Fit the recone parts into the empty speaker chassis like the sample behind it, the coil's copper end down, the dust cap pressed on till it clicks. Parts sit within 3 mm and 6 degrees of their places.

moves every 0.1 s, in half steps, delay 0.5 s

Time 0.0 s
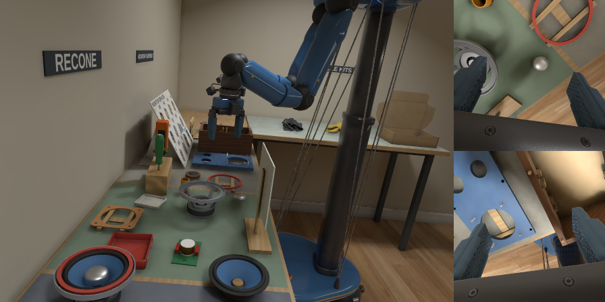C517 R512564615494600497530505595094e584528651 L504564507498600500583501556094e571529545

hold
R500500500500510500500 L500500500500514500500
R500500500498526499500 L500500500500534500500
R500498500496542499500 L500498500498554499500
R502498501496554499500 L500498500498572499500
R502500501496554499500 L500500500499574502500
R500500500498546499500 L500500500499562502500
R501498513497538503500 L494504500495546502500
R507494533494530511500 L484512498489532507500
R511492551494528517500 L475520497485526511500
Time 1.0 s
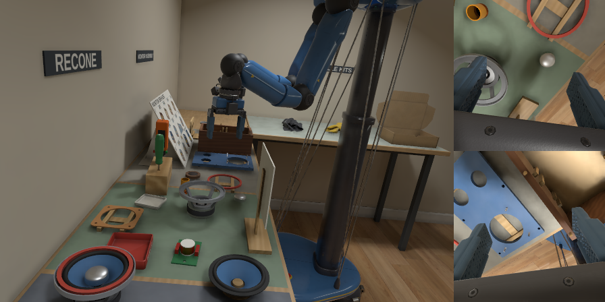C517 R512564615494600497556506582094e584528651 L504564507499600500598501520094e571529544

R513490561494530517500 L471522498482526513491
R515490568492532514500 L467524498481528510500
R514490570493532512497 L463528497482528508479
R516490572496532511500 L459534495482528508500
R517490575496534509495 L453538495485530507472
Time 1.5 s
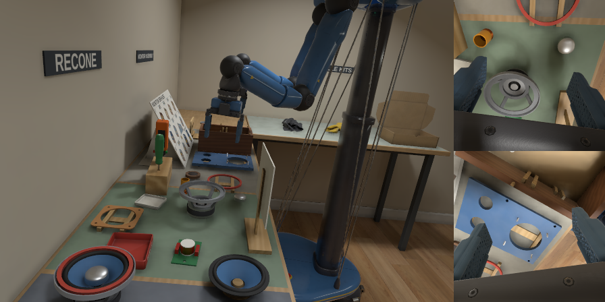C517 R513563621486599495581514557094e590530655 L500567506493600494597506478094e573530546

R520488578495534507500 L450542496485530505500
R521488581496534505500 L448546497486532503490
R520488582497536503500 L449548498486532503500
R520490582495536502497 L456546498486532503500
R521490581495534502500 L464544499489526502500
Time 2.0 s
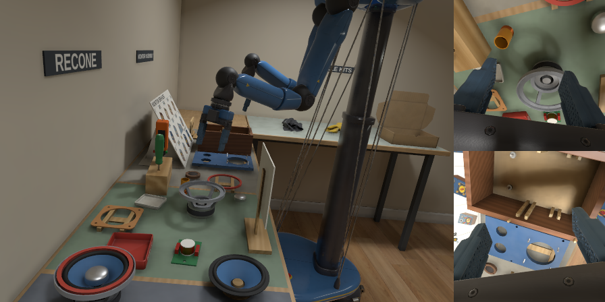C517 R517560641473596496592527529089e604534663 L490576505482597482587507451060e573530548

R521488581497534501500 L477544498491518501500
R523488581497536501500 L488532498495510502500
R523488581497536501500
R523488581497536501500
R521488581497534503500 L502498501500500500500
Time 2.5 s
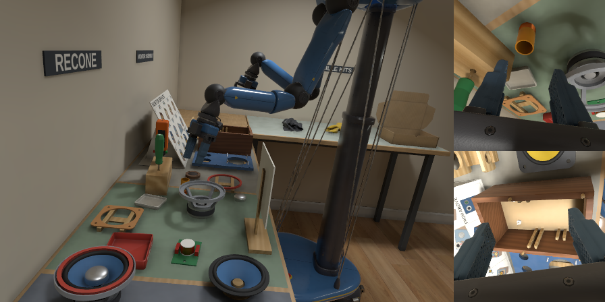C517 R523557663469595500595531496086e614534666 L477589505474593476570501428050e567528548

R518490571497530501500
R513492556499524502500
R508494535499516502500
hold
L500500500
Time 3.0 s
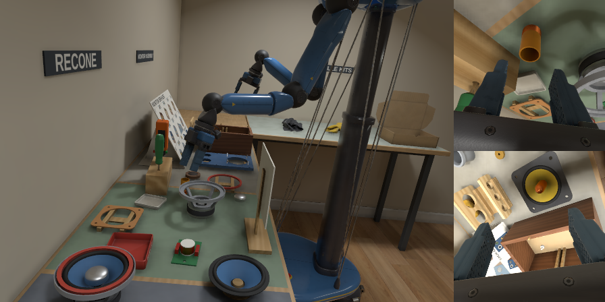C517 R529554686469595507587532463086e617534665 L475593505472593475566500425050e566528547

R500500500
hold
L496512499
L489530494
L488542491
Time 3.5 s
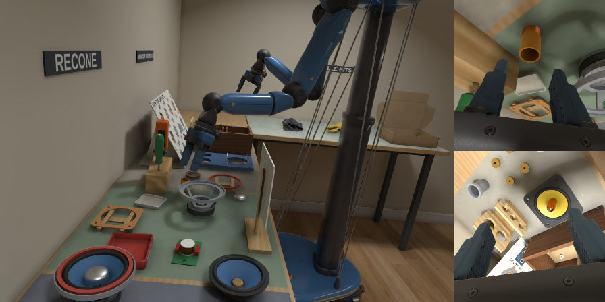C517 R531553694469594510582532452086e616534665 L475593505472593475566500425050e566528547

L490546492
L496544494
L499536497
L502524501
hold
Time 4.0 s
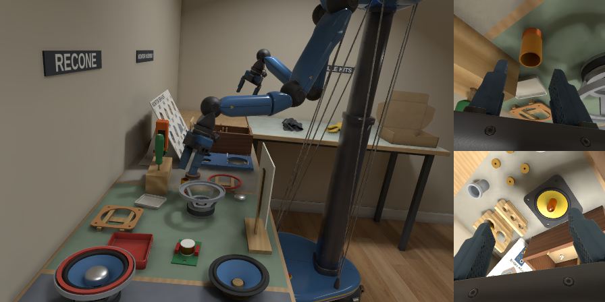C517 R531553694469594510582532452086e616534665 L474598504472593475566500425050e563526546

hold
L500498500500500500475
hold
hold
hold
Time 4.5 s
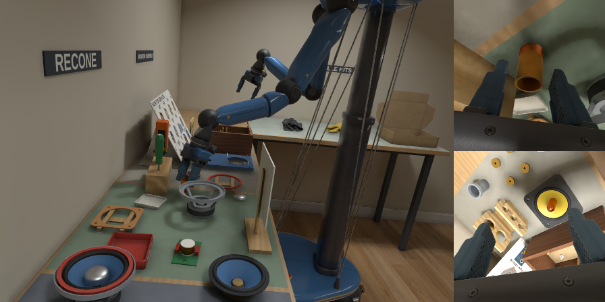C517 R531553694469594510582532452086e616534665 L473607503472593475566500425050e559524545

L500500500
hold
hold
R500500500498506499500 L500484500500502500496
R500498500496512500500 L499460502
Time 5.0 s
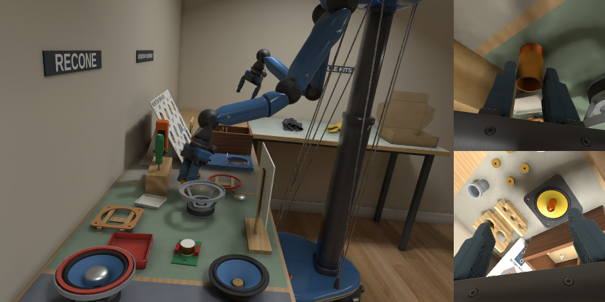C517 R531553694469594510582532452086e616534665 L473607503472593475566500425028e559524545

R500498500495520502500 L499440519500508500500
R502500501492526503500 L501430543500518500500
R502500501490530503500 L500428562500524500500
R502500501490530503500 L498434574500526500500
R500500500490530503500 L490440582500526500500
R500500500490528503500 L484446582501526498500
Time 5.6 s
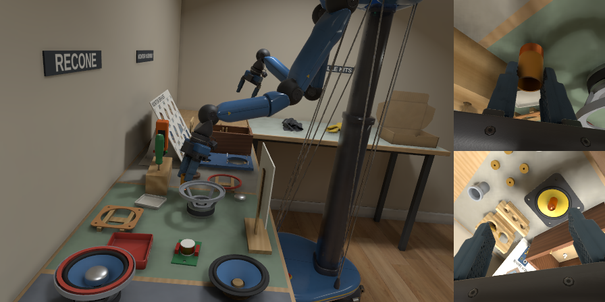C517 R531552694469595510577531445086e616534665 L473599504471593476564500423028e563526546

R498500499492524503500 L482454570501522498500
R498500499493520502500 L483464556503518499500
R501498498496512500500 L489478534502510501500
L497490514500504500500
hold
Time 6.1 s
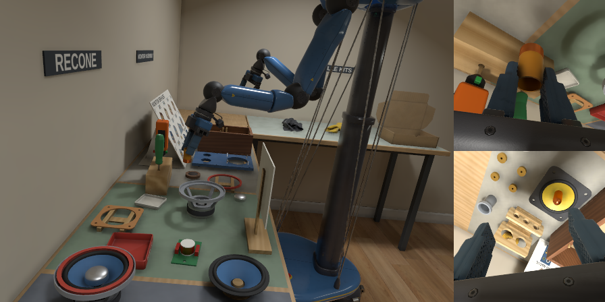C517 R531553694469595510557527423086e616534665 L471581524466593483544499410028e569529553

L501500498
hold
hold
B500500501
B503499509
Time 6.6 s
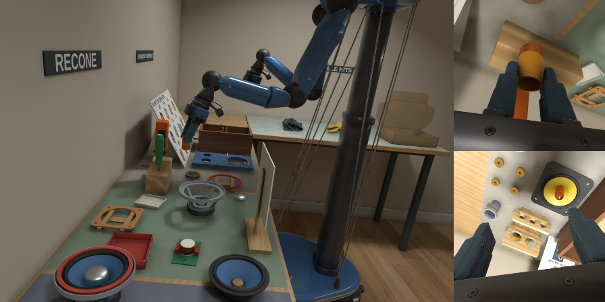C517 R531553694470595510549525417086e616534665 L469576532466593486536500407028e567529554

B508496523
B514494538
R495502502 B519492551
B523491560
B526490567
B527490571
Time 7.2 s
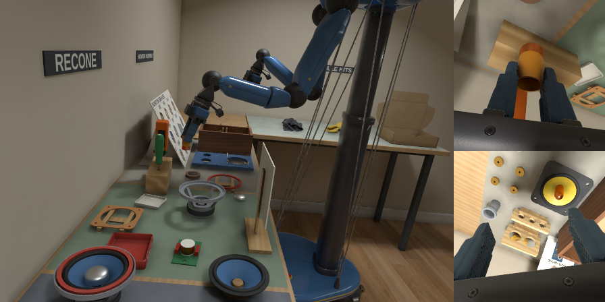C517 R529552692469595510551525418086e613534666 L470576530466593486538500407028e568529553

B526491570
B524491567
B521492560
B518493551
B514495538
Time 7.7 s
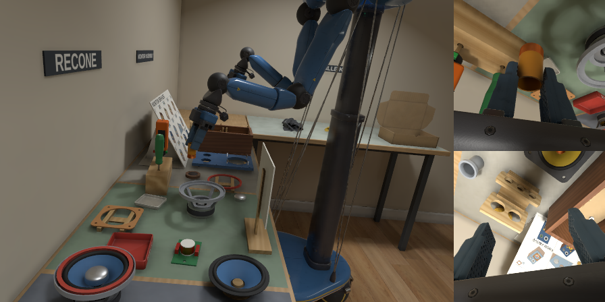C517 R501553676468595503568525431086e588534668 L479576504470593479557500418028e570529547

B508496523
hold
hold
hold
hold
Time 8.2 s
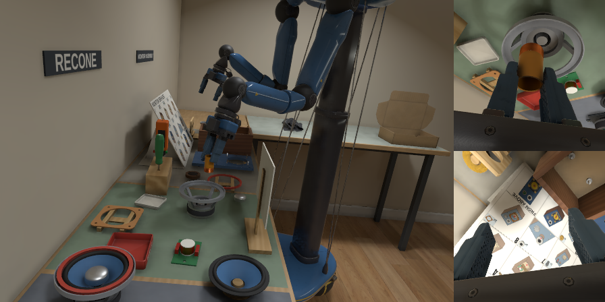C517 R478553651468595496582525448086e566534664 L496576479475593473574500433028e574529542

hold
hold
hold
hold
hold
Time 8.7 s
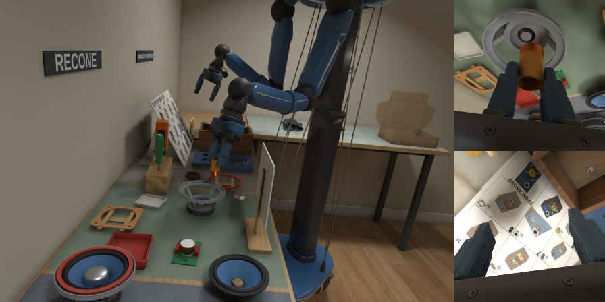C517 R477552649468595495583525450086e565534663 L498576477476593472576500435028e575529542

hold
L487514488498506501500
L469534474498512501500
L462558469500516500500
L466572474500518500500
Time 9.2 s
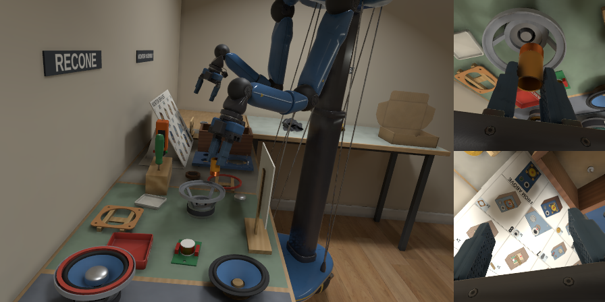C517 R476553648468595495583525450086e565534663 L498576477476593472576500435028e575529542

L478566484498512501500
L492550494498506501500
L500526500
hold
hold
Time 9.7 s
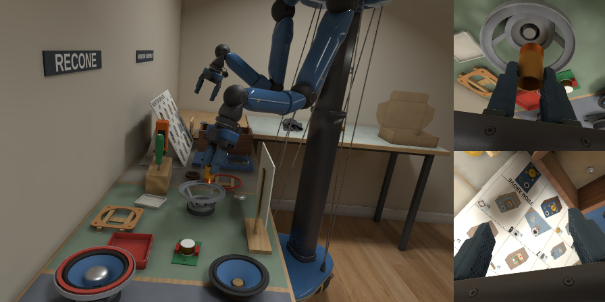C517 R476553648468595495583525450086e565534663 L492586472473593474569500428028e568525536

hold
hold
L498504501
L498506501
L498506501503500500500
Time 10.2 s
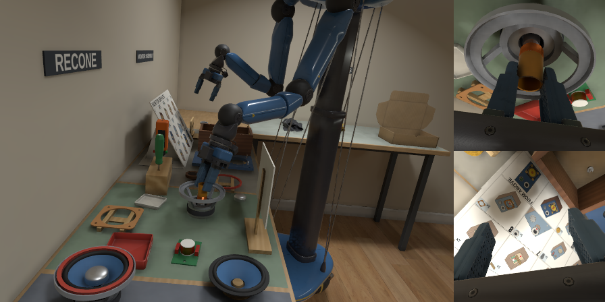C517 R477553648468595495583525450086e565534663 L490595470472593474566499425028e567524535

L498506501
L500508500
L500510500
L500510500
L500510500
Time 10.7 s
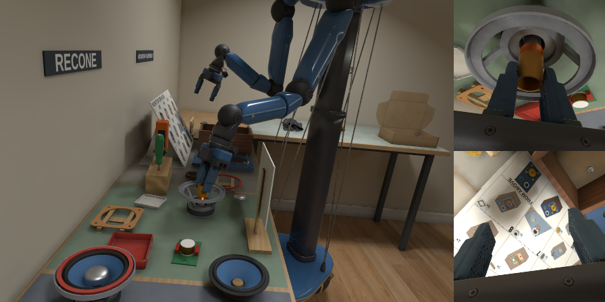C517 R476553648468595495583525450086e565534663 L489596470472593475566500425028e566524534

L500510500
L500510500
L500510500
L500510500
L500510500
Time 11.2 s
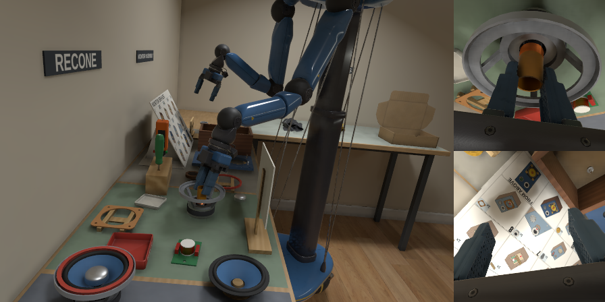C517 R476553648468595495583525450086e565534663 L489598470472593476566500425028e565523534

L500510500
L501512502
L501510502
hold
hold
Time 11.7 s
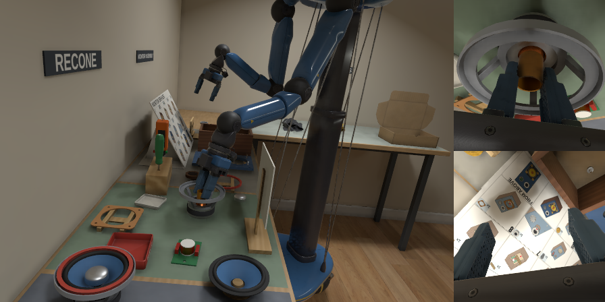C517 R476553648468595495583525450086e565534663 L489602470472593476566500425028e564523533

hold
L500500500500500500517
hold
hold
hold
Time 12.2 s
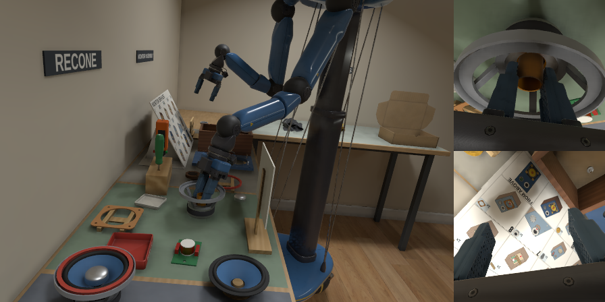C517 R476553648468595495583525450086e565534663 L489604470472593476566500425028e564522533

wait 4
R492506512499506498500 L500486500
R479518534496514498500 L500460500
R465530557492524497500 L503434503500504500503
R455538574489530496500 L504414507499512498500
R452544579489534496500 L503404519499522498514
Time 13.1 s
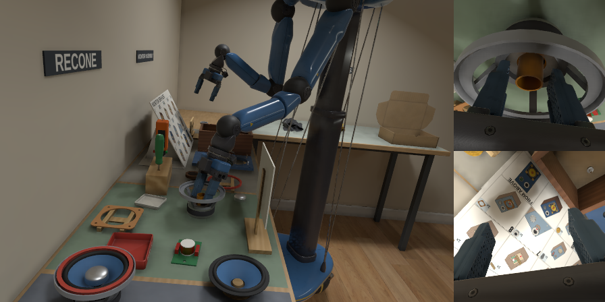C517 R476553648468595495583525450086e565534663 L489604470472593476566500425045e564522532

R449546579490534495500 L501402534500530497500
R448546577489534494500 L498404547503532497511
R445548574489534494500 L493404556503532497500
R443552568491534492500 L493418556502530499500
R443554563492534491500 L493436546502524499500
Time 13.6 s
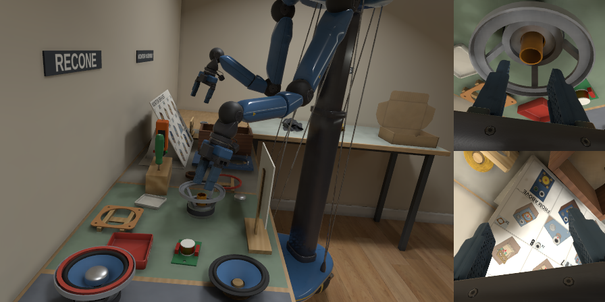C517 R468560662470595494572519433086e559534663 L490588471471593477561499421054e569525536

R447556552494534490500 L495458531502516499500
R454558535497532484500 L498480513
R464560516500528479500
R477558498505524475500
R489556488506518476500
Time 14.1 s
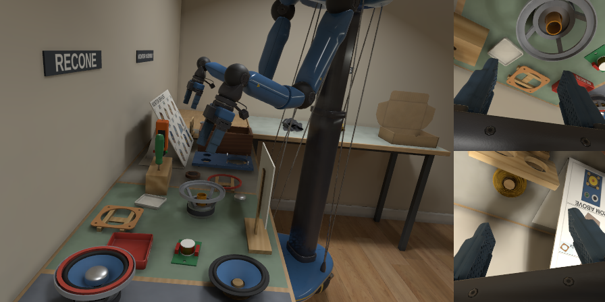C517 R453574682475597493548506412086e542532668 L489563484467593486537499407070e570527540

R497550487505510482500
R499536490505506488500
R500516497
hold
hold
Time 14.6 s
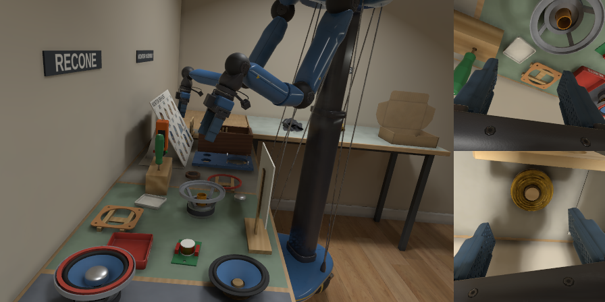C517 R444590687492600497523499403086e525525671 L489559487467594489532500405070e570527540

R502498499
R502510499
R503530500
R501544502
R501548502
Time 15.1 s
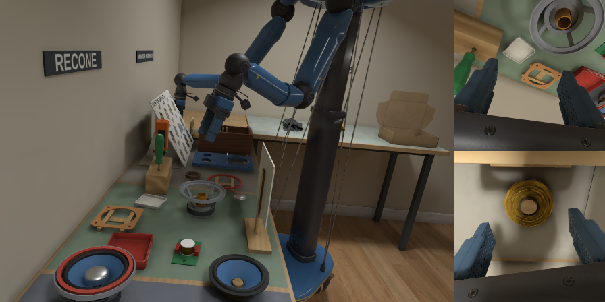C517 R443597686500600500519500402086e521523671 L489559487467594489532500405070e570527540

R501546502
R501538502
R500524500
hold
R500502500
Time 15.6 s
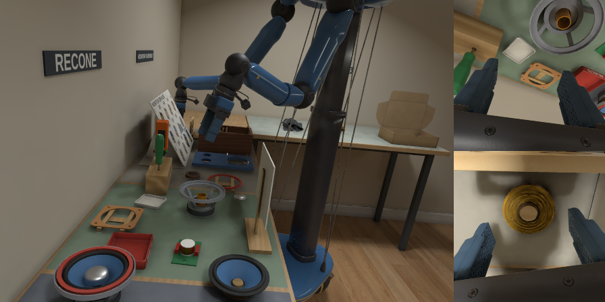C517 R444604686500600500519500402086e519522672 L489560487467594489532500405070e570527540

R500500500500500500481
hold
hold
hold
hold
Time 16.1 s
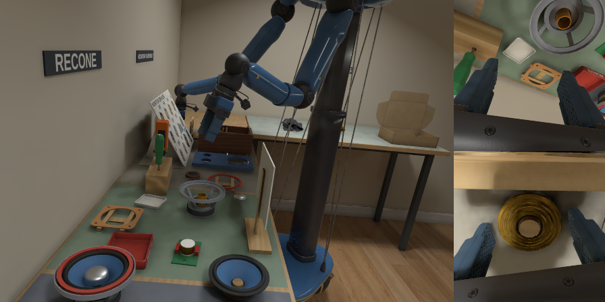C517 R444611686500600500519500402086e516521672 L489560487467594489532500405070e570527540

hold
R500494500
R498470501498500501500
R495444507498500507495
R489424515497504518500
R486410523498506528500
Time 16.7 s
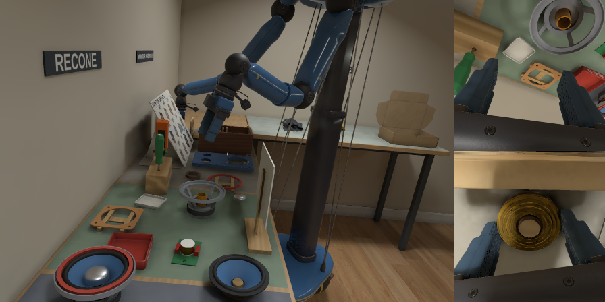C517 R444611686500600500519500402071e516521672 L489560487467594489532500405070e570527540

R499402520498506531500
R518404505499506530500
R544416483500504521500
R562430462501502510500
R569448442
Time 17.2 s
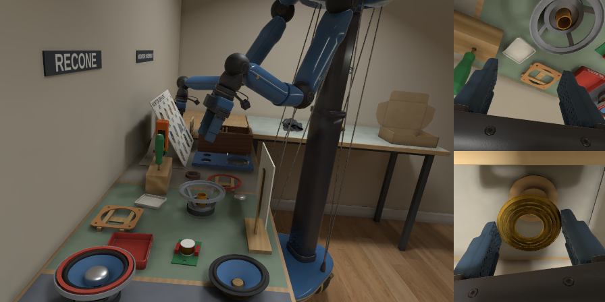C517 R441595689487599499517501401071e526526672 L488560487467594489532500405070e570527540

R567462428
R560476413500496500500
R550484406500492500500
R542492399497490500500
R533500394496490501500
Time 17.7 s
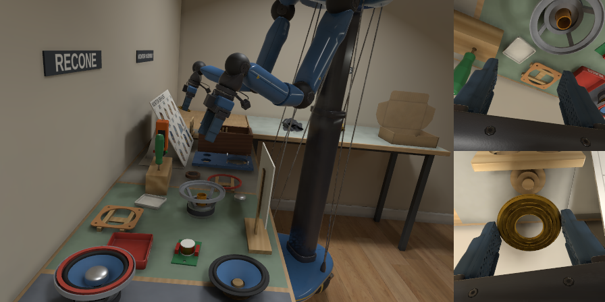C517 R453574683471596499513503401071e547533666 L489559487467594489532500405070e570527540

R526506393496488501500
R521508391496486501500
R519508391496486501500
R517510389494486502500
R516512390494484502500
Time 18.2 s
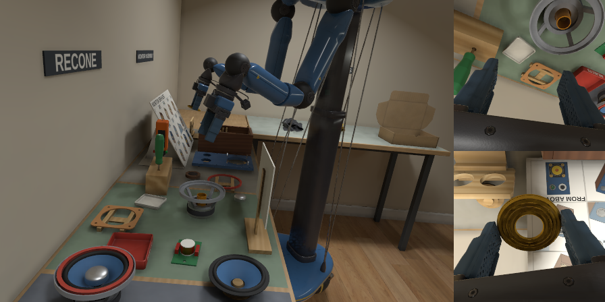C517 R466570657471596497520503402071e561534663 L489559487467594489532500405070e570527540

R514512395496484501500
R512512410496488501500
R509508431497490503500
R505504463
hold
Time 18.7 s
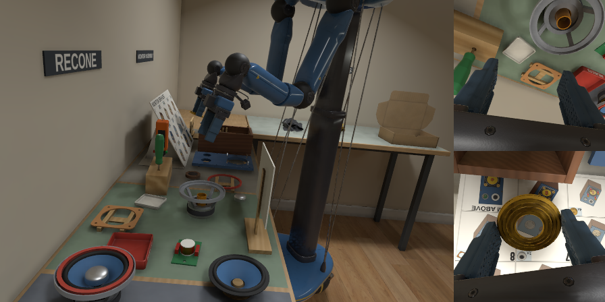C517 R471573627470595490532500405071e561534662 L489559487467594489532500405070e570527540

R500500500
hold
hold
B502505502
B506515505
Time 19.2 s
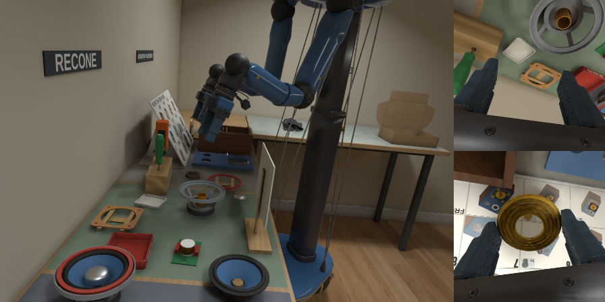C517 R473574612470594486539499408071e559534661 L489560487467594489532500405070e570527540

B511527509
B515536512
B518545515
B520551518
B521556519
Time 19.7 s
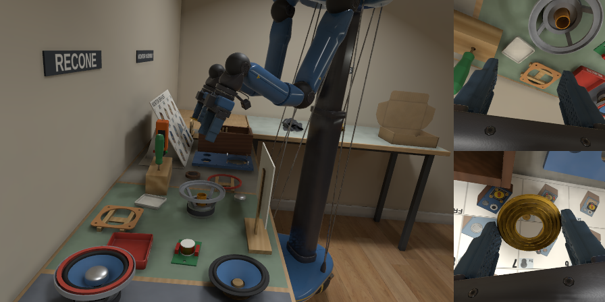C517 R473574610470594485540499408071e558534658 L489559485467594488533499406070e570527537

B522559520
B523560521
B523559521
B522557519
B520553518
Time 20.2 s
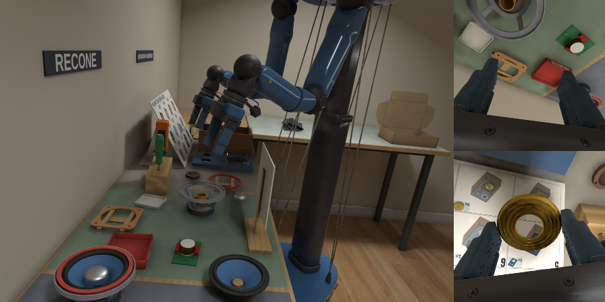C517 R473575574471594484545499411071e555534628 L497560450468594486538500408070e575527508

B518546516
B515537513
B512529510
B508519507
B503508503
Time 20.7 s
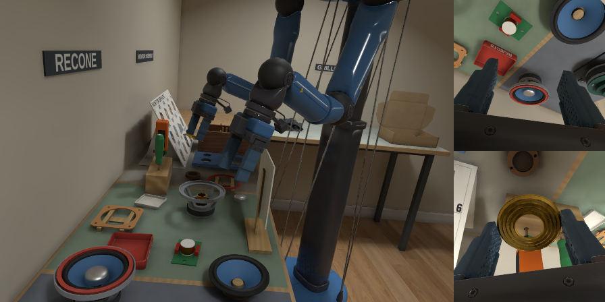C517 R477575530472594482552499414071e555534590 L510560408469594484545500411070e583527472

hold
hold
hold
hold
hold
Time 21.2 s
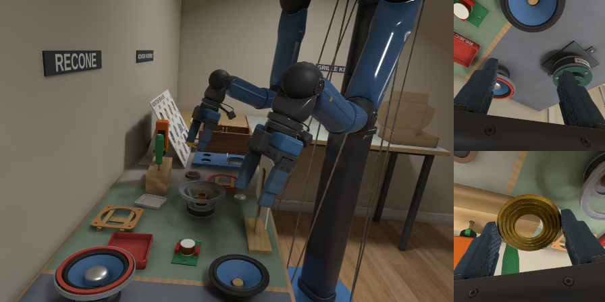C517 R480575510472594482554500416071e555534574 L517560390469594483548500412070e587527457

R508506467502504499500 B500500500
R517514439501508497500
R523520418500508496500
R526524407501510495500
R524528401501510495500
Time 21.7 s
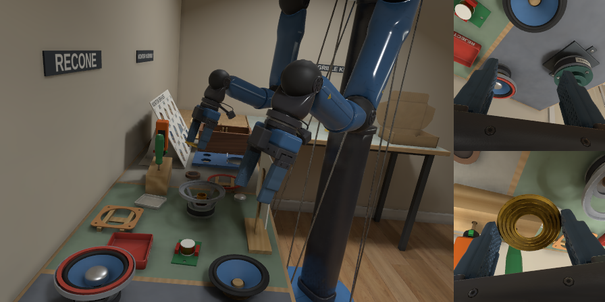C517 R480574512472594481554499416071e555534574 L517559391469594483548500412070e587527457

R526532400500510493500
R528538404504512491500
R529542412505514490500
R520546441505510492500
R510548470502506496500
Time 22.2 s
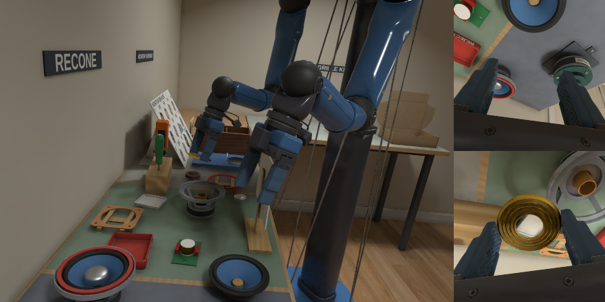C517 R485581490474596485547499412071e548532562 L517559392469594483548500412070e587527457

R502530492
R500508500500500500500
hold
hold
R499512503
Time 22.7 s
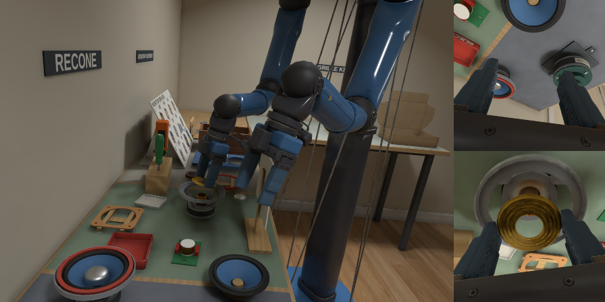C517 R491593471480598492538500407071e541527545 L517560391469594483548500412070e587527457

R498522504
R497522502
R498516501
hold
hold
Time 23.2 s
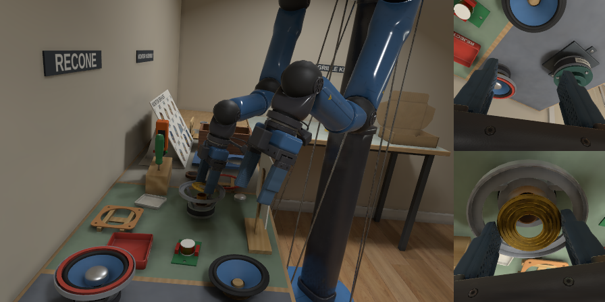C517 R491595471480598492538500407071e541526545 L517559391469594483548500412070e587527457

R500500500
hold
hold
R500502500499500498500
R498506501
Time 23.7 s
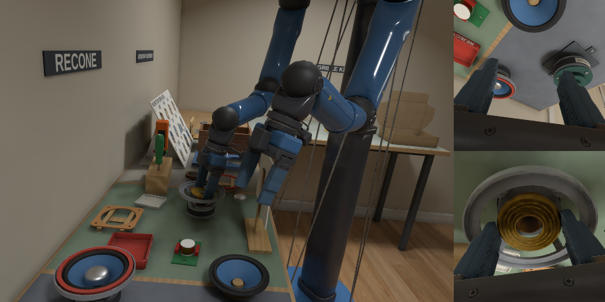C517 R491599471480598492538500407071e541526545 L517559391469594483548500412070e587527457

R495506499
R493504497
R496504498503500493500
R499504498506500487500
R500504500507500481500
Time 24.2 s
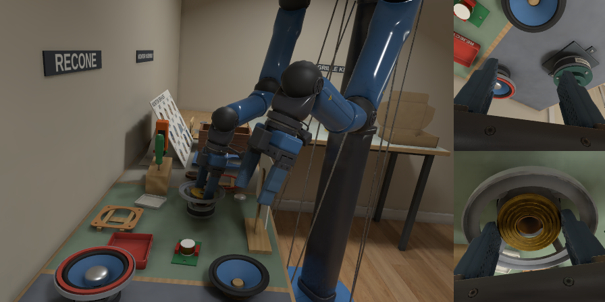C517 R491600471481598491538499407071e540526544 L517560391469594483548500412070e587527457

R500504500508500479500
R501506502508500481500
R503506501506500487500
R503508501503500493500
R501508502501500497500
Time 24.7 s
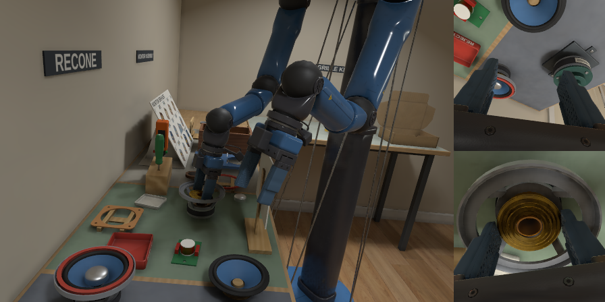C517 R490601470489599495538500407071e536523540 L517559391469594483548500412070e587527457

R501506502
R500506500
hold
hold
hold
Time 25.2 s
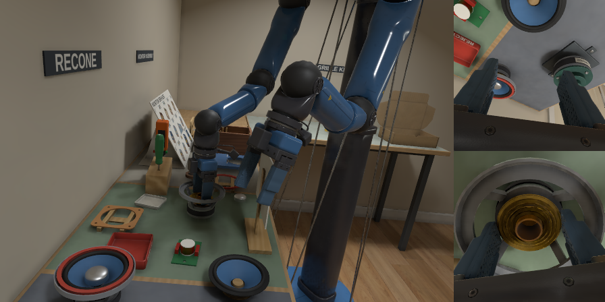C517 R490603471500600500538500407071e531519535 L517560391469594483548500412070e587527457

R501500502502500499510
R501500502502500499509
R500500500500500500500
hold
hold
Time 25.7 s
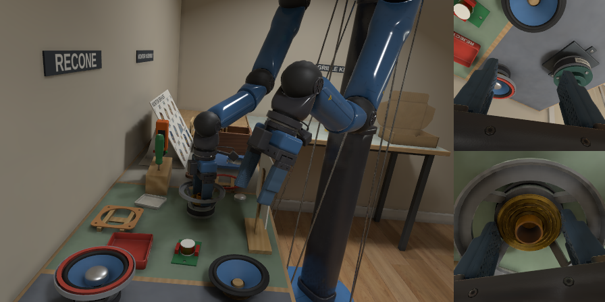C517 R490604471500600499538500407071e531518534 L517560391469594483548500412070e587527457

hold
R501498502500500500494
R501494502
R500490500 L500500500
R500474500 L499520498500506500500
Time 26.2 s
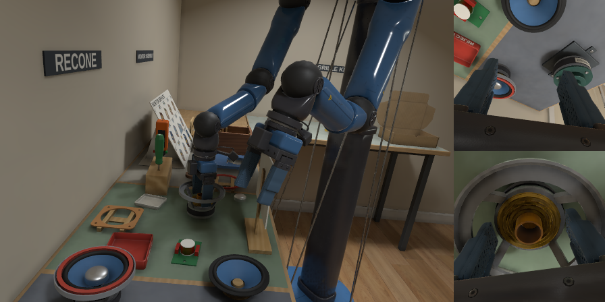C517 R490604471500600500538500407080e531518534 L517560391469594483548500412070e587527457

R500456500 L499544494503514501500
R503442505497498502500 L498568489503522501500
R509438511494496506493 L496582489503526501500
R518452526487490510500 L498590497503528501500
R529470543482484516479 L500588504498526501500
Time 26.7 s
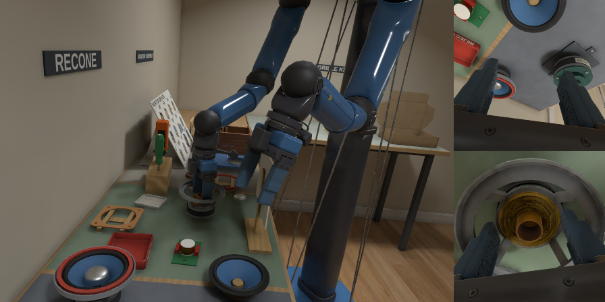C517 R490601471500600500538500407074e531519535 L516561391469594484547500412070e587527457

R540484562483482518500 L502572511497520502500
R549494573484480517465 L501552513495512503500
R553504580488478514500 L501528509
R553512580494476513478 L502510503
R555520579497476511500
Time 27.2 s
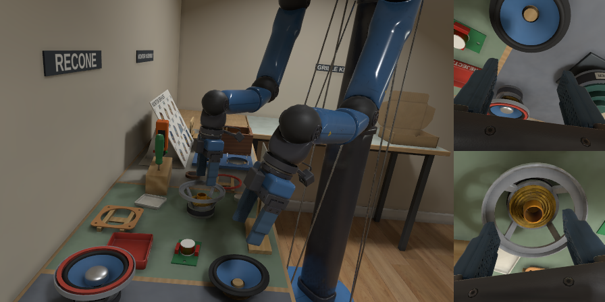C517 R494588476493599490544494411074e541528550 L516584389466594493525502403070e587526454

R554524577499476510497
R551528577501476509500 L500500500
R549528578501476509500
R542524566502480508500
R533518550501486506500
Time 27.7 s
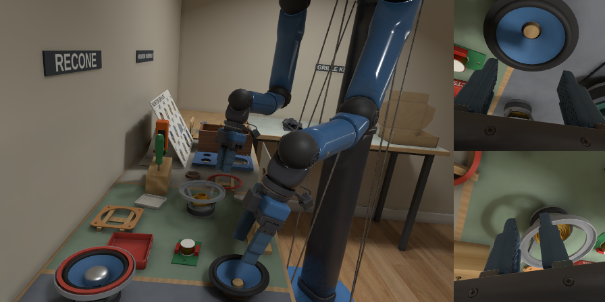C517 R508589497483596478563493422025e559534578 L516591391464593493520500402070e588526455

R517512527500492504500
R505504509
R500500500
hold
L500500500
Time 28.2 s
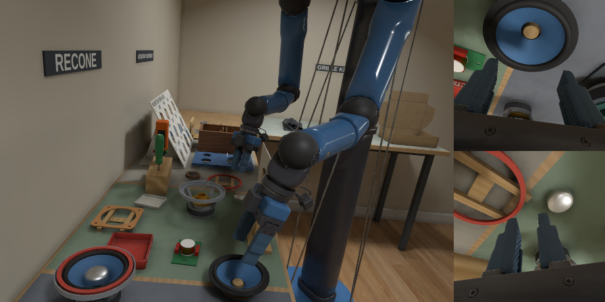C517 R520596516480595475577499436022e571531599 L516591391464593493520500402070e588526456

L495514503
L488532503500498500500
L487542501
L490546499
L495542499
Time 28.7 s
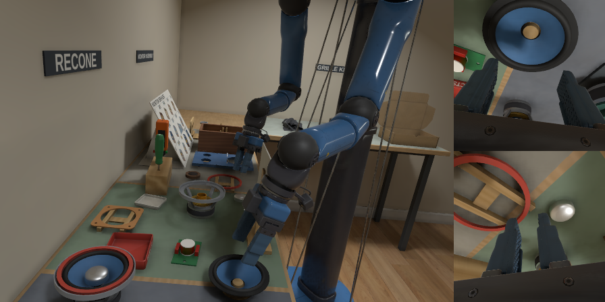C517 R520597517480595475578500437022e572530600 L516591391465593493520500402070e588526456

L498534501
L500518500
L501506502499498498513
L500500500499500498500
L500498500500504500500
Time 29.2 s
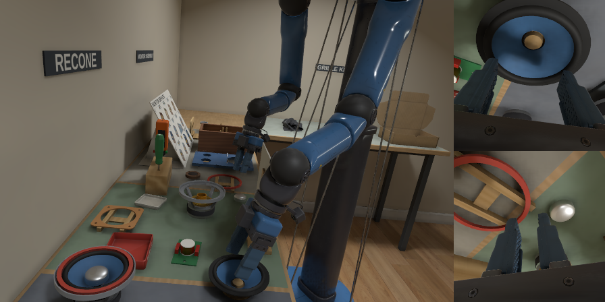C517 R520596517480595475578500437022e572530600 L513602391465593493521500402070e585524453

L500498500
hold
hold
hold
L500490500
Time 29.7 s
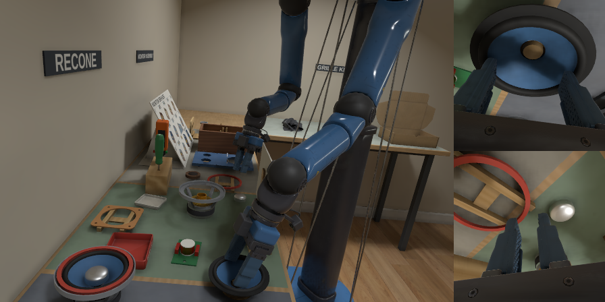C517 R520596517480595475578500437022e572530600 L513605391465593493520500402077e584524452

L500478500
L500470500
L500470500
L500480500
hold
L500498500
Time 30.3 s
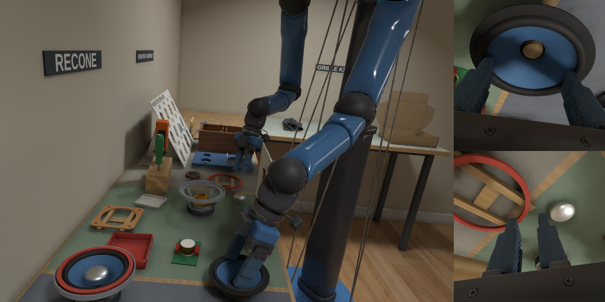C517 R520596517480595475578500437022e572530600 L513603391465593493520500402079e584524453

hold
hold
hold
L497468507503504498500
L493436511507508496500
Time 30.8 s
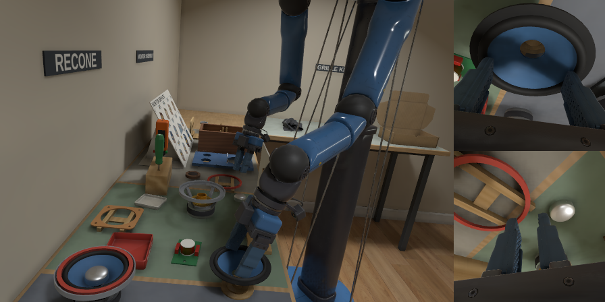C517 R520596517480595475578500437022e572530600 L513598391465593493520500402080e585525454

L484414524511512491500
L477406539512514488500
R500500500 L471410557510508489500
L469422572506502491500
L466438583501494495500
L467454592496486498500
L469470600493482500500
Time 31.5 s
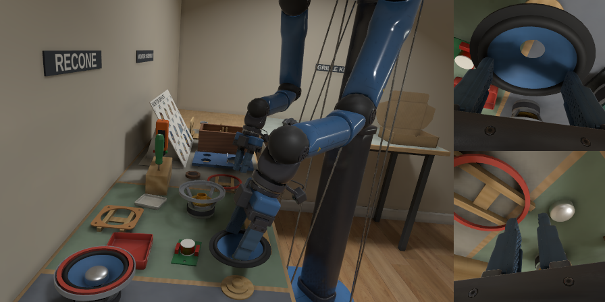C517 R520596517480595475578500437022e572530600 L511584395469595501513505401080e583524453

L471482604493478500500
L474492604496478500500
L477500605496478500500
L481512605496480500500
L484520605495484503500
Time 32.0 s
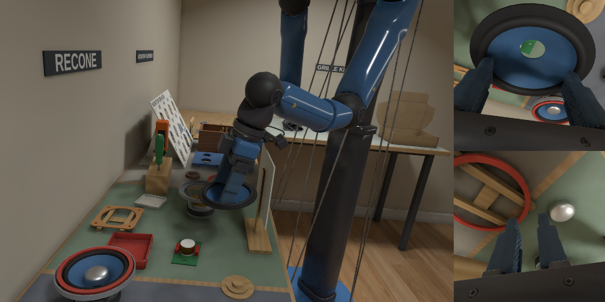C517 R520597517480595475578500437022e572530600 L502566417474597500518505402080e581526463

L487530602494490509500
L492542598494494513500
L496556591494502518500
L498566578495508522500
L500564554497510518500
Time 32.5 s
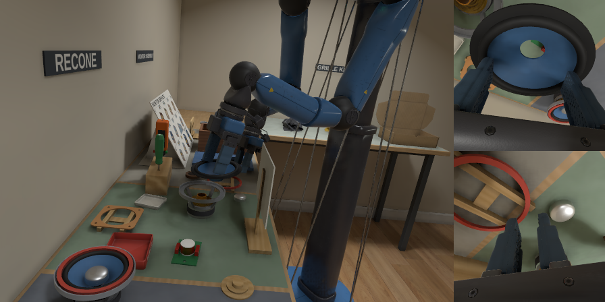C517 R520597517480595475578500437022e572530600 L496567445475596489538499407080e585530476

L500556528497508511500
L501534509
L501512502
hold
hold
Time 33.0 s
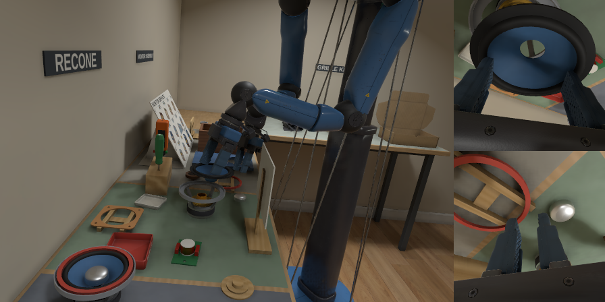C517 R520596517480595475578500437022e572530600 L494581470461591483538499408080e597533483

L480506494501500502500
L462514488
L472516491
L491516496
hold
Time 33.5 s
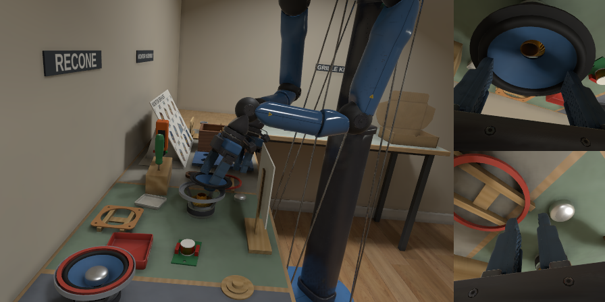C517 R520597517480595475578500437022e572530600 L494587472458589484536500407080e598533483

hold
hold
hold
hold
hold
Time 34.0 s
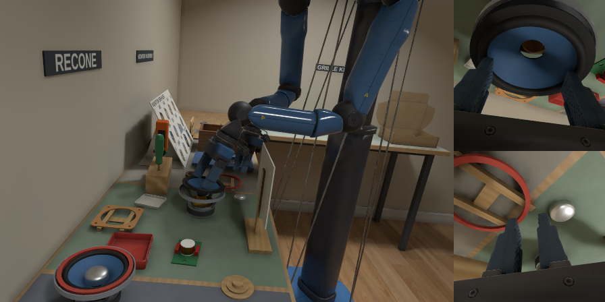C517 R520597517480595475578500437022e572530600 L489591470458589484536500407080e593532483

L498502501
L498504501
L499506498
L499506498501500497500
L497506499502500496500
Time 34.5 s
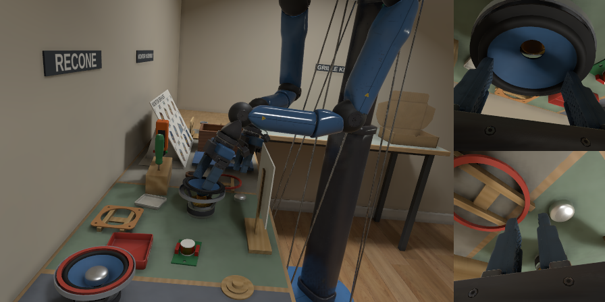C517 R520597517480595475578500437022e572530600 L489590470458589484536500407080e593532483

L495504499503500493500
L497504499504500491500
L497506499504500488500
L497508499504500488500
L500508500
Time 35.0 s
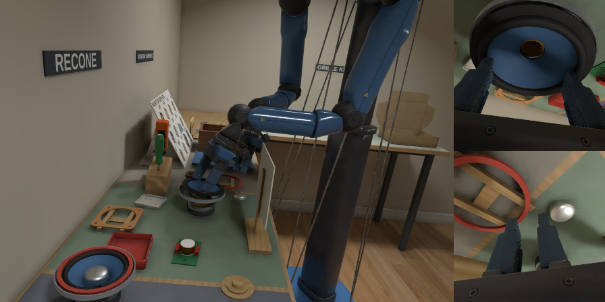C517 R520596517480595475578500437022e572530600 L488592470459590484536500407080e592532483

L500508500
L503508501
L502506499
L500504500
hold
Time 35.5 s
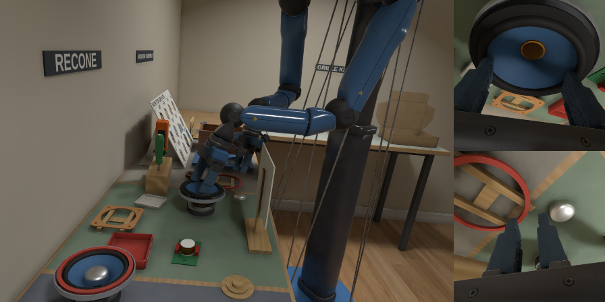C517 R520597517480595475578500437022e572530600 L487594470467594488536500407080e586530482

hold
L500500500500500500490
hold
hold
hold
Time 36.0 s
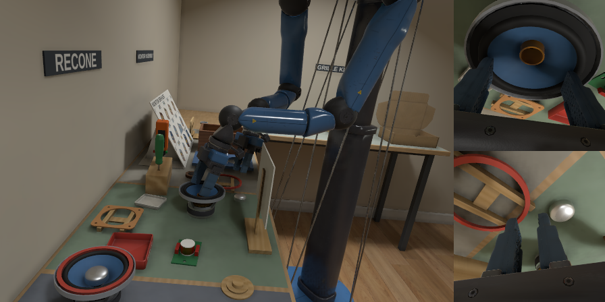C517 R520596517480595475578500437022e572530600 L487595470467594488536500407080e586530482

hold
hold
hold
L503480498
L504454495499498498500
L510434478500490496500
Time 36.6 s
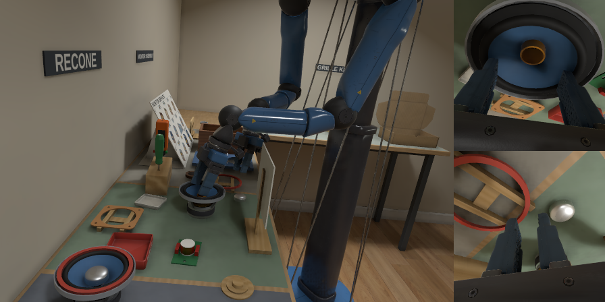C517 R520597517480595475578500437022e572530600 L487596470467594488536500407070e586530482

L518424456501482495500
L526426442501478495500
L532432434500478493500
L535436427500480496500
L536440424499480498500
L538446423498482501500
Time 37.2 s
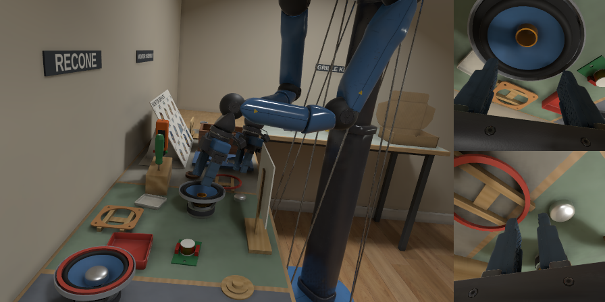C517 R520597517480595475578500437022e572530600 L490582465470594486542500409070e587531481

L540446422498482504500
L542448423498482504500
L542452423498484504500
L537460433498486504500
L527470448499488503500
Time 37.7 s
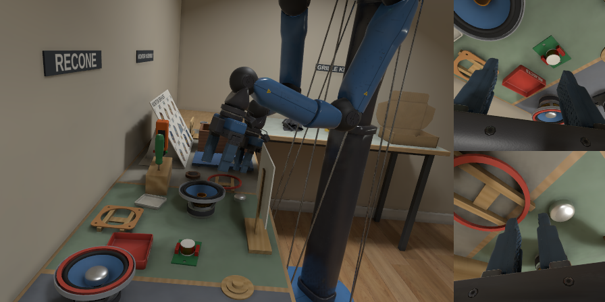C517 R520597517480595475578500437022e572530600 L499565445475595481559499419070e588531477

L516482469
L506492487498498501500
hold
hold
R497520495
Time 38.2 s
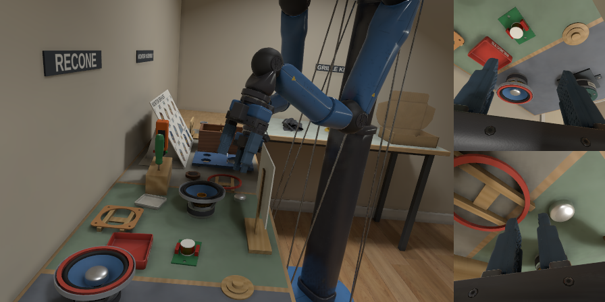C517 R520597517480595475578500437022e572530600 L510553427475594476570501428070e590531473

R493540492
R493548492
R497546495
R498540497
R500532500
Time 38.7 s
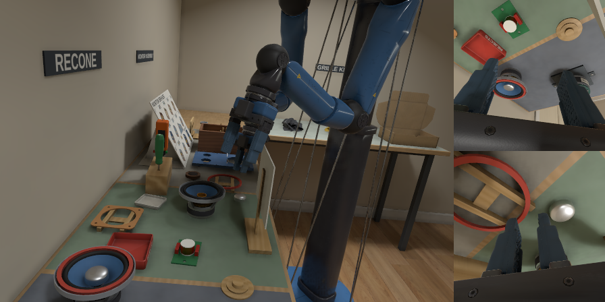C517 R520598517480595475578500437022e571531599 L510552425474593475570500429070e590531472

R501518502
hold
hold
R500500500499500498478
R500500500
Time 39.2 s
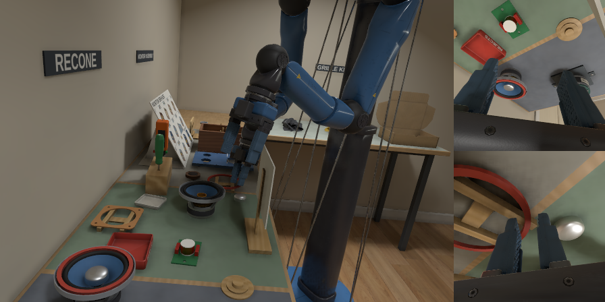C517 R519610515480595475578500437022e570532596 L510553425475594475570500429070e590531472

hold
hold
hold
hold
R500498500
R500488500
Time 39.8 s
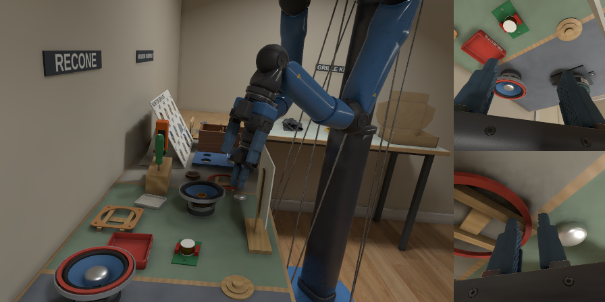C517 R519611515481595475578499437014e570532596 L510553425475594475570500429070e590531472

R500476500
R500470500
R500472500
R501484502
R500494500
R500498500
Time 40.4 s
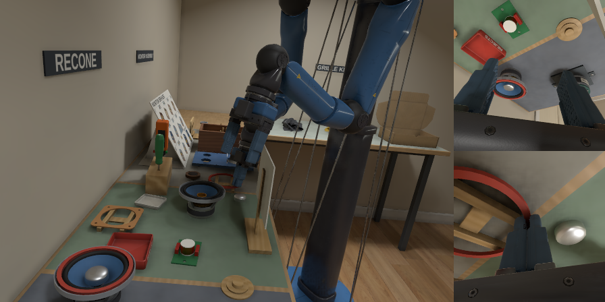C517 R519609515481595475578499437005e570531596 L510553425475594475570500429070e590531472

hold
R499496498
R495474491500496500500
R490452480501494502500
R481442458501490502500
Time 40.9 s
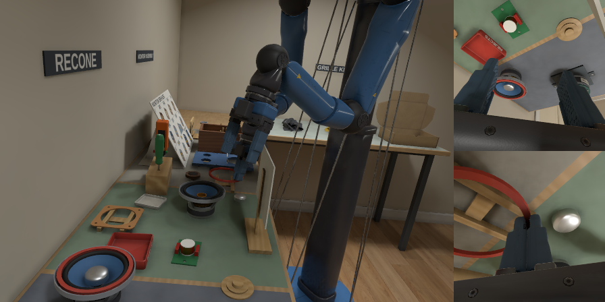C517 R519604515481595475578499437005e570531597 L510553425475593475570500429070e590531472

R473440437500486500500
R467446422498484501500
R467454417497482499500
R466464413498482497500
R467472410498482497500
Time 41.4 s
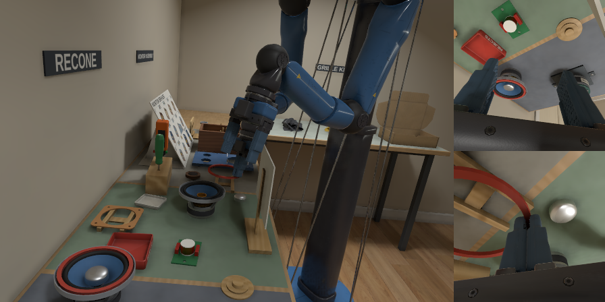C517 R518597512481595475580500440005e569532594 L510552425475593475570500429070e590531472

R470484408499480494500
R475494408499482494500
R484506407500484500500
R494518413500486504500
R501530439500492504500
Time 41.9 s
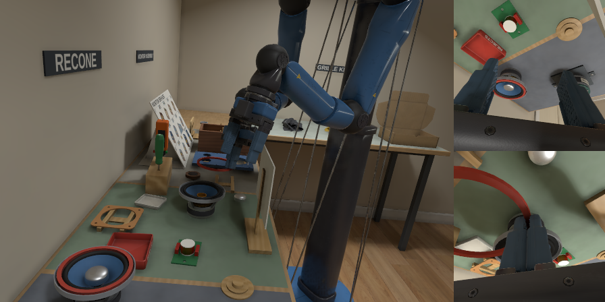C517 R509585490486595470588498453005e556534573 L510553425475594475570500429070e590531472

R500538469
R502526492499500503500
R503508501 L499498503
hold
hold
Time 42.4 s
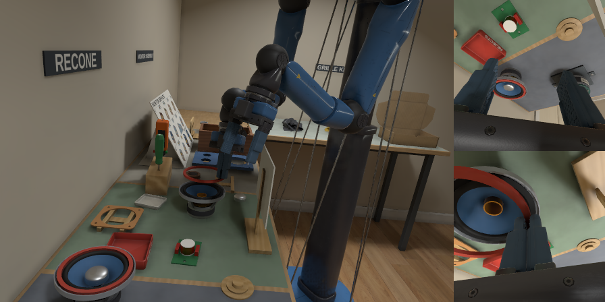C517 R504586465492595469594497467005e546530553 L510553425475594475570500429070e590531472

R497510499502500496500
R496518498
R496518498
R497514499502500499510
R500508500
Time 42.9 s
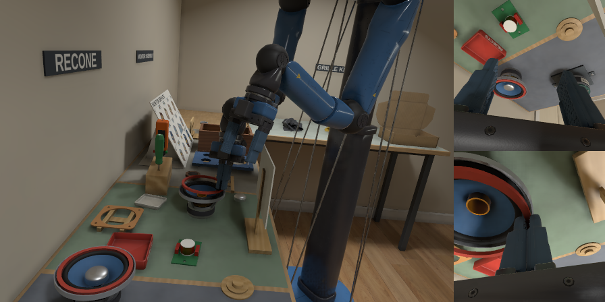C517 R504591463491595469595499468005e546530552 L510552425475593475570500429070e590531472

hold
hold
hold
hold
R500472512499500498500
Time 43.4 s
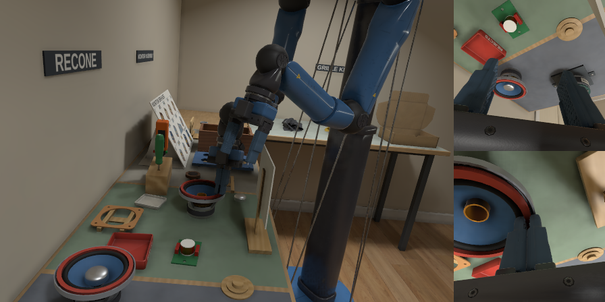C517 R503595463493595471595497468005e544529550 L510553425475594475570500429070e590531472

R503450528498502497514
R516458558495506496500
R532482588496510498528
R546502599498514501500
R555516595500514504522
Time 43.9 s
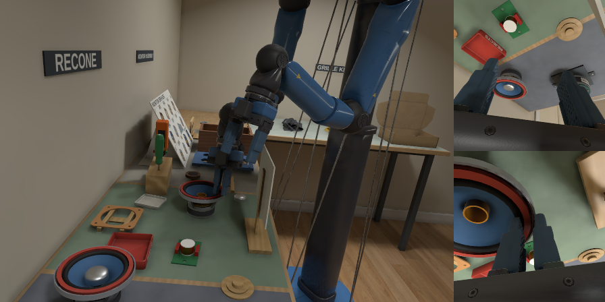C517 R504593464493595471595497468015e545529551 L510553425475594475570500429070e590531472

R558528589501512506500
R553538580501512506500
R540544558501510506500
R526544536500506504500
R512528516
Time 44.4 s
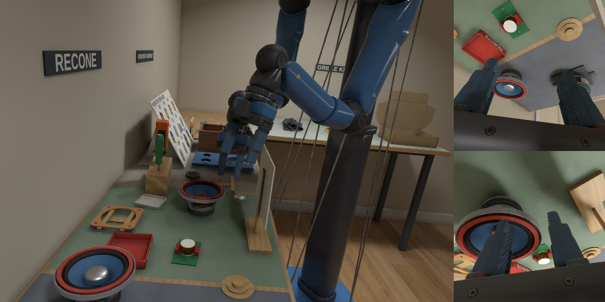C517 R513589485491595469591496459054e557534573 L510552425475594475570500429070e590531472

hold
R500500500
hold
R500502500
R499520494
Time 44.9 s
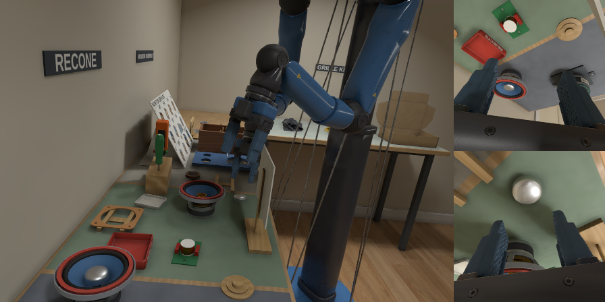C517 R522599499484594471588500452054e564533589 L510552425475593475570500429070e590531472

R496538489
R494546490502502499500
R496548493
R498542497500500500500
R500532500
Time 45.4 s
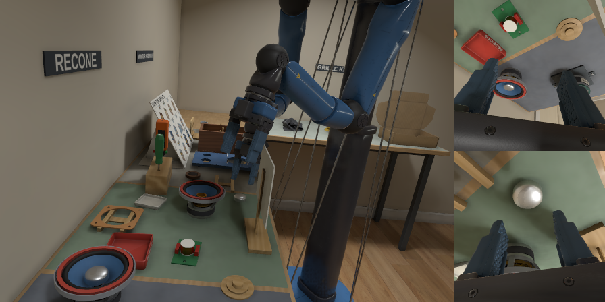C517 R522601499484594471588500452054e563533588 L510552425475593475570500429070e590531472

R500516500
R500504500
hold
R500500500500500500476
hold
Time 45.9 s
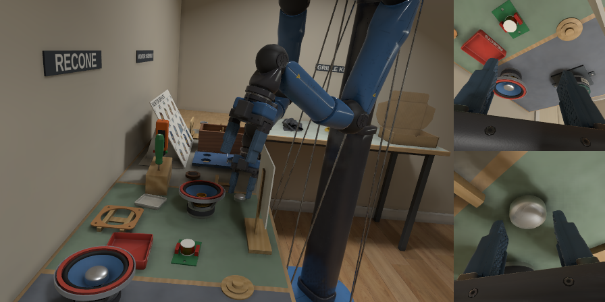C517 R521612497484595471588500452054e562534584 L510553425475594475570500429070e590531472

hold
hold
R501498502
R501486502
R500476500
R502470499
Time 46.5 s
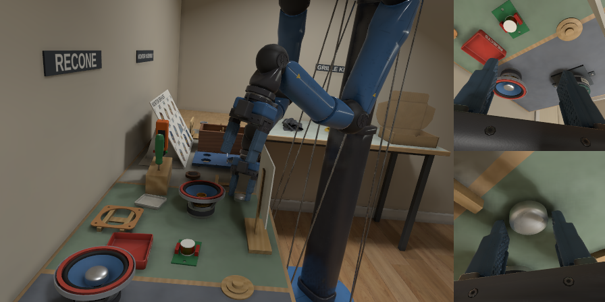C517 R521613497484594471588500452041e561534583 L510553425475594475570500429070e590531472

R500472500
R500482500
hold
hold
hold
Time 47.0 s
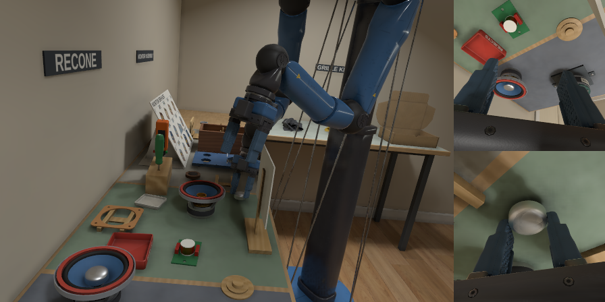C517 R521610497484594471588500452040e562534585 L510552425475594475570500429070e590531472

R494474494498500501500
R486444488
R471428475497500502500
R456426461493500504500
R443432452491500505500
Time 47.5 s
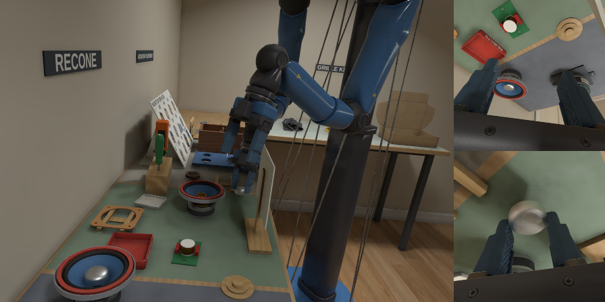C517 R521606497484594471588500452040e562534585 L510552425475594475570500429070e590531472

R436442445491500505500
R430460437491500505500
R426478435491500505500
R425504438490500506500
R431524444486500508500
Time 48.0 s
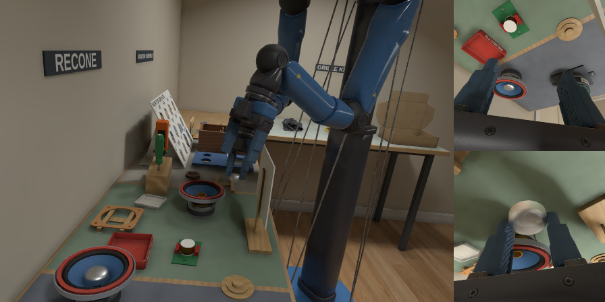C517 R512589489482592466588500452040e560534579 L510552425474593475570500429070e590531472

R457540463490500506500
R481544484493500504500
R495528496
R500508500
hold
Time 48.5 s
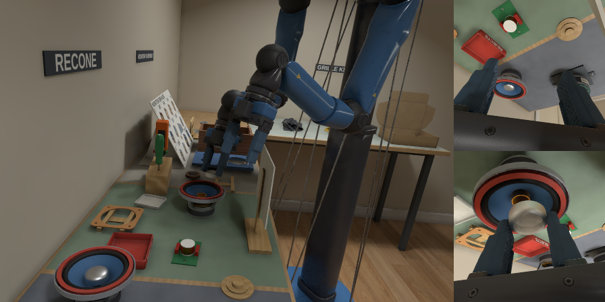C517 R492586472477588458588500452040e549533563 L510553425475594475570500429070e590531472

hold
hold
R500504500
R501508502
R501508502
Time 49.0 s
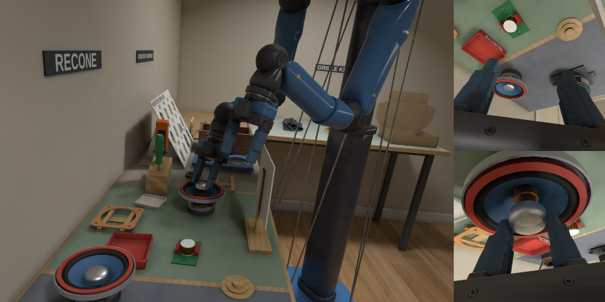C517 R489592470476586455588500452040e548532562 L510552425475593475570500429070e590531472

R501508502
R500508500
R500510500
R500510500
R502508499
R502508499
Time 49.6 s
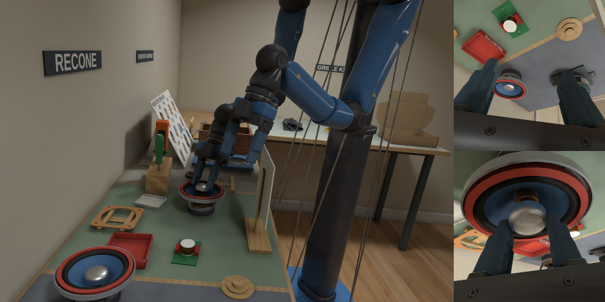C517 R489594470476586455588500452040e548532562 L510552425475594475570500429070e590531472

R500508500
R499504498502500499500
R498502497505500497500
R498504497512500493500
R498506497522500489500
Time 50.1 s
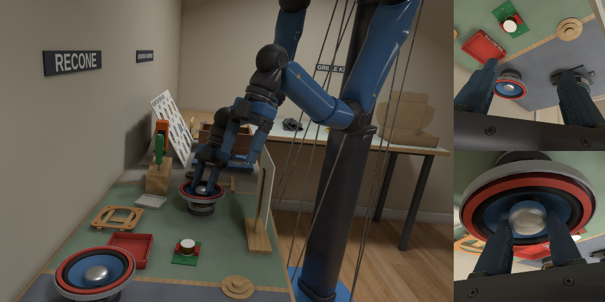C517 R489596470476586455588500452040e548532561 L510553425475594475570500429070e590531472

R498504497522500489500
R499502498515500491500
R501502502510500494500
R502502503507500496500
hold
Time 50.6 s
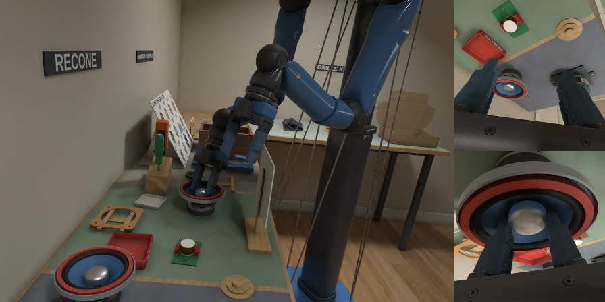C517 R489598469479590461588500452040e544530556 L510552425475593475570500429070e590531472

hold
hold
hold
R500506500
R500514500
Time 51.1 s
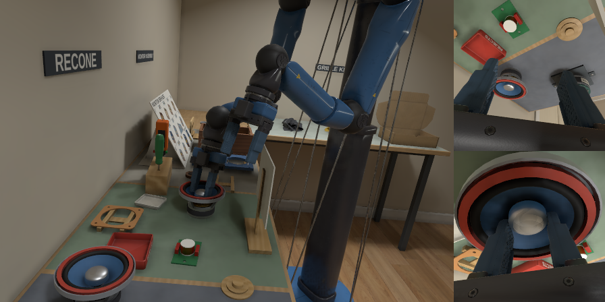C517 R489599469485595472588500452040e541528551 L510553425475594475570500429070e590531472

R501518502
R501524502
hold
hold
hold
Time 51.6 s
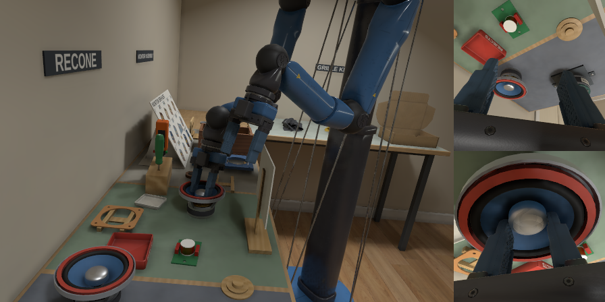C517 R489599469485595472588500452040e541528550 L510552425475593475570500429070e590531472

R501512502502500499500
R501502502500500500510
R500500500500500500505
hold
hold
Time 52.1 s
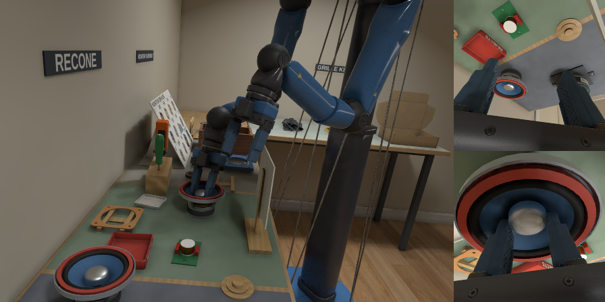C517 R489599469484595471588500452040e541528550 L511552425474593475570500429070e590531472

R501498502
R500484500
R498468497
R498474497
hold
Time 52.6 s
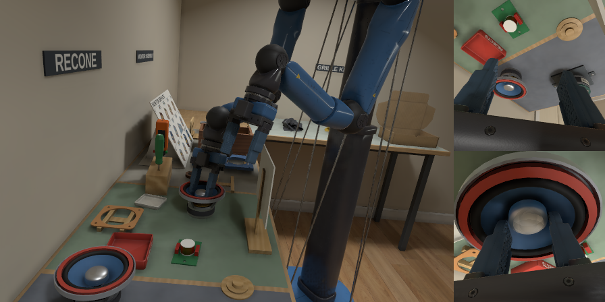C517 R489599468484595472588500452045e541529551 L510553425475594475570500429070e590531472

hold
R500500500500500500460
R500500500500500500460
R500500500500500500460
hold
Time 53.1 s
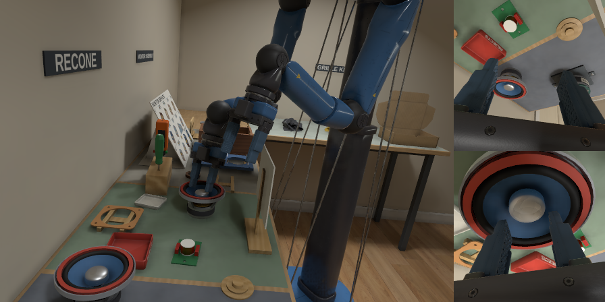C517 R489594468484595472588500452045e541529551 L510552425475594475570500429070e590531472

R500500500500500500466
hold
hold
hold
hold
R501506502
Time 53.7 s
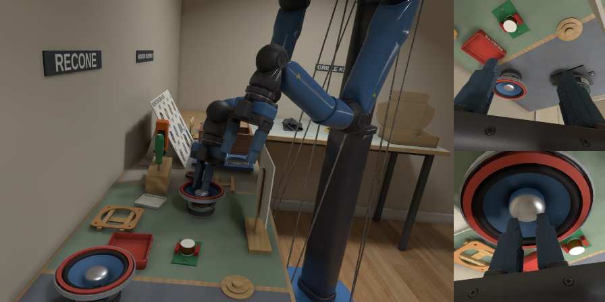C517 R488594468484595472588500452005e541529551 L510552425475594475570500429070e590531472

R501514502
R500518500
R500520500
R501528502
R501534502
R501536502
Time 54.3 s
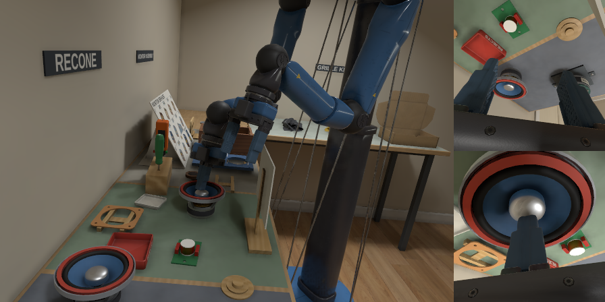C517 R488596468484595471588500452000e541528551 L510552425475594475570500429070e590531472

hold
hold
R501514502
R501494502
R503470501
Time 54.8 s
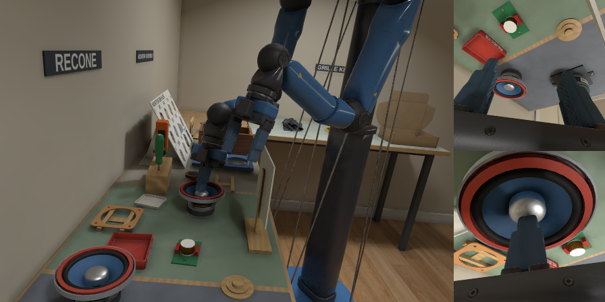C517 R489596468483594471588500452000e541528550 L511552426474593475570500429070e590531473

R508446505498500501520
R517446513
R522456517500498500538
R525464518
R524468516500498500540
R525472518500496500531
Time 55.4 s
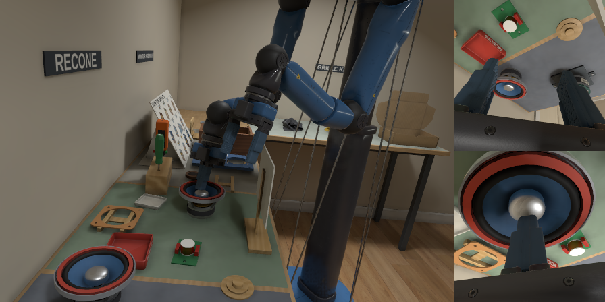C517 R489592468484595472588500452000e542529552 L510553424475594475570500429070e590531472

R525472518500496500521
R527472518
R526474519500498500500
R517484513
hold
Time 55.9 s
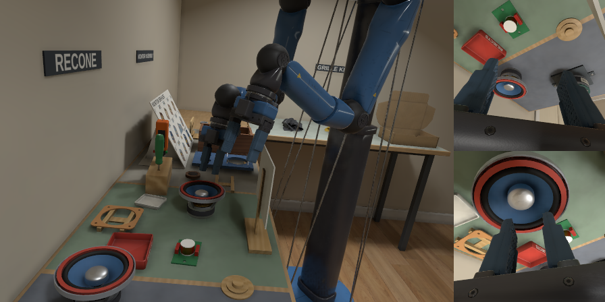C517 R495581473484594471589500454047e547531558 L510552425474593475570500429070e590531472

hold
hold
hold
hold
hold
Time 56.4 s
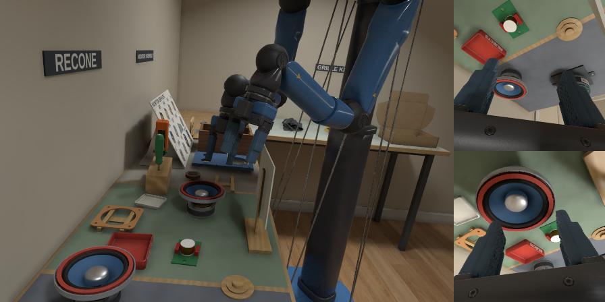C517 R501575477485594470590500455060e550532562 L510552425474593475570500429070e590531472

hold
hold
hold
hold
hold
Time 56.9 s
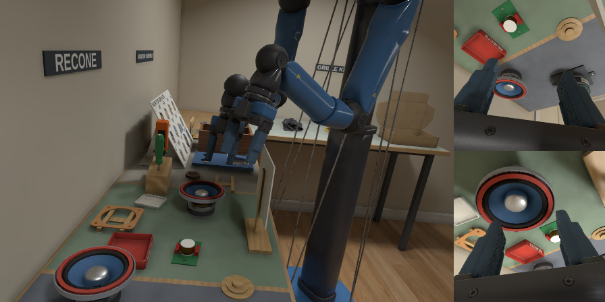C517 R501575477485594471590500455060e550532562 L510552425475594475570500429070e590531472

hold
hold
hold
hold
hold
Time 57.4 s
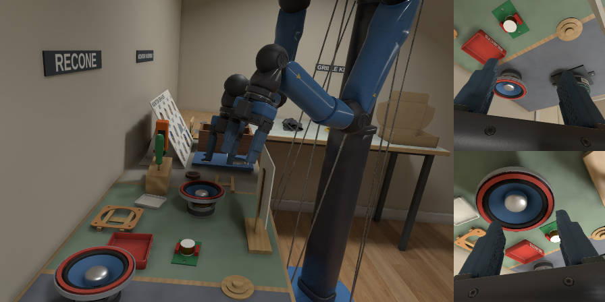C517 R501575477485594471590500455060e550532562 L510553425475594475570500429070e590531472

hold
hold
hold
hold
hold
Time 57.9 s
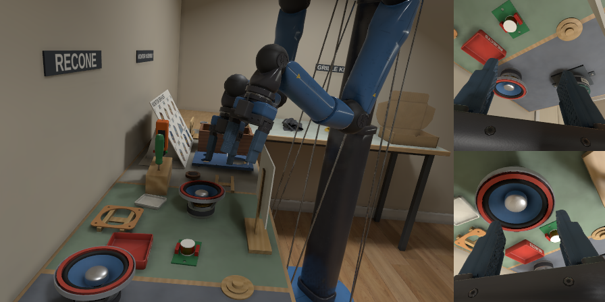C517 R501575477485594471590500455060e550532562 L510552425475593475570500429070e590531472

done
